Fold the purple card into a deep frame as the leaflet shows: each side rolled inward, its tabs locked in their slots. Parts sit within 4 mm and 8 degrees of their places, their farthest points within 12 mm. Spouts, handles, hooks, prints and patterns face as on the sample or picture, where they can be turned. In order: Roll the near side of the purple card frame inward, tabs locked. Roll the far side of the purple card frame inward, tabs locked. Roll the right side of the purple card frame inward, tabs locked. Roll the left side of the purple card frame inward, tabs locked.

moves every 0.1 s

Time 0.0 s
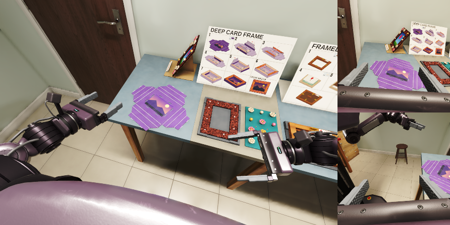C554 R547616288406534502499492600110e629564214 L445608337548526584588490453110e433620216

R499499499 L499500499
B501503500
B505512500
L498500500 B510524500
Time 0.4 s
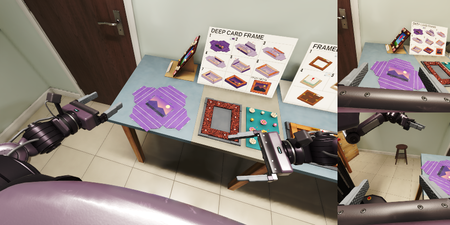C554 R546616289406533502499492600110e629565214 L444607338548526584588491453110e433620216

B514535500
B518544500
B521551500
B522555500
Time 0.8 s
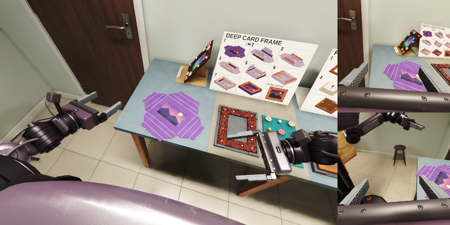C554 R546616289406534502499493600110e632565212 L445608338548526584588490453110e436620214

B523557500
B523557500
B522554500
B519548500
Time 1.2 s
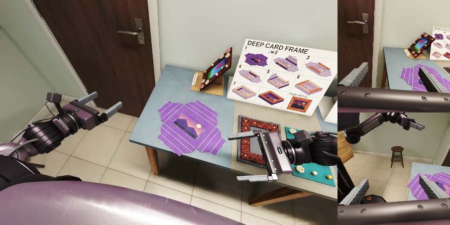C554 R547616288406534502499493600110e632564211 L445608337548526584588490453110e436620213

B516540500
B513531500
R503500497 B509521500
B504509500
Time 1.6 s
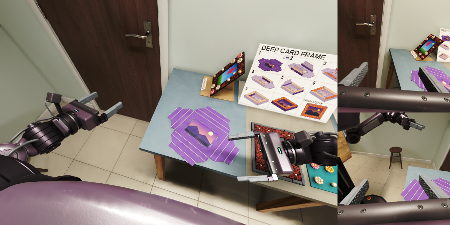C554 R547616288406534502499493600110e631564212 L446608337548526584588490453110e435620214

hold
hold
hold
hold
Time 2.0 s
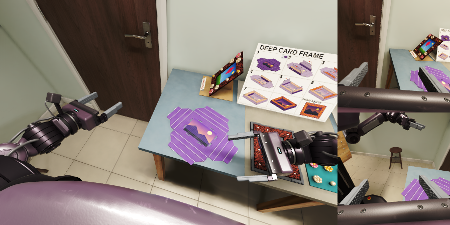C554 R546616288406534502499492600110e629564214 L445608338548526584588490453110e433620216

hold
hold
hold
hold
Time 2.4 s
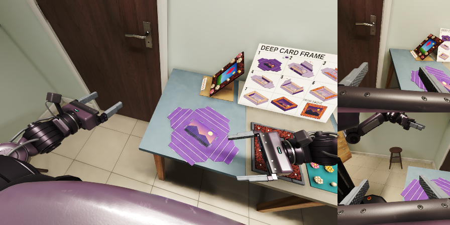C554 R547616288406534502499493600110e630564214 L445608337548526584588490453110e433620216

hold
R495501500500502499460 L508502500500504502460
R490504503500504497460 L517506501500508503460
R486506505500506496460 L525509501500512505460
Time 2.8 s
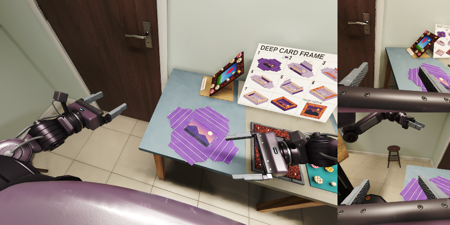C554 R544617289407537506503493600099e629565214 L450610338554528580584493446110e431620217

R483507505501507495460 L531511501500515506500
R482507505501508495460 L534512501499517507500
R482507505500509495473 L535513501499517507460
R482508505500508494500 L534513501500516507460e474498526
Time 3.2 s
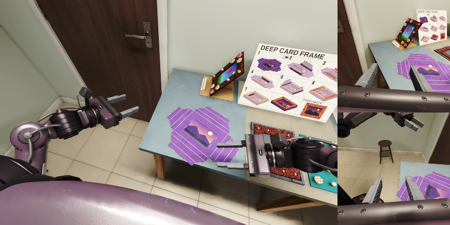C554 R536621292412544517515491599050e629566213 L466615339569535564568501426070e422621227

R482509505500508494500 L534513500500517507466e472495528
R483509505501508495500 L533514499499517507500e473494533
R484510504501508495500 L533514500499516507500e472491537
R483511504500508494500 L533514500500516507500e479492540
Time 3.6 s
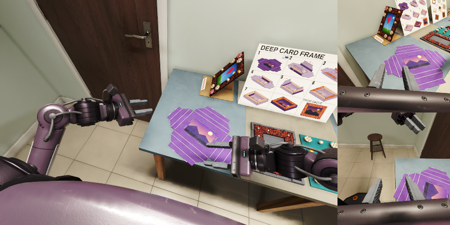C554 R529626294418551528526489596050e629569215 L481622340578544544546506412036e410618240

R484510505500508494500 L532514500500516507500e490495543
R484510505501508495500 L532514500500517507500e494494545
R485511504501508495500 L531515500500517507500e492489547
R485511504500509494500 L530516499499517507500e495486548
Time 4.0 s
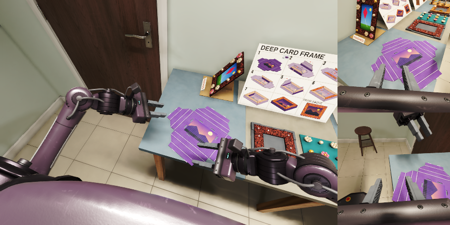C554 R522631297427557538537486592050e627574220 L496629340582553523521510403036e406615260

R485511503500509494500 L530515499499516507500e501486548
R485512503501508495500 L530515499500516507500e509487547
R486513504501508495500 L530517499500517507500e514486547
R487513504500508494500 L530517499500517507500e518483547
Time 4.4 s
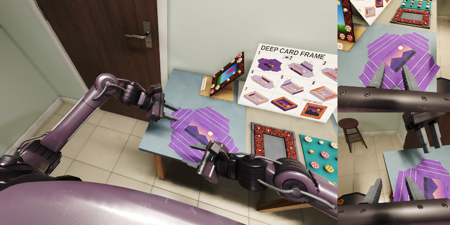C554 R515636299438562547547482586050e624582226 L509637341578562502494510401036e408609281

R487513504500508494500 L529517499499516507500e522482545
R487513504501508495500 L528518499499516507500e527481543
R488514503501508495500 L527519500500517507500e533480540
R488515502500508494500 L528520499500517507500e538478538
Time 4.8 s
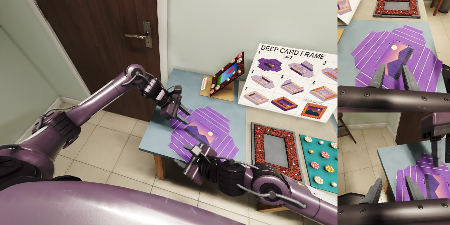C554 R509643300449567554555477580050e618591232 L522646341569570482468507405036e420600299

R489515503500508495500 L527520499500516507500e543476535
R489515503501508495500 L525521499500516507500e549474531
R490515502501508495500 L524521499500516507500e555472526
R492512501500507496500 L519518500500513506500e551474518
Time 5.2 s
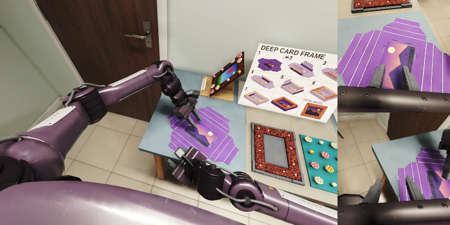C554 R505650302462570560563472573050e610600236 L533655341555576466446501416036e440589313

R495509501500505497500 L512512501500509504500e542479511
R497504500 L505506500501505502500
R498501499 L501501499501501501500
R498499498501500499500
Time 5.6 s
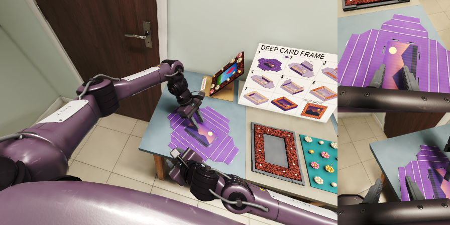C554 R504651302465571561564471571050e607603238 L535658342551578463441500420036e451584316

hold
R499500499500500500500
hold
hold
hold
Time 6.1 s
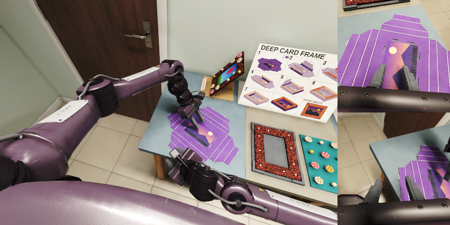C554 R503651302465571561564471571050e607603239 L535658342551578463441500419036e451584316

hold
R500499498 L499499497
R499499497 L498498497
hold
hold
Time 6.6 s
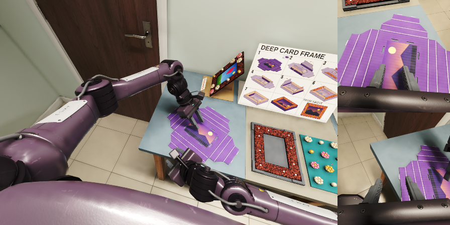C554 R503651302465571561564471571050e607603239 L535658341551578463441500419036e450584316

R500500499
hold
R500501499 L500504499
R499503499 L500511499
R499505499 L500515499
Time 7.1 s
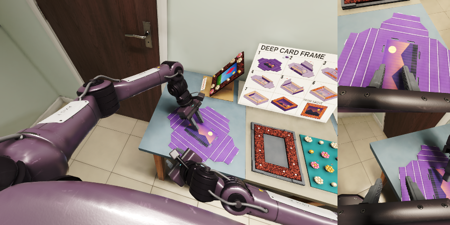C554 R503652302465571561564471571050e607603239 L535660341551578463441500419036e451584316

R500506499 L499515499
R500507499 L497510496e501496502
R499508499 L492504491e488496503
R499509499 L486504485e479500502
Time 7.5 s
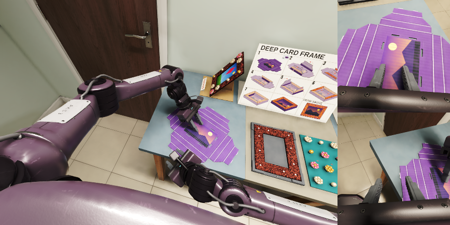C554 R503655302465571561564471571050e606603239 L534664341551578463441501419036e449583316

R499508499 L482504481e473501500
R499507499 L481505480e474501499
R499505499 L483505481
R500503499 L487505486
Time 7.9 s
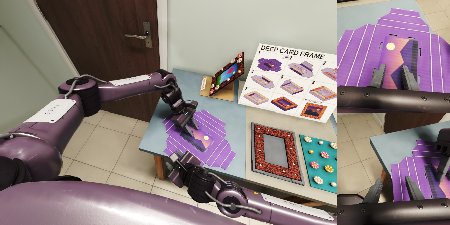C554 R503659302465571561564470571050e606604239 L528664334552577463441501419036e438583316

hold
hold
L497504496
hold
hold
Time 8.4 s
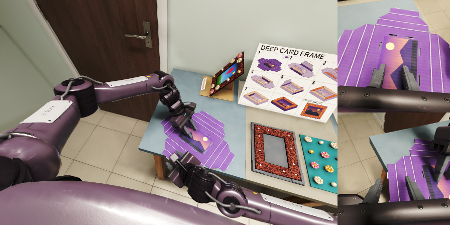C554 R503659302465571561564471571050e606604239 L527664333552577463441501419036e436583315

R503509499500498500500 L497507496
R507518500500496500500 L497509496
R508515503
R507507506
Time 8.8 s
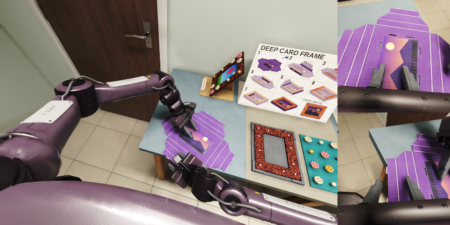C554 R506664303463571560562470573050e607603239 L527664334552577463441501419036e436583316

R507500508
R507496507
R505490505498500501500
R506483506497500503500
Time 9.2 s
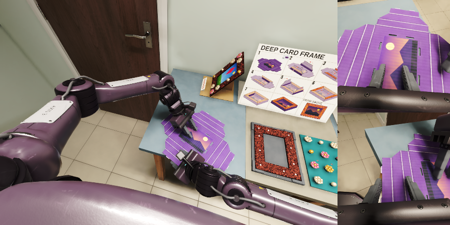C554 R508663305462572558562473574051e609601239 L528664334552577463441501419036e437583316

R508479510495501505500
R510480513492501507500
R513481516490501509500
R515483519489502510478
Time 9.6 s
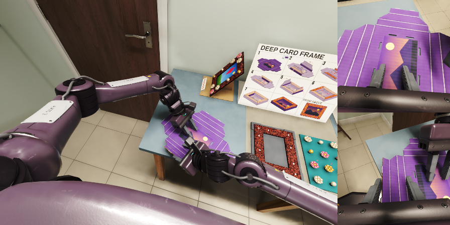C554 R511654309453574549563490577052e613597240 L528664334552577463441501419036e437583316

R517487520487502510500
R517493520487501511471
R516503518487501511500
R513511514486501511485
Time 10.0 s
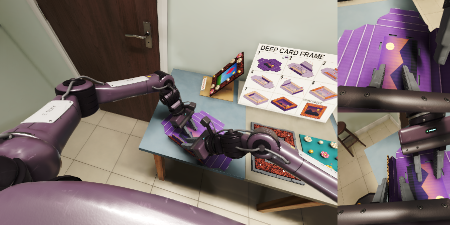C554 R517651316441573534563517575023e614593243 L527664334552577463441501419036e437583316

R507514508486501512500
R503516502486500512483
R501512501486500512500
R503509504486500511500
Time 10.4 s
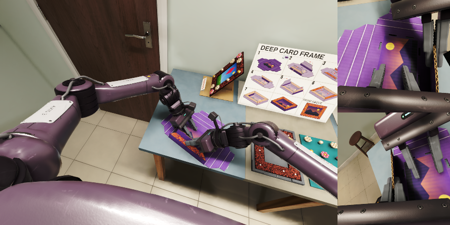C554 R519656318427566518558544568003e611595246 L527664334552577463441501419036e436583316

R503510503486500511500
R502509502487500511500
R498506498491500506500
R494503492
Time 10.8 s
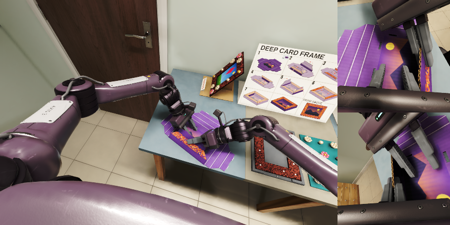C554 R520657320418557507550564558003e608596249 L527664333552577463441501419036e436583316

R489502486
R485504482
R483508480
R484511481498499502513
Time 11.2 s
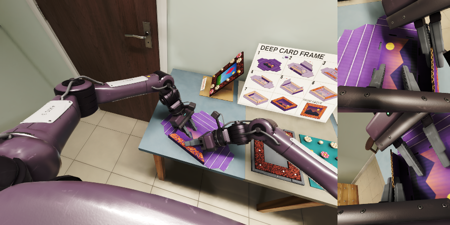C554 R516656316419558508551563559003e608596247 L527664333552577463441501419036e436583316

R492509490
R500503500
R505496507
R507492509
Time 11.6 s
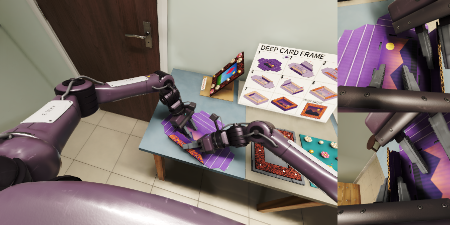C554 R516657315418557507550564558016e608597247 L527664333552577463441501419036e436583316

R508488510
R508486510500500500484
R506490506
R502495501
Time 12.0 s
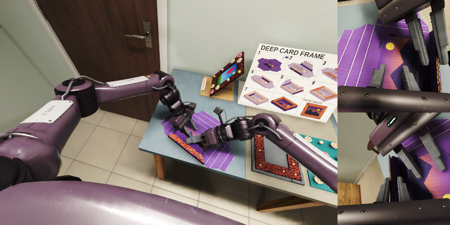C554 R519652319418557507550564558016e609594249 L527664333552577463441501419036e436583316

R497497496
R493498492
R489498488499500501500
R487500484497500503500
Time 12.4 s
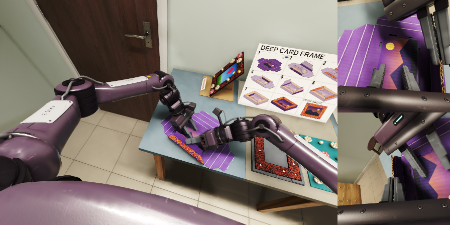C554 R517651316418557507550565558002e610595247 L527664333552577463441501419036e436583315

R485503483495499504500
R485505483494499505500
R487507484494499505500
R489507487495499504540
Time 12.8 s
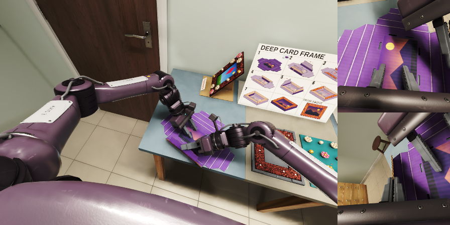C554 R512653311415553504546571554002e608598245 L527664333552577463441501419036e436583315

R495502493502499499540
R500497500509499492540
R504493504513500489540
R505491505513500488540
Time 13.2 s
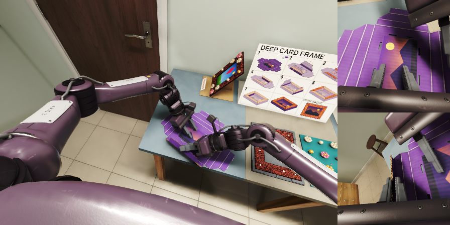C554 R512653311420560510552559561015e610596244 L527664333552577463441501419036e436583316

R505488504514500488540
R503487501514499488527
R502487498514499487500
R499488496514500487500
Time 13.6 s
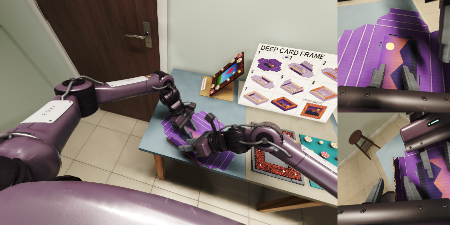C554 R514647311433570524561534572050e614593243 L527664333552577463441501419036e436583316

R497490492514500487500
R494493489513500487500
R492496488513500487500
R492500487513500487500
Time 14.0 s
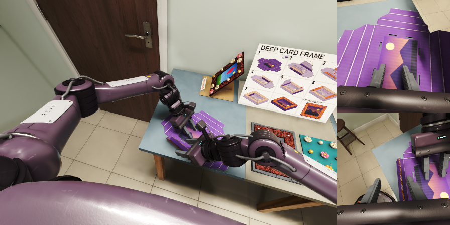C554 R512644307448576539565505576056e614593242 L527664333552577463441501419036e436583316

R493504489514500488500
R496506491513500489500
R499504495507500493500
R500501499502500497500
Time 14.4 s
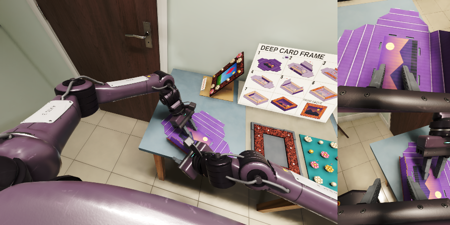C554 R510646304459575552564482575056e613596240 L527664334552577463441501419036e437583316

hold
hold
hold
R500500499
R500502500499500500500
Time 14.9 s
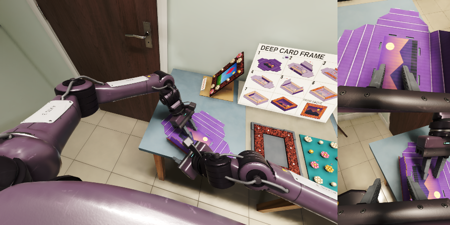C554 R510646304460575552563482575056e613596240 L527664333552577463441501419036e437583316

R500505501496501500500
R499508501497502497500
R497512498500502491500
R502511501501501489500
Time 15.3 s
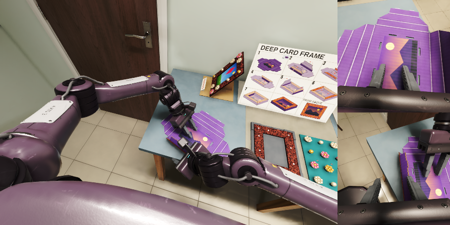C554 R510650304468579552564478574056e609598244 L527664333552577463441501419036e436583316

R510505511501501492500
R516505519500501496500
R517507520499500500500
R515510517
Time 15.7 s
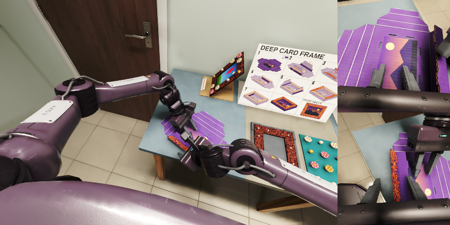C554 R516652311472581552563475573056e609597246 L527664334552577463441501419036e437583316

R512512513
R509516509499500501495
R506521505
R503519501500499502470
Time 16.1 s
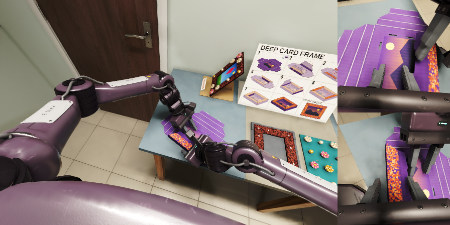C554 R520659316471580552563475573057e610596245 L527664333552577463441501419036e436583316

R501511499501498504500
R500504498501499504500
hold
hold
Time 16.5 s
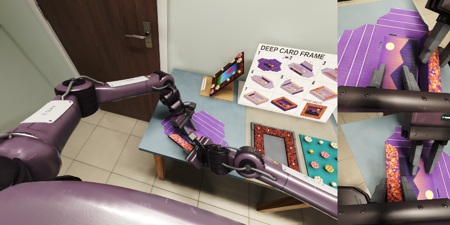C554 R520661315467578553563477574031e612596242 L527664333552577463441501419036e437583316

hold
R502501500500500500495
hold
R502501500500500500500
hold
R502500501499500501500
R505500504495500506500 L497510496
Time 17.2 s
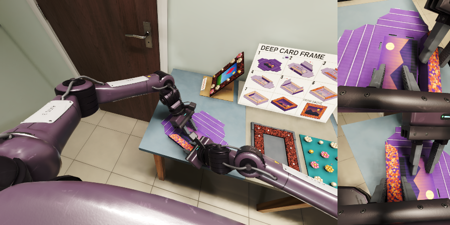C554 R520661315465578552563479574030e612596242 L527664333552577463441501419036e437583316

R507500506492500510500 L497511496
R507502506493500509500
R506505505496501505500
R504509504
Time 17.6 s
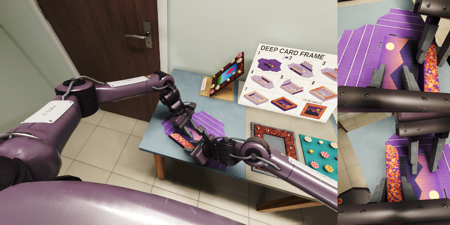C554 R521661317454578542564497577031e613595243 L528664334552577463441501419036e437584316

R504512503500501499500
R503516502499501499500
R503518501499501499490 L497511496
R502512500497500499500
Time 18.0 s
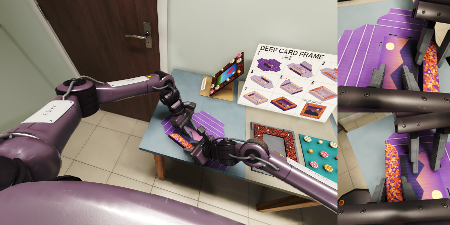C554 R520664317452577542565499576031e612596242 L528664334552577463441501419036e437584317

R502503498496500500500 L497510496
R501501498
hold
hold
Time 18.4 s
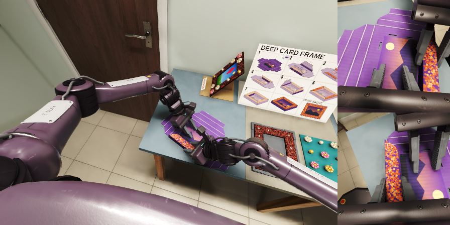C554 R520664316453578540565500576030e612596242 L528664334552577463441501419036e437583316

hold
hold
L497496497500500502512
R501500499 L497483498500500502531
L504477505499497501500
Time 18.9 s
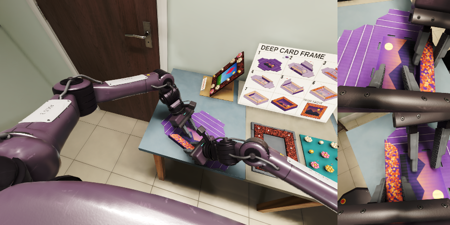C554 R520664316452578540565500576030e612595241 L527660333551577462441499419036e435582316

L507481513497494501500
R501500497499497500500 L513487525494490501500
R503499496499492500500 L519492535492487502500
R506499495499488500500 L520497537491487502500e553487505
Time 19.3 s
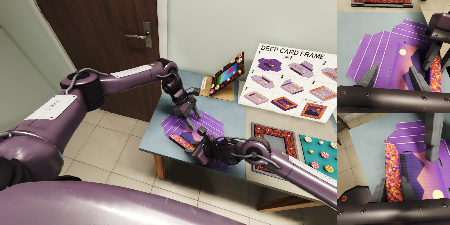C554 R521663315450579537560501580030e613594242 L532655344555575463454491412067e445579318

R507500494500486500500 L519500536492487502500e560484502
R507500493500484500500 L515502532494488502500e560488494
R507499493499483500500 L511503524496491501500e553495488
R506499494499486500500 L505501514498495501500
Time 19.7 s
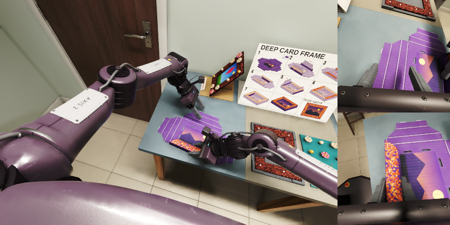C554 R524663312443579524540501592030e614591243 L539656358559573465469479407067e468574316

R503500495500489500500 L500498504
R501503496500493500500
R499505498
R499505499 L498500497
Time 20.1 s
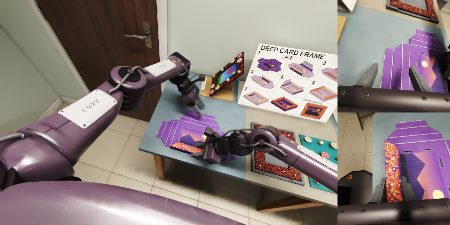C554 R526664311441578518530501595030e614589244 L540656360559573465471479407067e471574315

R499505499
hold
hold
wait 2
L498500498
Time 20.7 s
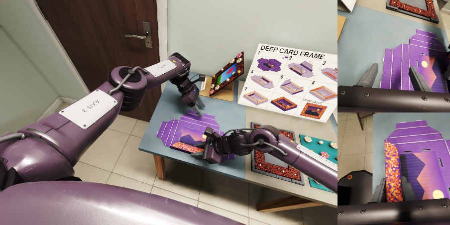C554 R526664312441578518530501595030e614590245 L540656360559573465471479407067e471574315

L497500498
hold
hold
hold
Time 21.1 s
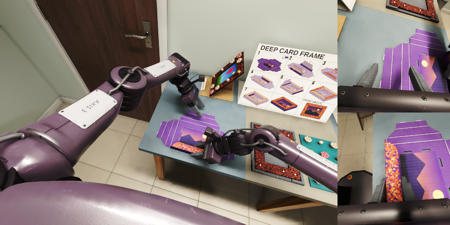C554 R526664312441578518530501595030e614590245 L540656360559573465471479407067e471574316

R499499499 L499508496
R499493499 L499517493500500499500
R499489499 L498514490
R499491499 L496505489e487504504
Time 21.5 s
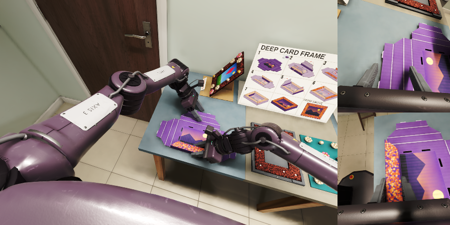C555 R526661311440578517530502596030e614588244 L539662357559572465470479407067e471577314

R499495499 L495499487500499500500e479501506
R498498499 L494496488e478501506
R499503500 L495491490500500500500e482499505
R500508501 L497488489e484497504
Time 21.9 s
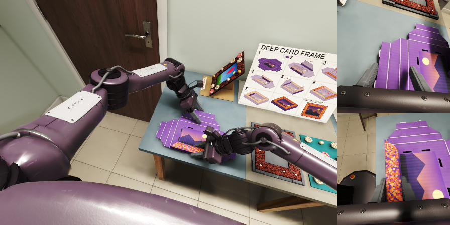C554 R525661310440579516529502596030e615588244 L538659354560573467472480406068e460576317

R501508503 L497487487502501499500e476500503
R501508503 L496488484505501498500
R500506503 L494487481509501497500
R500505502 L492487477512501496477
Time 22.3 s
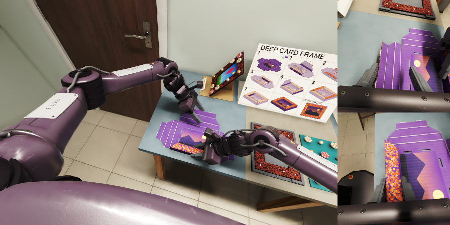C554 R525664311440578517529501596030e614590244 L537653350563574476471494404068e443578318

L490490476514501495500
L488496478515501495460
L490504482516501495460
L494511486516501495460
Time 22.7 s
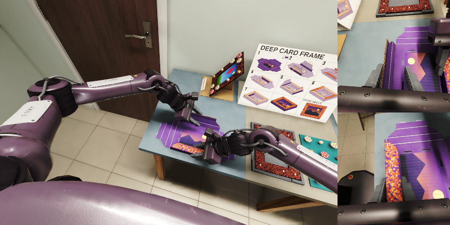C554 R526664311440578517529501596030e615590245 L534650344569572496472522407039e423581313

L497518491516501495470
L497524495515501495468
L495525496515500496500
L498513495517500495500
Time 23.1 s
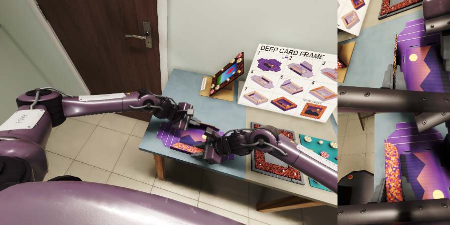C554 R526664312440578518529501596030e615590246 L533655342575565514475548416003e415585308

L497515494517500495500
R500505502 L497515495516500496500
L499512500510500498500
L501509507
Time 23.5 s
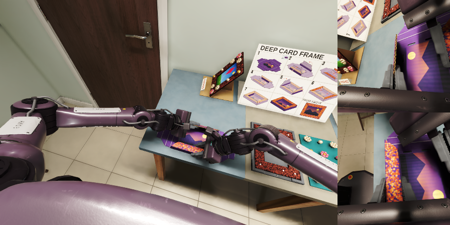C554 R526664313440578518530501596030e615590247 L533656341579556526478565427003e411589304

L504507514
L505508519
L506511522e515498510
L505515522501499500513e516498510
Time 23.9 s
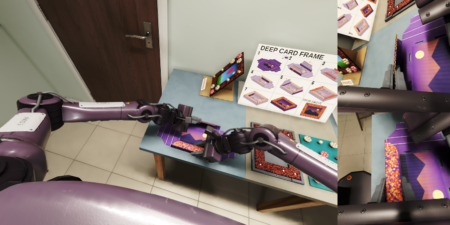C554 R526664314440578519530500595030e614590247 L535656348579556525477565427003e414587307

L501512508500499501500
L496504493
L495498486
L495494485
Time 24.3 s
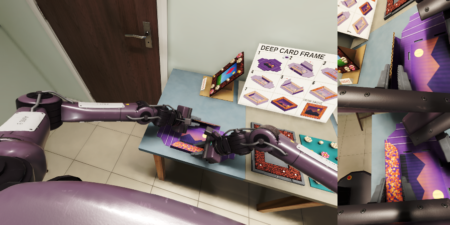C554 R526664312440578518530500595030e614590245 L534656345578557526477564427016e414586306

L496490485
L496487486500500500484
L497490490
L499495496
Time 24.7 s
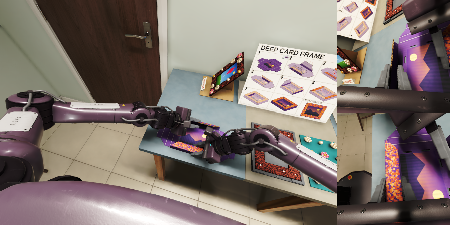C554 R526664312440578518530501595030e614590245 L532652340578557526477564427016e410585305

L501497503
L503496508
L504498513501500499500
L506501518504500499500
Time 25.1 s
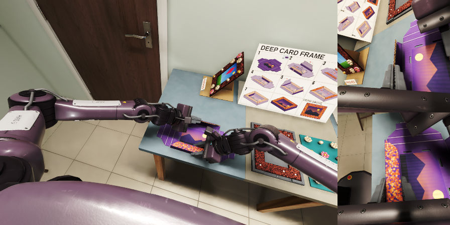C554 R526664313440578518530500595030e614590245 L534651345579556526477565428002e411584306

L506503519506500498500
L506505519507499498500e512504505
L506507518507499498500e512502506
L505508515506499498540e513499507
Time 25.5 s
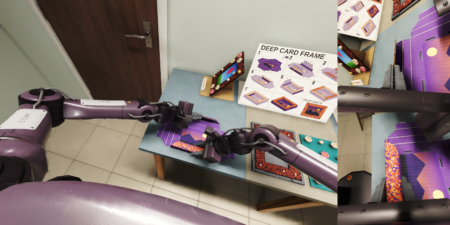C554 R526664313440578518530500595030e615590245 L536653352580551531479572434002e415585308

L502503506498499501540e510488510
L499497497489499504540e505481511
L497493492484500506540
L497492490482500506540
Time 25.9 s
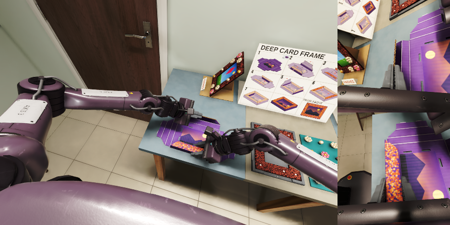C554 R526664312440578518530500595030e614590245 L536652350577561520475557422002e417579312

L497490492482500506540
L498487495483500506540
L499485500483499506540
L500486503483499506540
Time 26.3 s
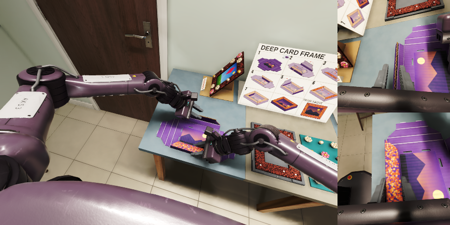C554 R526664312440578518530501595030e614590245 L535647349571571503472531409031e421573315

L502490506483500507533
L503493510482501507500
L504496513482500507500
L504499513483500507500
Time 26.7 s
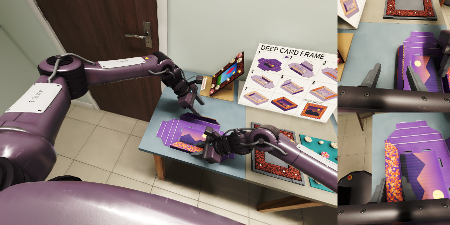C554 R526664312440578518530501595030e614590245 L536644354563575482470502404056e434569320

L503503511483500507500
L502505508484500506500
L501502504490500504500
hold
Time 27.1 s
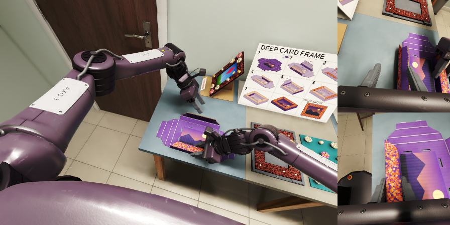C554 R525664312440578518530501595030e614590245 L537646357558575467471481406056e453566321

L498500500
hold
hold
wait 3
L500499499
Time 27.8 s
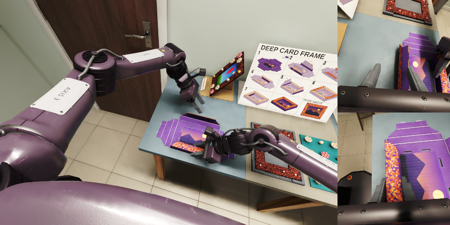C554 R525664312440578518530501595030e614590245 L537646357558575467471482406056e454566321

hold
hold
hold
L497502495502500501500
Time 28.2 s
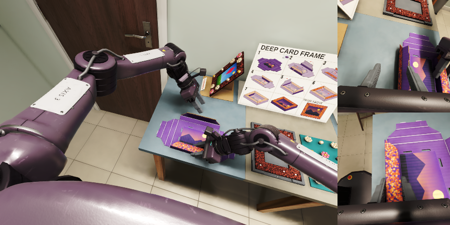C554 R525664312440578518530501595030e614590245 L538646358558575467471482406056e454566321

L495506491504501503500
L496511494499502507500
L499512498494502510500
L499508494496501508500
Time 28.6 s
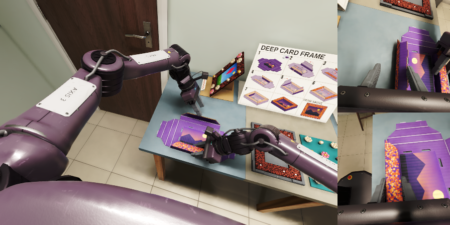C554 R526664312440578518530501595030e615590245 L537650356549579465471477407057e462566320

L497506486498501505500
L492506479
L491506476501500500500
L492509479502499499500
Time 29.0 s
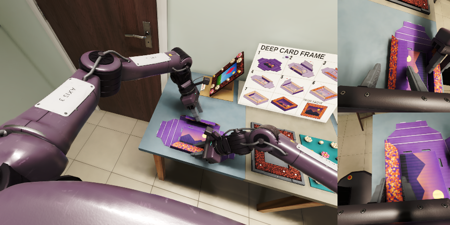C554 R525664312440578518530501595030e614590245 L535652348546581463471475408056e455567321

L494513484501499499495
L496519490
L498521496501500499470
L499515498501500497500
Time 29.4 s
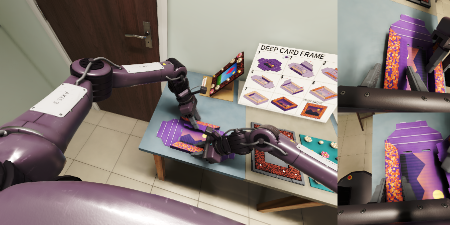C554 R526664312440578518530501595030e614590245 L533659344547581464471476407052e450572320

L499505499501499495500
L499501500500499496500
hold
hold
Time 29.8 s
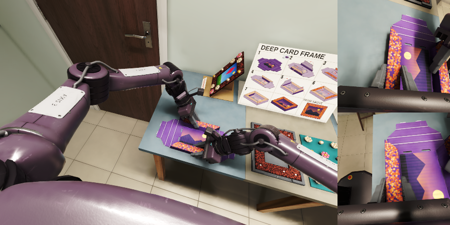C554 R525664312440578518529501596030e614590245 L533661344552578465471478407031e447574320

L499500497500500500495
hold
hold
R500506497499501499504 L497500493507500496500
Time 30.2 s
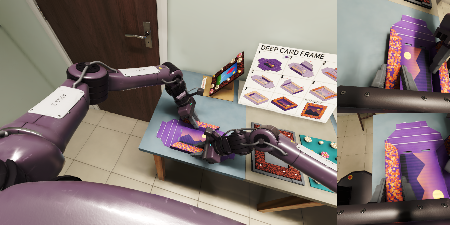C554 R525664312440578518529501596030e614590245 L533661344552579467471480406031e446574319

R500507497 L496500489513500493500
R500507498 L496502490511501494500
L498505493506501496500
L500508495
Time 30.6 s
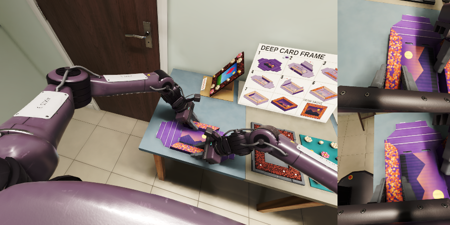C554 R525664312440578518529501596030e615590245 L533661343559578480471497404031e434576318

L500512496501501500500
L500516497
R501507500499501499518 L500519498501501501490
R501506500 L500513499502501501500
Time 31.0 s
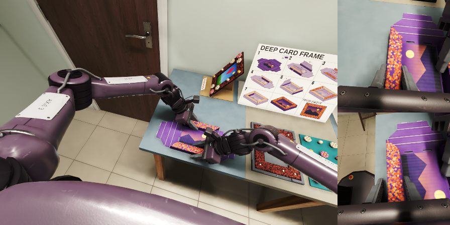C554 R525664312439578517529501596047e615590246 L533663344560578481471499404031e435577319

R503506503 L500504500503501501500
R503505503 L500502500
L501502500502501500500
hold
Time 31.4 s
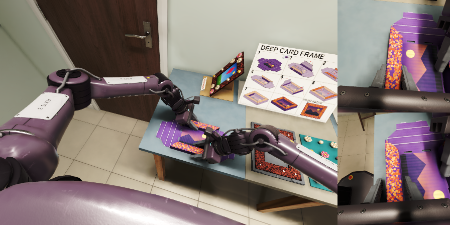C554 R525664312440578518529501596048e615590245 L533663343560578482471501404030e434577318

R502505500
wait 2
R502494500 L500503500
R503484500499501499503 L500504500
R501482501500504500500
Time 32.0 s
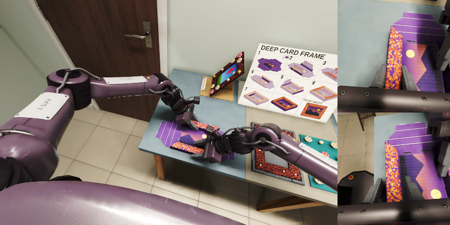C554 R526660312440578518530501595048e615588245 L533663343560578482471501404030e434577318

R503488500499509501500
R508490501499514503500
R512490502499517504500
R515491502499518504500
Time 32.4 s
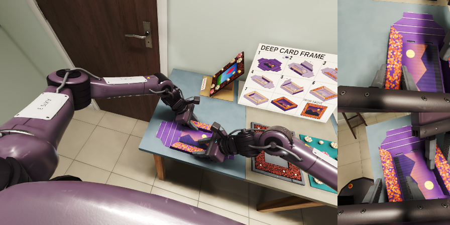C554 R529655312442577528548504588051e619587239 L533663343560578482471501404030e434577318

R517494502499518504500
R518495502500518504500
R518496502500518503500
R518497502499518503500
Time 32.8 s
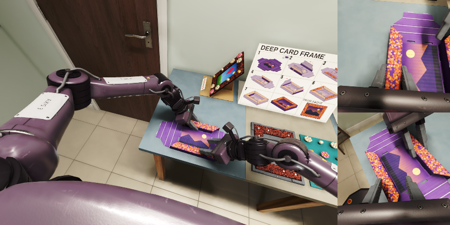C554 R537653314448574543570508571051e622585229 L533663343560578482471501404030e434577318

R519498502499518504500
R519499501499518504500
R519499501499518504500
R519500502500519503500
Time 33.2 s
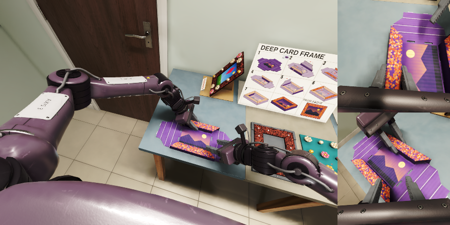C554 R546652315457572555586514549051e624583222 L533663343560578482471501404030e434577318

R519500502500519503500
R519500501499518504500
R519501501499518504500
R519501501499518503500
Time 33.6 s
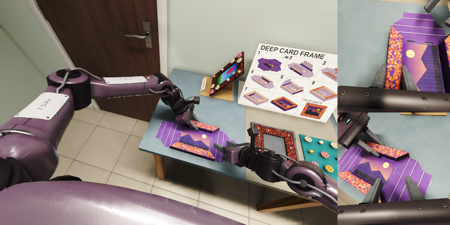C554 R555653316471571564596520522051e625581217 L533663343560578482471501404030e434577318

R519502500499518503500
R520502501500518504500
R520502500500518504500
R519503500499518503500
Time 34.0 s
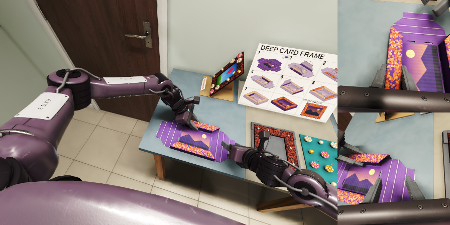C554 R564654316485570570596526494051e625581214 L533663343560578482471501404030e434577318

R518504500499518503500
R514505500499515503500
R509505499499510502500
R504503500500505501500
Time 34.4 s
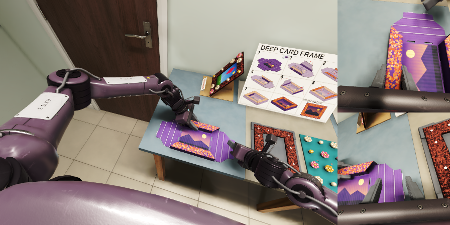C554 R570656316498571570592529473051e625582213 L533663343560578482471501404030e434577318

hold
hold
hold
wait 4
R497509502 L500498500
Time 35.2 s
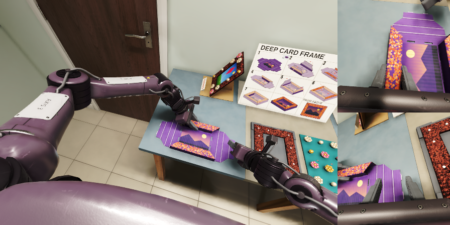C554 R570656316499571571591530472051e624582213 L533663343560578482471501404030e434577318

R494517503500500499500 L500492500
R491513503 L500489500
R490505502 L499491499
R490500501500500500500 L498495499
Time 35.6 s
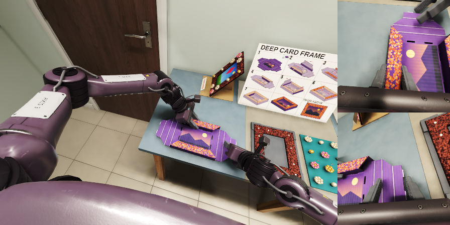C554 R567661317499571570591529472051e622588215 L533660343559579483470502404030e432576317

R490497502 L499498499
R491492502500500498500 L500503499
R491488502499500496500 L501507498
R489487503498499493500 L502508497
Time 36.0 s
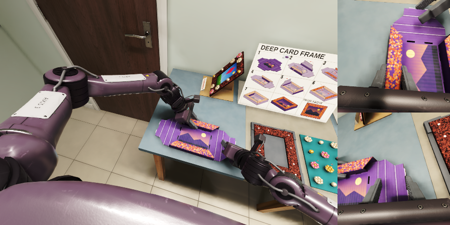C554 R564659318502572569592525471051e621589217 L532662344559579483470502405030e432576318

R486486504497499490500e493510520 L503507497
R481484505496499487500 L503506497
R478485506495499485478 L503505497
R476490507495499484500
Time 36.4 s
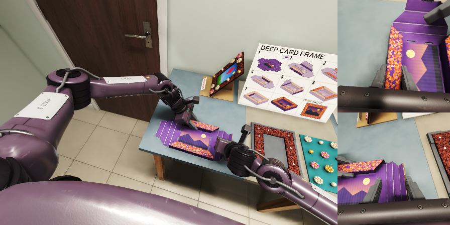C554 R558653320517574565595504470051e616596227 L532663344559579482470501405030e434577318

R477496507495500484475
R477499507494499484500
R476500507494499484500
R473505507495499485500
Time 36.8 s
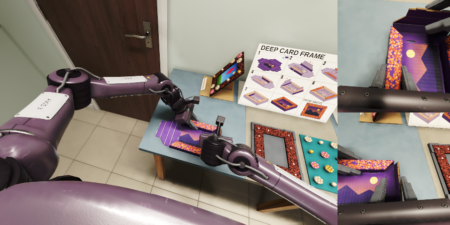C554 R549651323536572559593477471026e604604243 L533663344559579483470501405030e434577318

R473509508496500486500
R481516505496500489500
R490521502498499493500
R503521498499499496500
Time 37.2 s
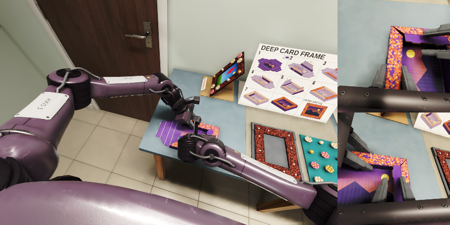C554 R541657326548568555587460473026e593606255 L533663344559579483470502405030e435577317

R512514495498500497496
R513500495497500493500
R511486496496500487474
R513479495495501484500
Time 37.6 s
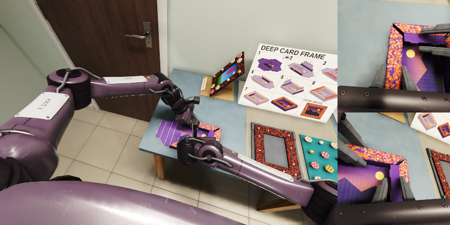C554 R545658324556563553582448475026e592606255 L533663344559579483470501405030e434577318

R517480494495501485500
R517487494497500491500
R516494495499500497500
R519499493499500499500
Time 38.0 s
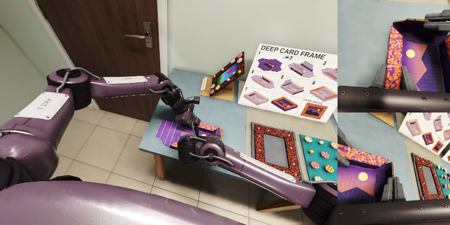C554 R552652322565557550573436477003e594606254 L533663344559579483470501405030e434577317

R523502492499500498500
R521504493499500496500
R516504494498500494500
R510504496498501492500
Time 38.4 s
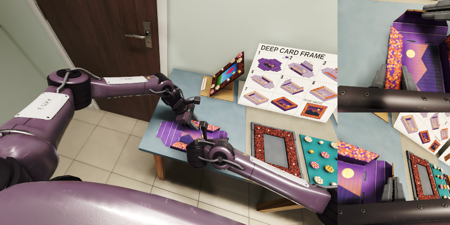C554 R560654320568555549570432479003e599604251 L533663343560578483470501404030e434577317

R505502498498501493540
R500499500501500502540
R496497501504500512540
R494495501505501516540
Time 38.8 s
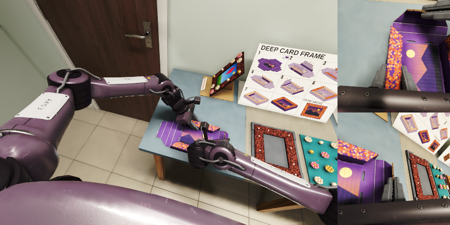C554 R560654320566556550573435478007e600603250 L534663343560578483471502404030e434577317

R494493501505501517540
R496489501506500518535
R499486500506500518500
R503485499505500518500
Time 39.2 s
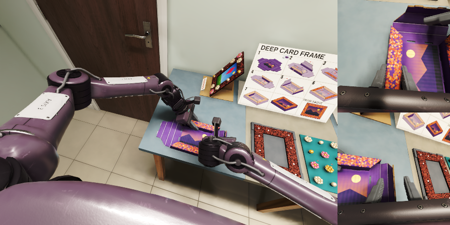C554 R558649320549568555587459473049e606603241 L533663343560578483471502404030e434577317

R506486497505500518500
R512490495506500518500
R516495495505500518500
R516501495505500518500e494510443
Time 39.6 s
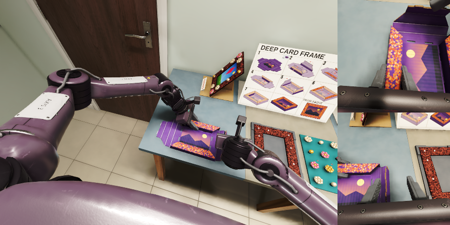C554 R563645319528575560595488471056e610605222 L533663343560578483471502404030e434577318

R514505495505500517500e490509451
R509503497504500510500e494504474
Re498501493
R500500500
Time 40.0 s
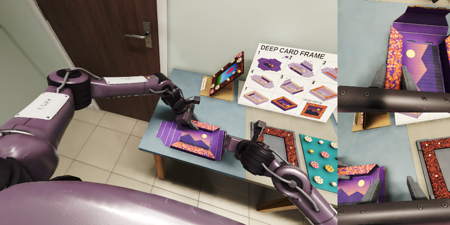C554 R567646318516575564596505471056e607607208 L533663344560578483470502404030e434577318

hold
R499500500500500501500
R497503502499500507500
R496508502498500513500
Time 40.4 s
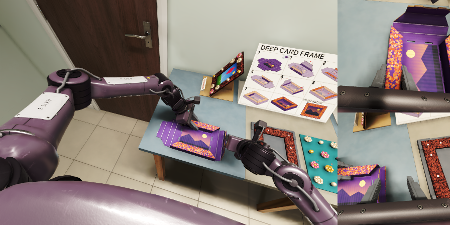C554 R567647318512576563595509471056e604610206 L533663344560578483470502404030e434577318

R499512500499499514500e472519487
R500514499500499512500
R492513502496499510500
R482511506492498508500
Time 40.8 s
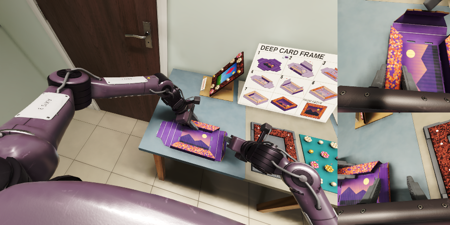C554 R565653319496579561592526471056e594616204 L533663344560578483470502404030e434577318

R481505507497499501500
R484501506505501493500
R487504502506502491490
R488511501
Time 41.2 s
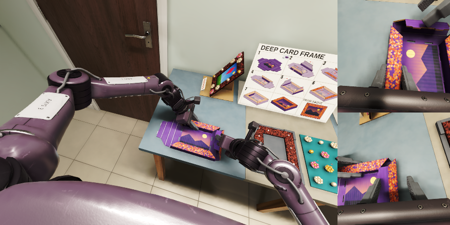C554 R558655321500578562593523471056e596616207 L533663344560578483470502404030e434577318

R489518502500500499484
R494521501
R498516499500500499482
R499506499
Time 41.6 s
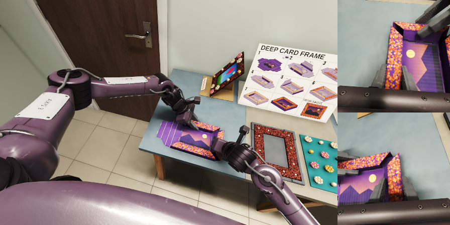C554 R555661322501578563593522471033e599614209 L534663344560578483471502404030e434577318

R498503499499500500500
hold
hold
R488500503498500492500 L498505499500500501504
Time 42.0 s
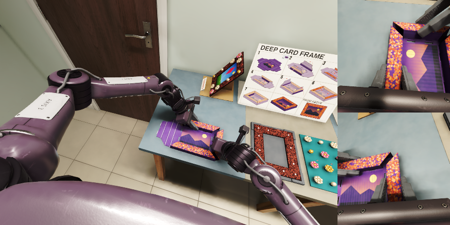C554 R554661322501578563593523471030e598615210 L533663344560578483471502404030e434577318

R479498505497500485500 L498506499
R483503504497499487500
R492507501498498494500
R496510499499498498500
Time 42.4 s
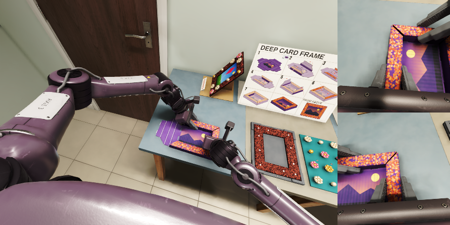C554 R550661324516579560595504470031e602612224 L533664344559579482470502405031e435577318

R497514499
R498515499499499500505
R498513499499499499492 L501506496500500500518
R500507498499498498500 L501505496
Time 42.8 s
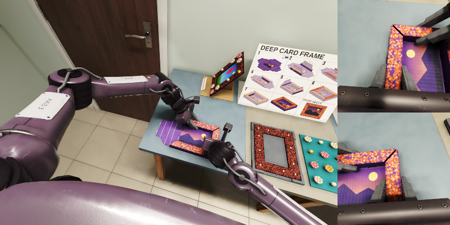C554 R551664324517578560595502469031e603611226 L533664345559579483470502405031e435577318

R501502497498499497500
R502501497497499496500 L500504496
hold
hold
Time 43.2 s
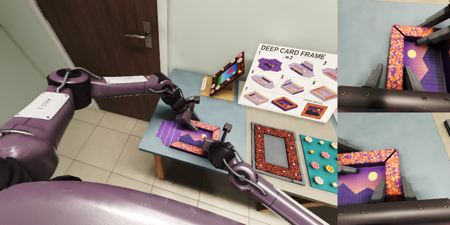C554 R551664323518579559595500470030e603611226 L533663344560578483470502405048e434577317

hold
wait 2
L499504497
hold
hold
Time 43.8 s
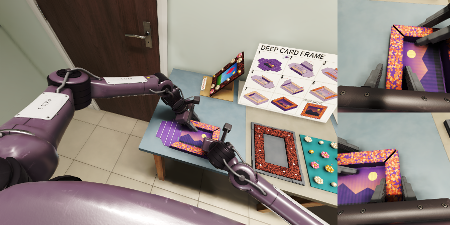C554 R551664323518579559595500470030e603611226 L533664344560578483470502405048e434577317

R501500499499500498518 L499494497
L499484497500499501503
R501499499 L499482499500496499500
R501497498 L497488499499493499500
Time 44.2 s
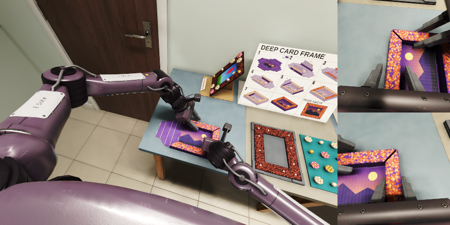C554 R551664323518579559596500470030e603611226 L533659343560578484473501404049e431575317

R500491499 L494490499498489498500
R500485500500499499500 L490490500497486498500
R498486500500496500500 L487492499497485498500
R498491500501492500500 L487493499498484497500
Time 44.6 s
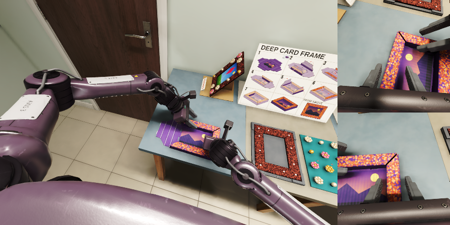C554 R551659323518579559596498473048e602611224 L529655343564576494492498400051e421576314

R496491502501487501500 L485495498497484498500
R495489504501483501500 L485496499497485498500
R494490506501482501500 L486497499498485497500
R494492508502482501500 L485498498497485497500
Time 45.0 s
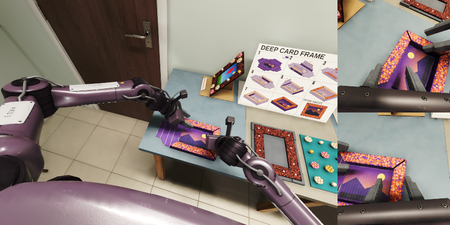C554 R549655325502578562600500496048e598615216 L522653343567574507516494402051e411578308

R494494508502481501500 L484498499497485498500
R494495508501481501500e491506506 L484498499498485498500
R493496509501482501500 L485499499498484498500
R493497510501482501500 L485499498497484498500
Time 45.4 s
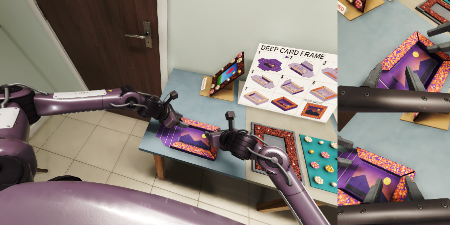C554 R546653329483577562597501525048e595617218 L515652343566572520539489409051e403578302

R493497510501482501500 L485499498497485497500
R493498509501482501500 L484500499497485498500
R493499509502481501500 L484500499498485498500
R494500509502482501500 L484500498498485498500
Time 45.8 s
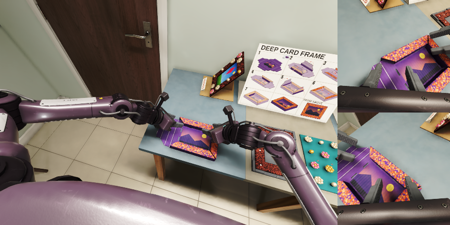C554 R543652334465575556586502551048e597615226 L508652343563571532559484421051e396578297

R494500508501482501500 L483501498497485498500
R494500508501482501500e498495525 L483501499497485498500
R494501508501482501500 L484501499498484498500
R494502508501482501500 L484501498498484497500
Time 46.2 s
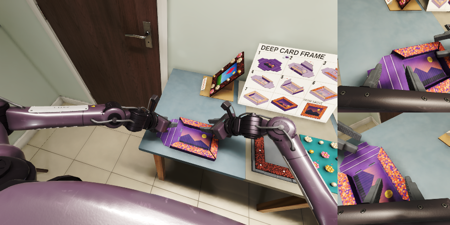C554 R540653338450573545568502573048e597613236 L501653342556570544575478438051e392577292

R494503507501482501500 L483502498497485498500
R494504506502482501500 L484502497497485498500
R495505506502482501500e501484530 L484503498498485498500
R496505505501482501500e504478532 L484504498498485498500
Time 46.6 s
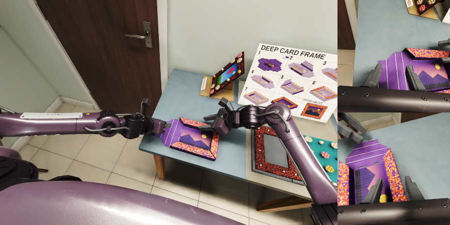C554 R537655342437572531545501589048e596608248 L493654342547571553587473458051e389577289

R498505503501485501500e504478527 L487504498498487498500
R499507500501490500500e502483519 L492504498498491499500
R501512498500495500500e501490511 L496502498
R501517498500498500476e498497506 L499500499500499500500
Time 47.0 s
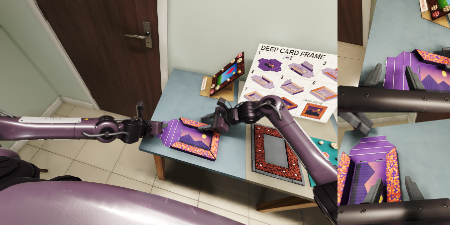C554 R536659342433571521530500596048e598601256 L489656341541571557591470472051e389577287

R501515499e497500504
R500509499e499498503 L501499499
R500504499
hold
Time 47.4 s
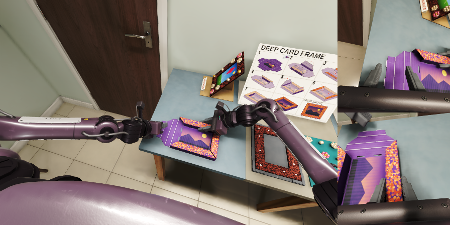C554 R536663342433571520529500596031e598600257 L489656341541571557591470472051e389577287

hold
hold
R500500498500500500493
R500500498500500500504
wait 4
L501499499
hold
hold
L501499499
R500500499
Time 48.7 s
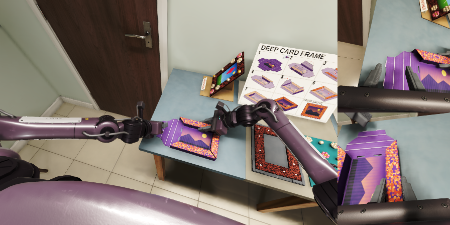C554 R536663342432571521529500596030e598600257 L490656341541571557591471472051e389577288

L501501499
R500496499 L503509499
R500493499 L505517498
R500491500 L507513496501500500500
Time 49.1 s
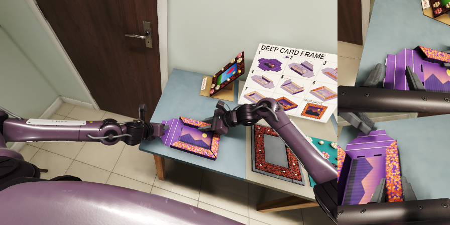C554 R536662342433571520529500596030e598600257 L491661341541571557591471472051e390580288

R500492499 L509505495
R500494498 L510500495
R500498499 L509497496
R500503499 L508493497500500502500
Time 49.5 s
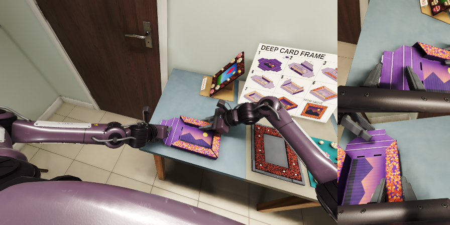C554 R537661342433571520529500596030e599599257 L494661340539571558592472472052e393583290

R498507499 L508488497501500504500
R497508499e499498503 L511486496503500507500
R497508499e500496504 L514486494504501510500
R497505500 L518485493504501513500
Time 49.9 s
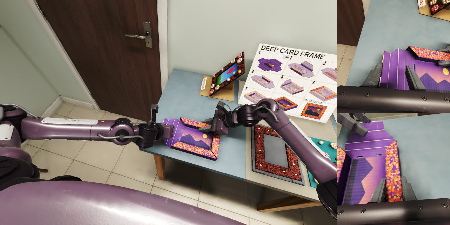C554 R537664343432571520529500596030e599599257 L498655339529573562595487472052e397585293

R497505499 L522485492504501515477
L524490492505501516500
L524495492505501516474
L524498492505501516500
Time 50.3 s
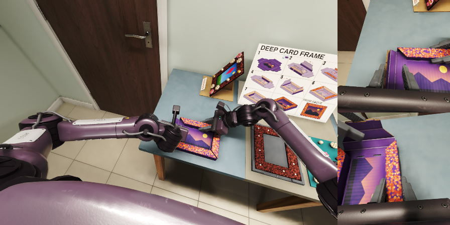C554 R537664343432571520529500596030e599598258 L507651336510573567595513471029e412598297

L523499492505500515500
L525503491504500515500
L526509491504500514500
L519516492503500511500
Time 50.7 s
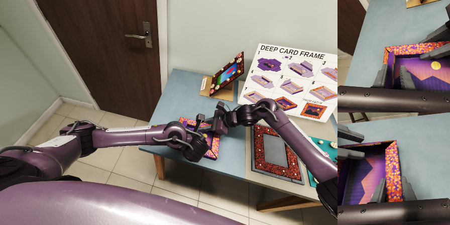C554 R537664343432571520529500596030e599598258 L518654333494569572590536473027e432608297

L509521496502501508500
L497520500501501505500
L488514503501500503496
L486500504502500508500
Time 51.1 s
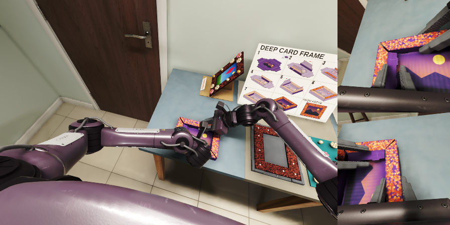C554 R537664343432571520529500596030e598598258 L516660334488566574586544474026e437607299

L488487503504500514475
L486480504505500515500
L482479506505500515500
L483487505503500509500
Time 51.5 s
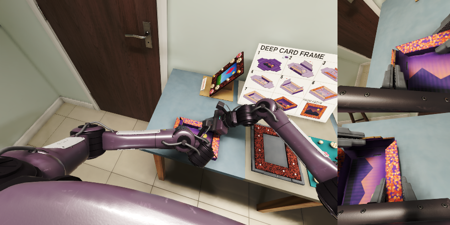C554 R537664343432571520529500596030e598598258 L510652335475557578574563478003e439610297

L485495504501500503500
L480499506
L477502507500500502500
L478504506501500505500
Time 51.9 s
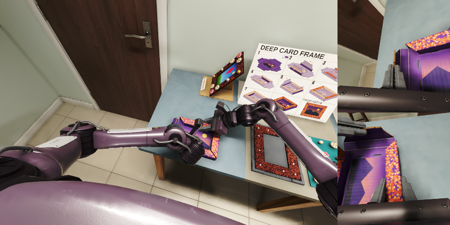C554 R536663343432571521529500596030e598599258 L502653338474556579572565478003e432609296

L483505505502499507500
L489504503502499508500
L494501502502499507540
L499499500499499498540
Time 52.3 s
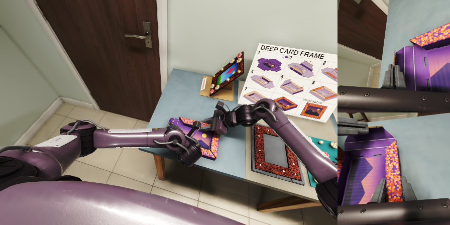C554 R536663343432571521529500596030e598599258 L499654339469552580567571479003e432608297

L503496498496499488540
L504495498495500484540
L505494498494500483540
L504489499494499482537
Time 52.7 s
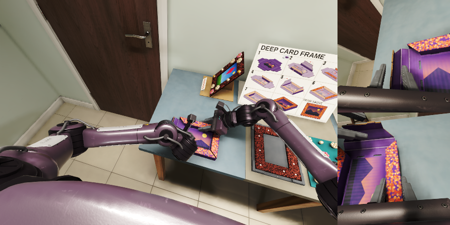C554 R536663343432571521529500596030e599599258 L502652338484564575583551475041e426607296

L500485499494499482500
L496484500494500482500
L492486502494500482500
L487490504494500482500
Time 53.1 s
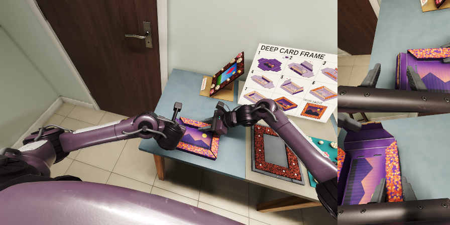C554 R536663343432571521529500596030e599599258 L499645339503573569593523472057e414606290

L484495505494500483500
L484501505493500483500e463481486
L486506504494500484500e466475489
L492504503497500490500
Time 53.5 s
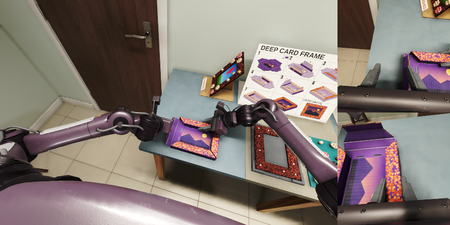C554 R537664343432570521529500596030e599599258 L493647341521576562596497471057e398597284

hold
L501500499500500499500
hold
hold
hold
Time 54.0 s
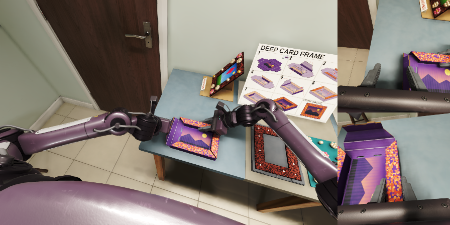C554 R537664343432570521529500596030e599599258 L493647341522575562596495471057e396595283

hold
L500500500
hold
L500500500
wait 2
L502503499495501495500
L504508499490501489500
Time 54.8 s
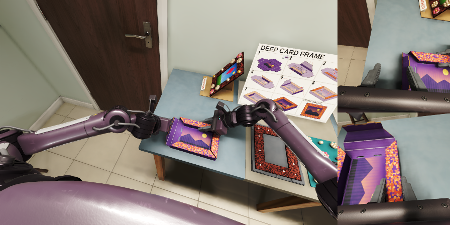C554 R536664343432570521529500596030e599599258 L493648341527577558595488471057e396596282

L502512499491500489500
L500514499493500491500
L509512497491502494500
L519510494489503497500
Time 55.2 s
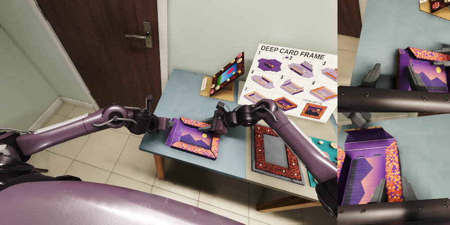C554 R537664343432570521529500596030e599599258 L497653340538580546592473472057e395596281

L521505493499501501500
L517503494510498504489
L514508493508498503500
L513515494502499501484
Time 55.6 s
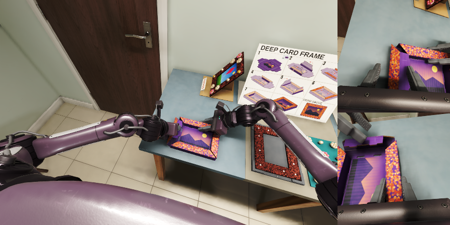C554 R537664343432570521529500596030e599599258 L504656338535578552593477471054e401601282

L508519497
L502519499500500501480
L500511499
L502503498
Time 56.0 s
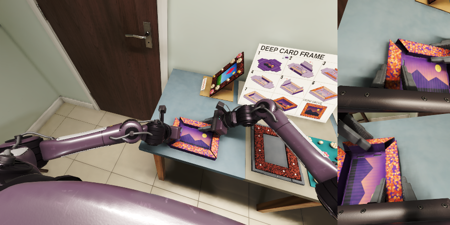C554 R537664343432570521529500596030e599599258 L506661337534578552593478472030e403603282

hold
hold
R500506498 L512499495503500507500
R500507498 L521497492506500513500
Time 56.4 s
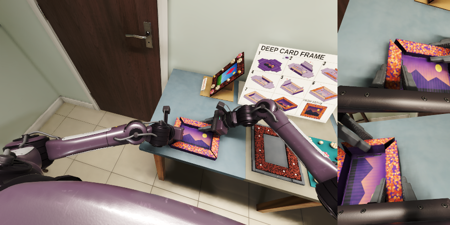C554 R537664343432570521529500596030e599599258 L509660337528578555595486472031e406605284

L517502493505501511500
L508508496502501506500
L504511497
R498507499 L503514498499501500500
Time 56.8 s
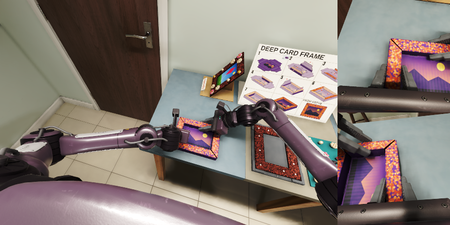C554 R537664344432570520529500596030e599598259 L511662337519578559596497472031e412605289

L502517498499501500500
R498507499500501499518 L502515498499501500492
L500508498499501502500
R499506498 L499502498500501503500
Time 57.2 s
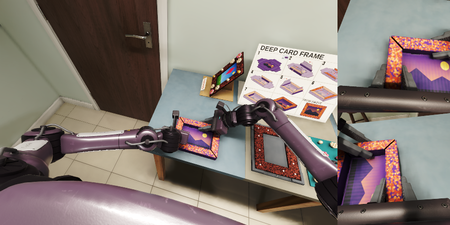C554 R537664344432571520529500596030e599598259 L510664337519578560596499472031e412604291

R499505498 L499501499500501504500
hold
hold
L499501499
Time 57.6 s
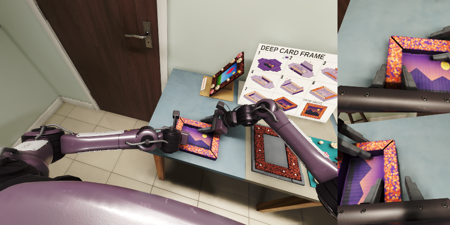C554 R537664343432571521530500595048e599599258 L510664336518578559596500471030e412604290

hold
hold
R498502496 L499500499
R498500496499499500503 L499499499500501502520
R499500497
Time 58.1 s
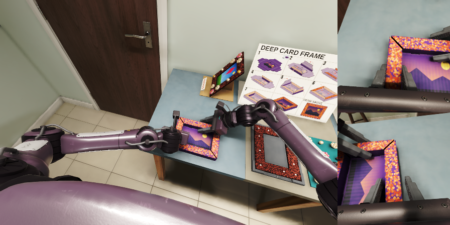C554 R537664343432571521529500596048e599599257 L510664336518579559596500471030e412604290

hold
hold
hold
hold
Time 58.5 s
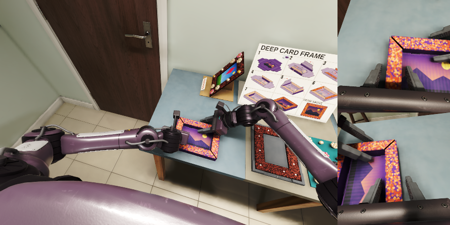C554 R536664343432571520529500596051e599599257 L509664336517579559596501471050e412605289

R499498498 L500498499
R499489498501500501500 L500489499501500500500
R500478499501501502500 L499478499502499499500
R503467497501501504500 L494468500503499499500
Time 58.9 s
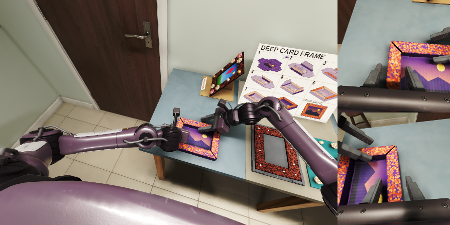C554 R536657342431569521530500595051e600598256 L509657335517578561596501471050e412605289

R508460494502500505500 L489462500504500498500
R517463489502499505500 L480464500504499498500
R524469483502500505500e523487482 L470470501504499498500e473493481
R530477480502500506500e524487477 L463478502505499498500e466481483
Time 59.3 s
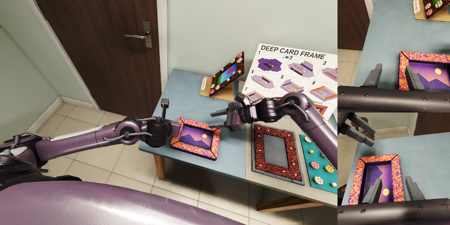C554 R545642337426563523530500595051e609594249 L499642336519573565596500472050e402603282

R532483478501500506500 L461484502505499499500e463470488
R527489481501500505500 L466489501503500499500e470468492
R520493487501499503500 L475493501502500499500e478472496
R511497493 L487497501e489486498
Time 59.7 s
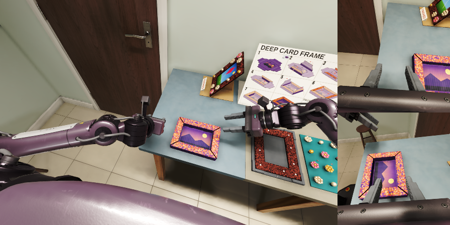C554 R556637331422558524529500596051e616590240 L485638337520570569596500472050e388589278

Le498498500
hold
R499499499 L499500499
hold
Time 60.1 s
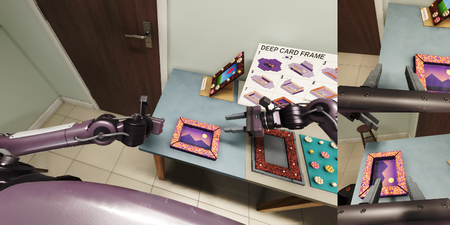C554 R556637330422558524529500596051e617590240 L485638337520570569596500472050e388588278

hold
hold
R500500499 L500501498
hold
L499500499
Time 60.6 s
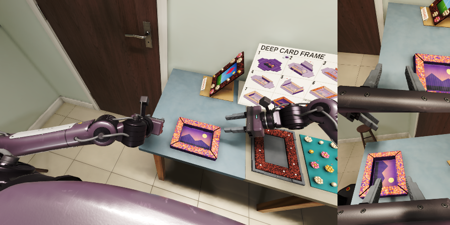C554 R557638330422558524529500596051e617590240 L485638337520570569596500472050e388588278

R500499498
hold
hold
hold
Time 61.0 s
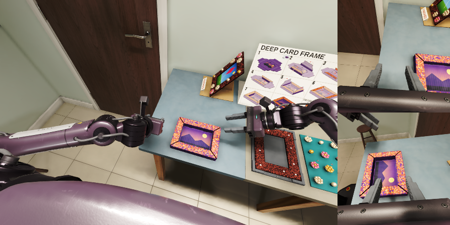C554 R557637330422558524529500596051e617590239 L485638337520570569596500472050e387587278

hold
hold
hold
hold
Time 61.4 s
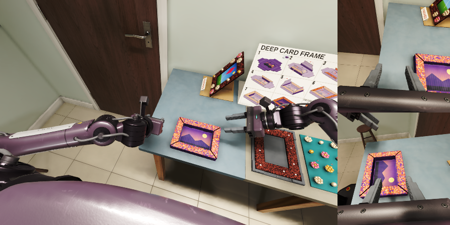C554 R557637330422558524529500596051e617590239 L485638337520570569596500472050e387587278

done
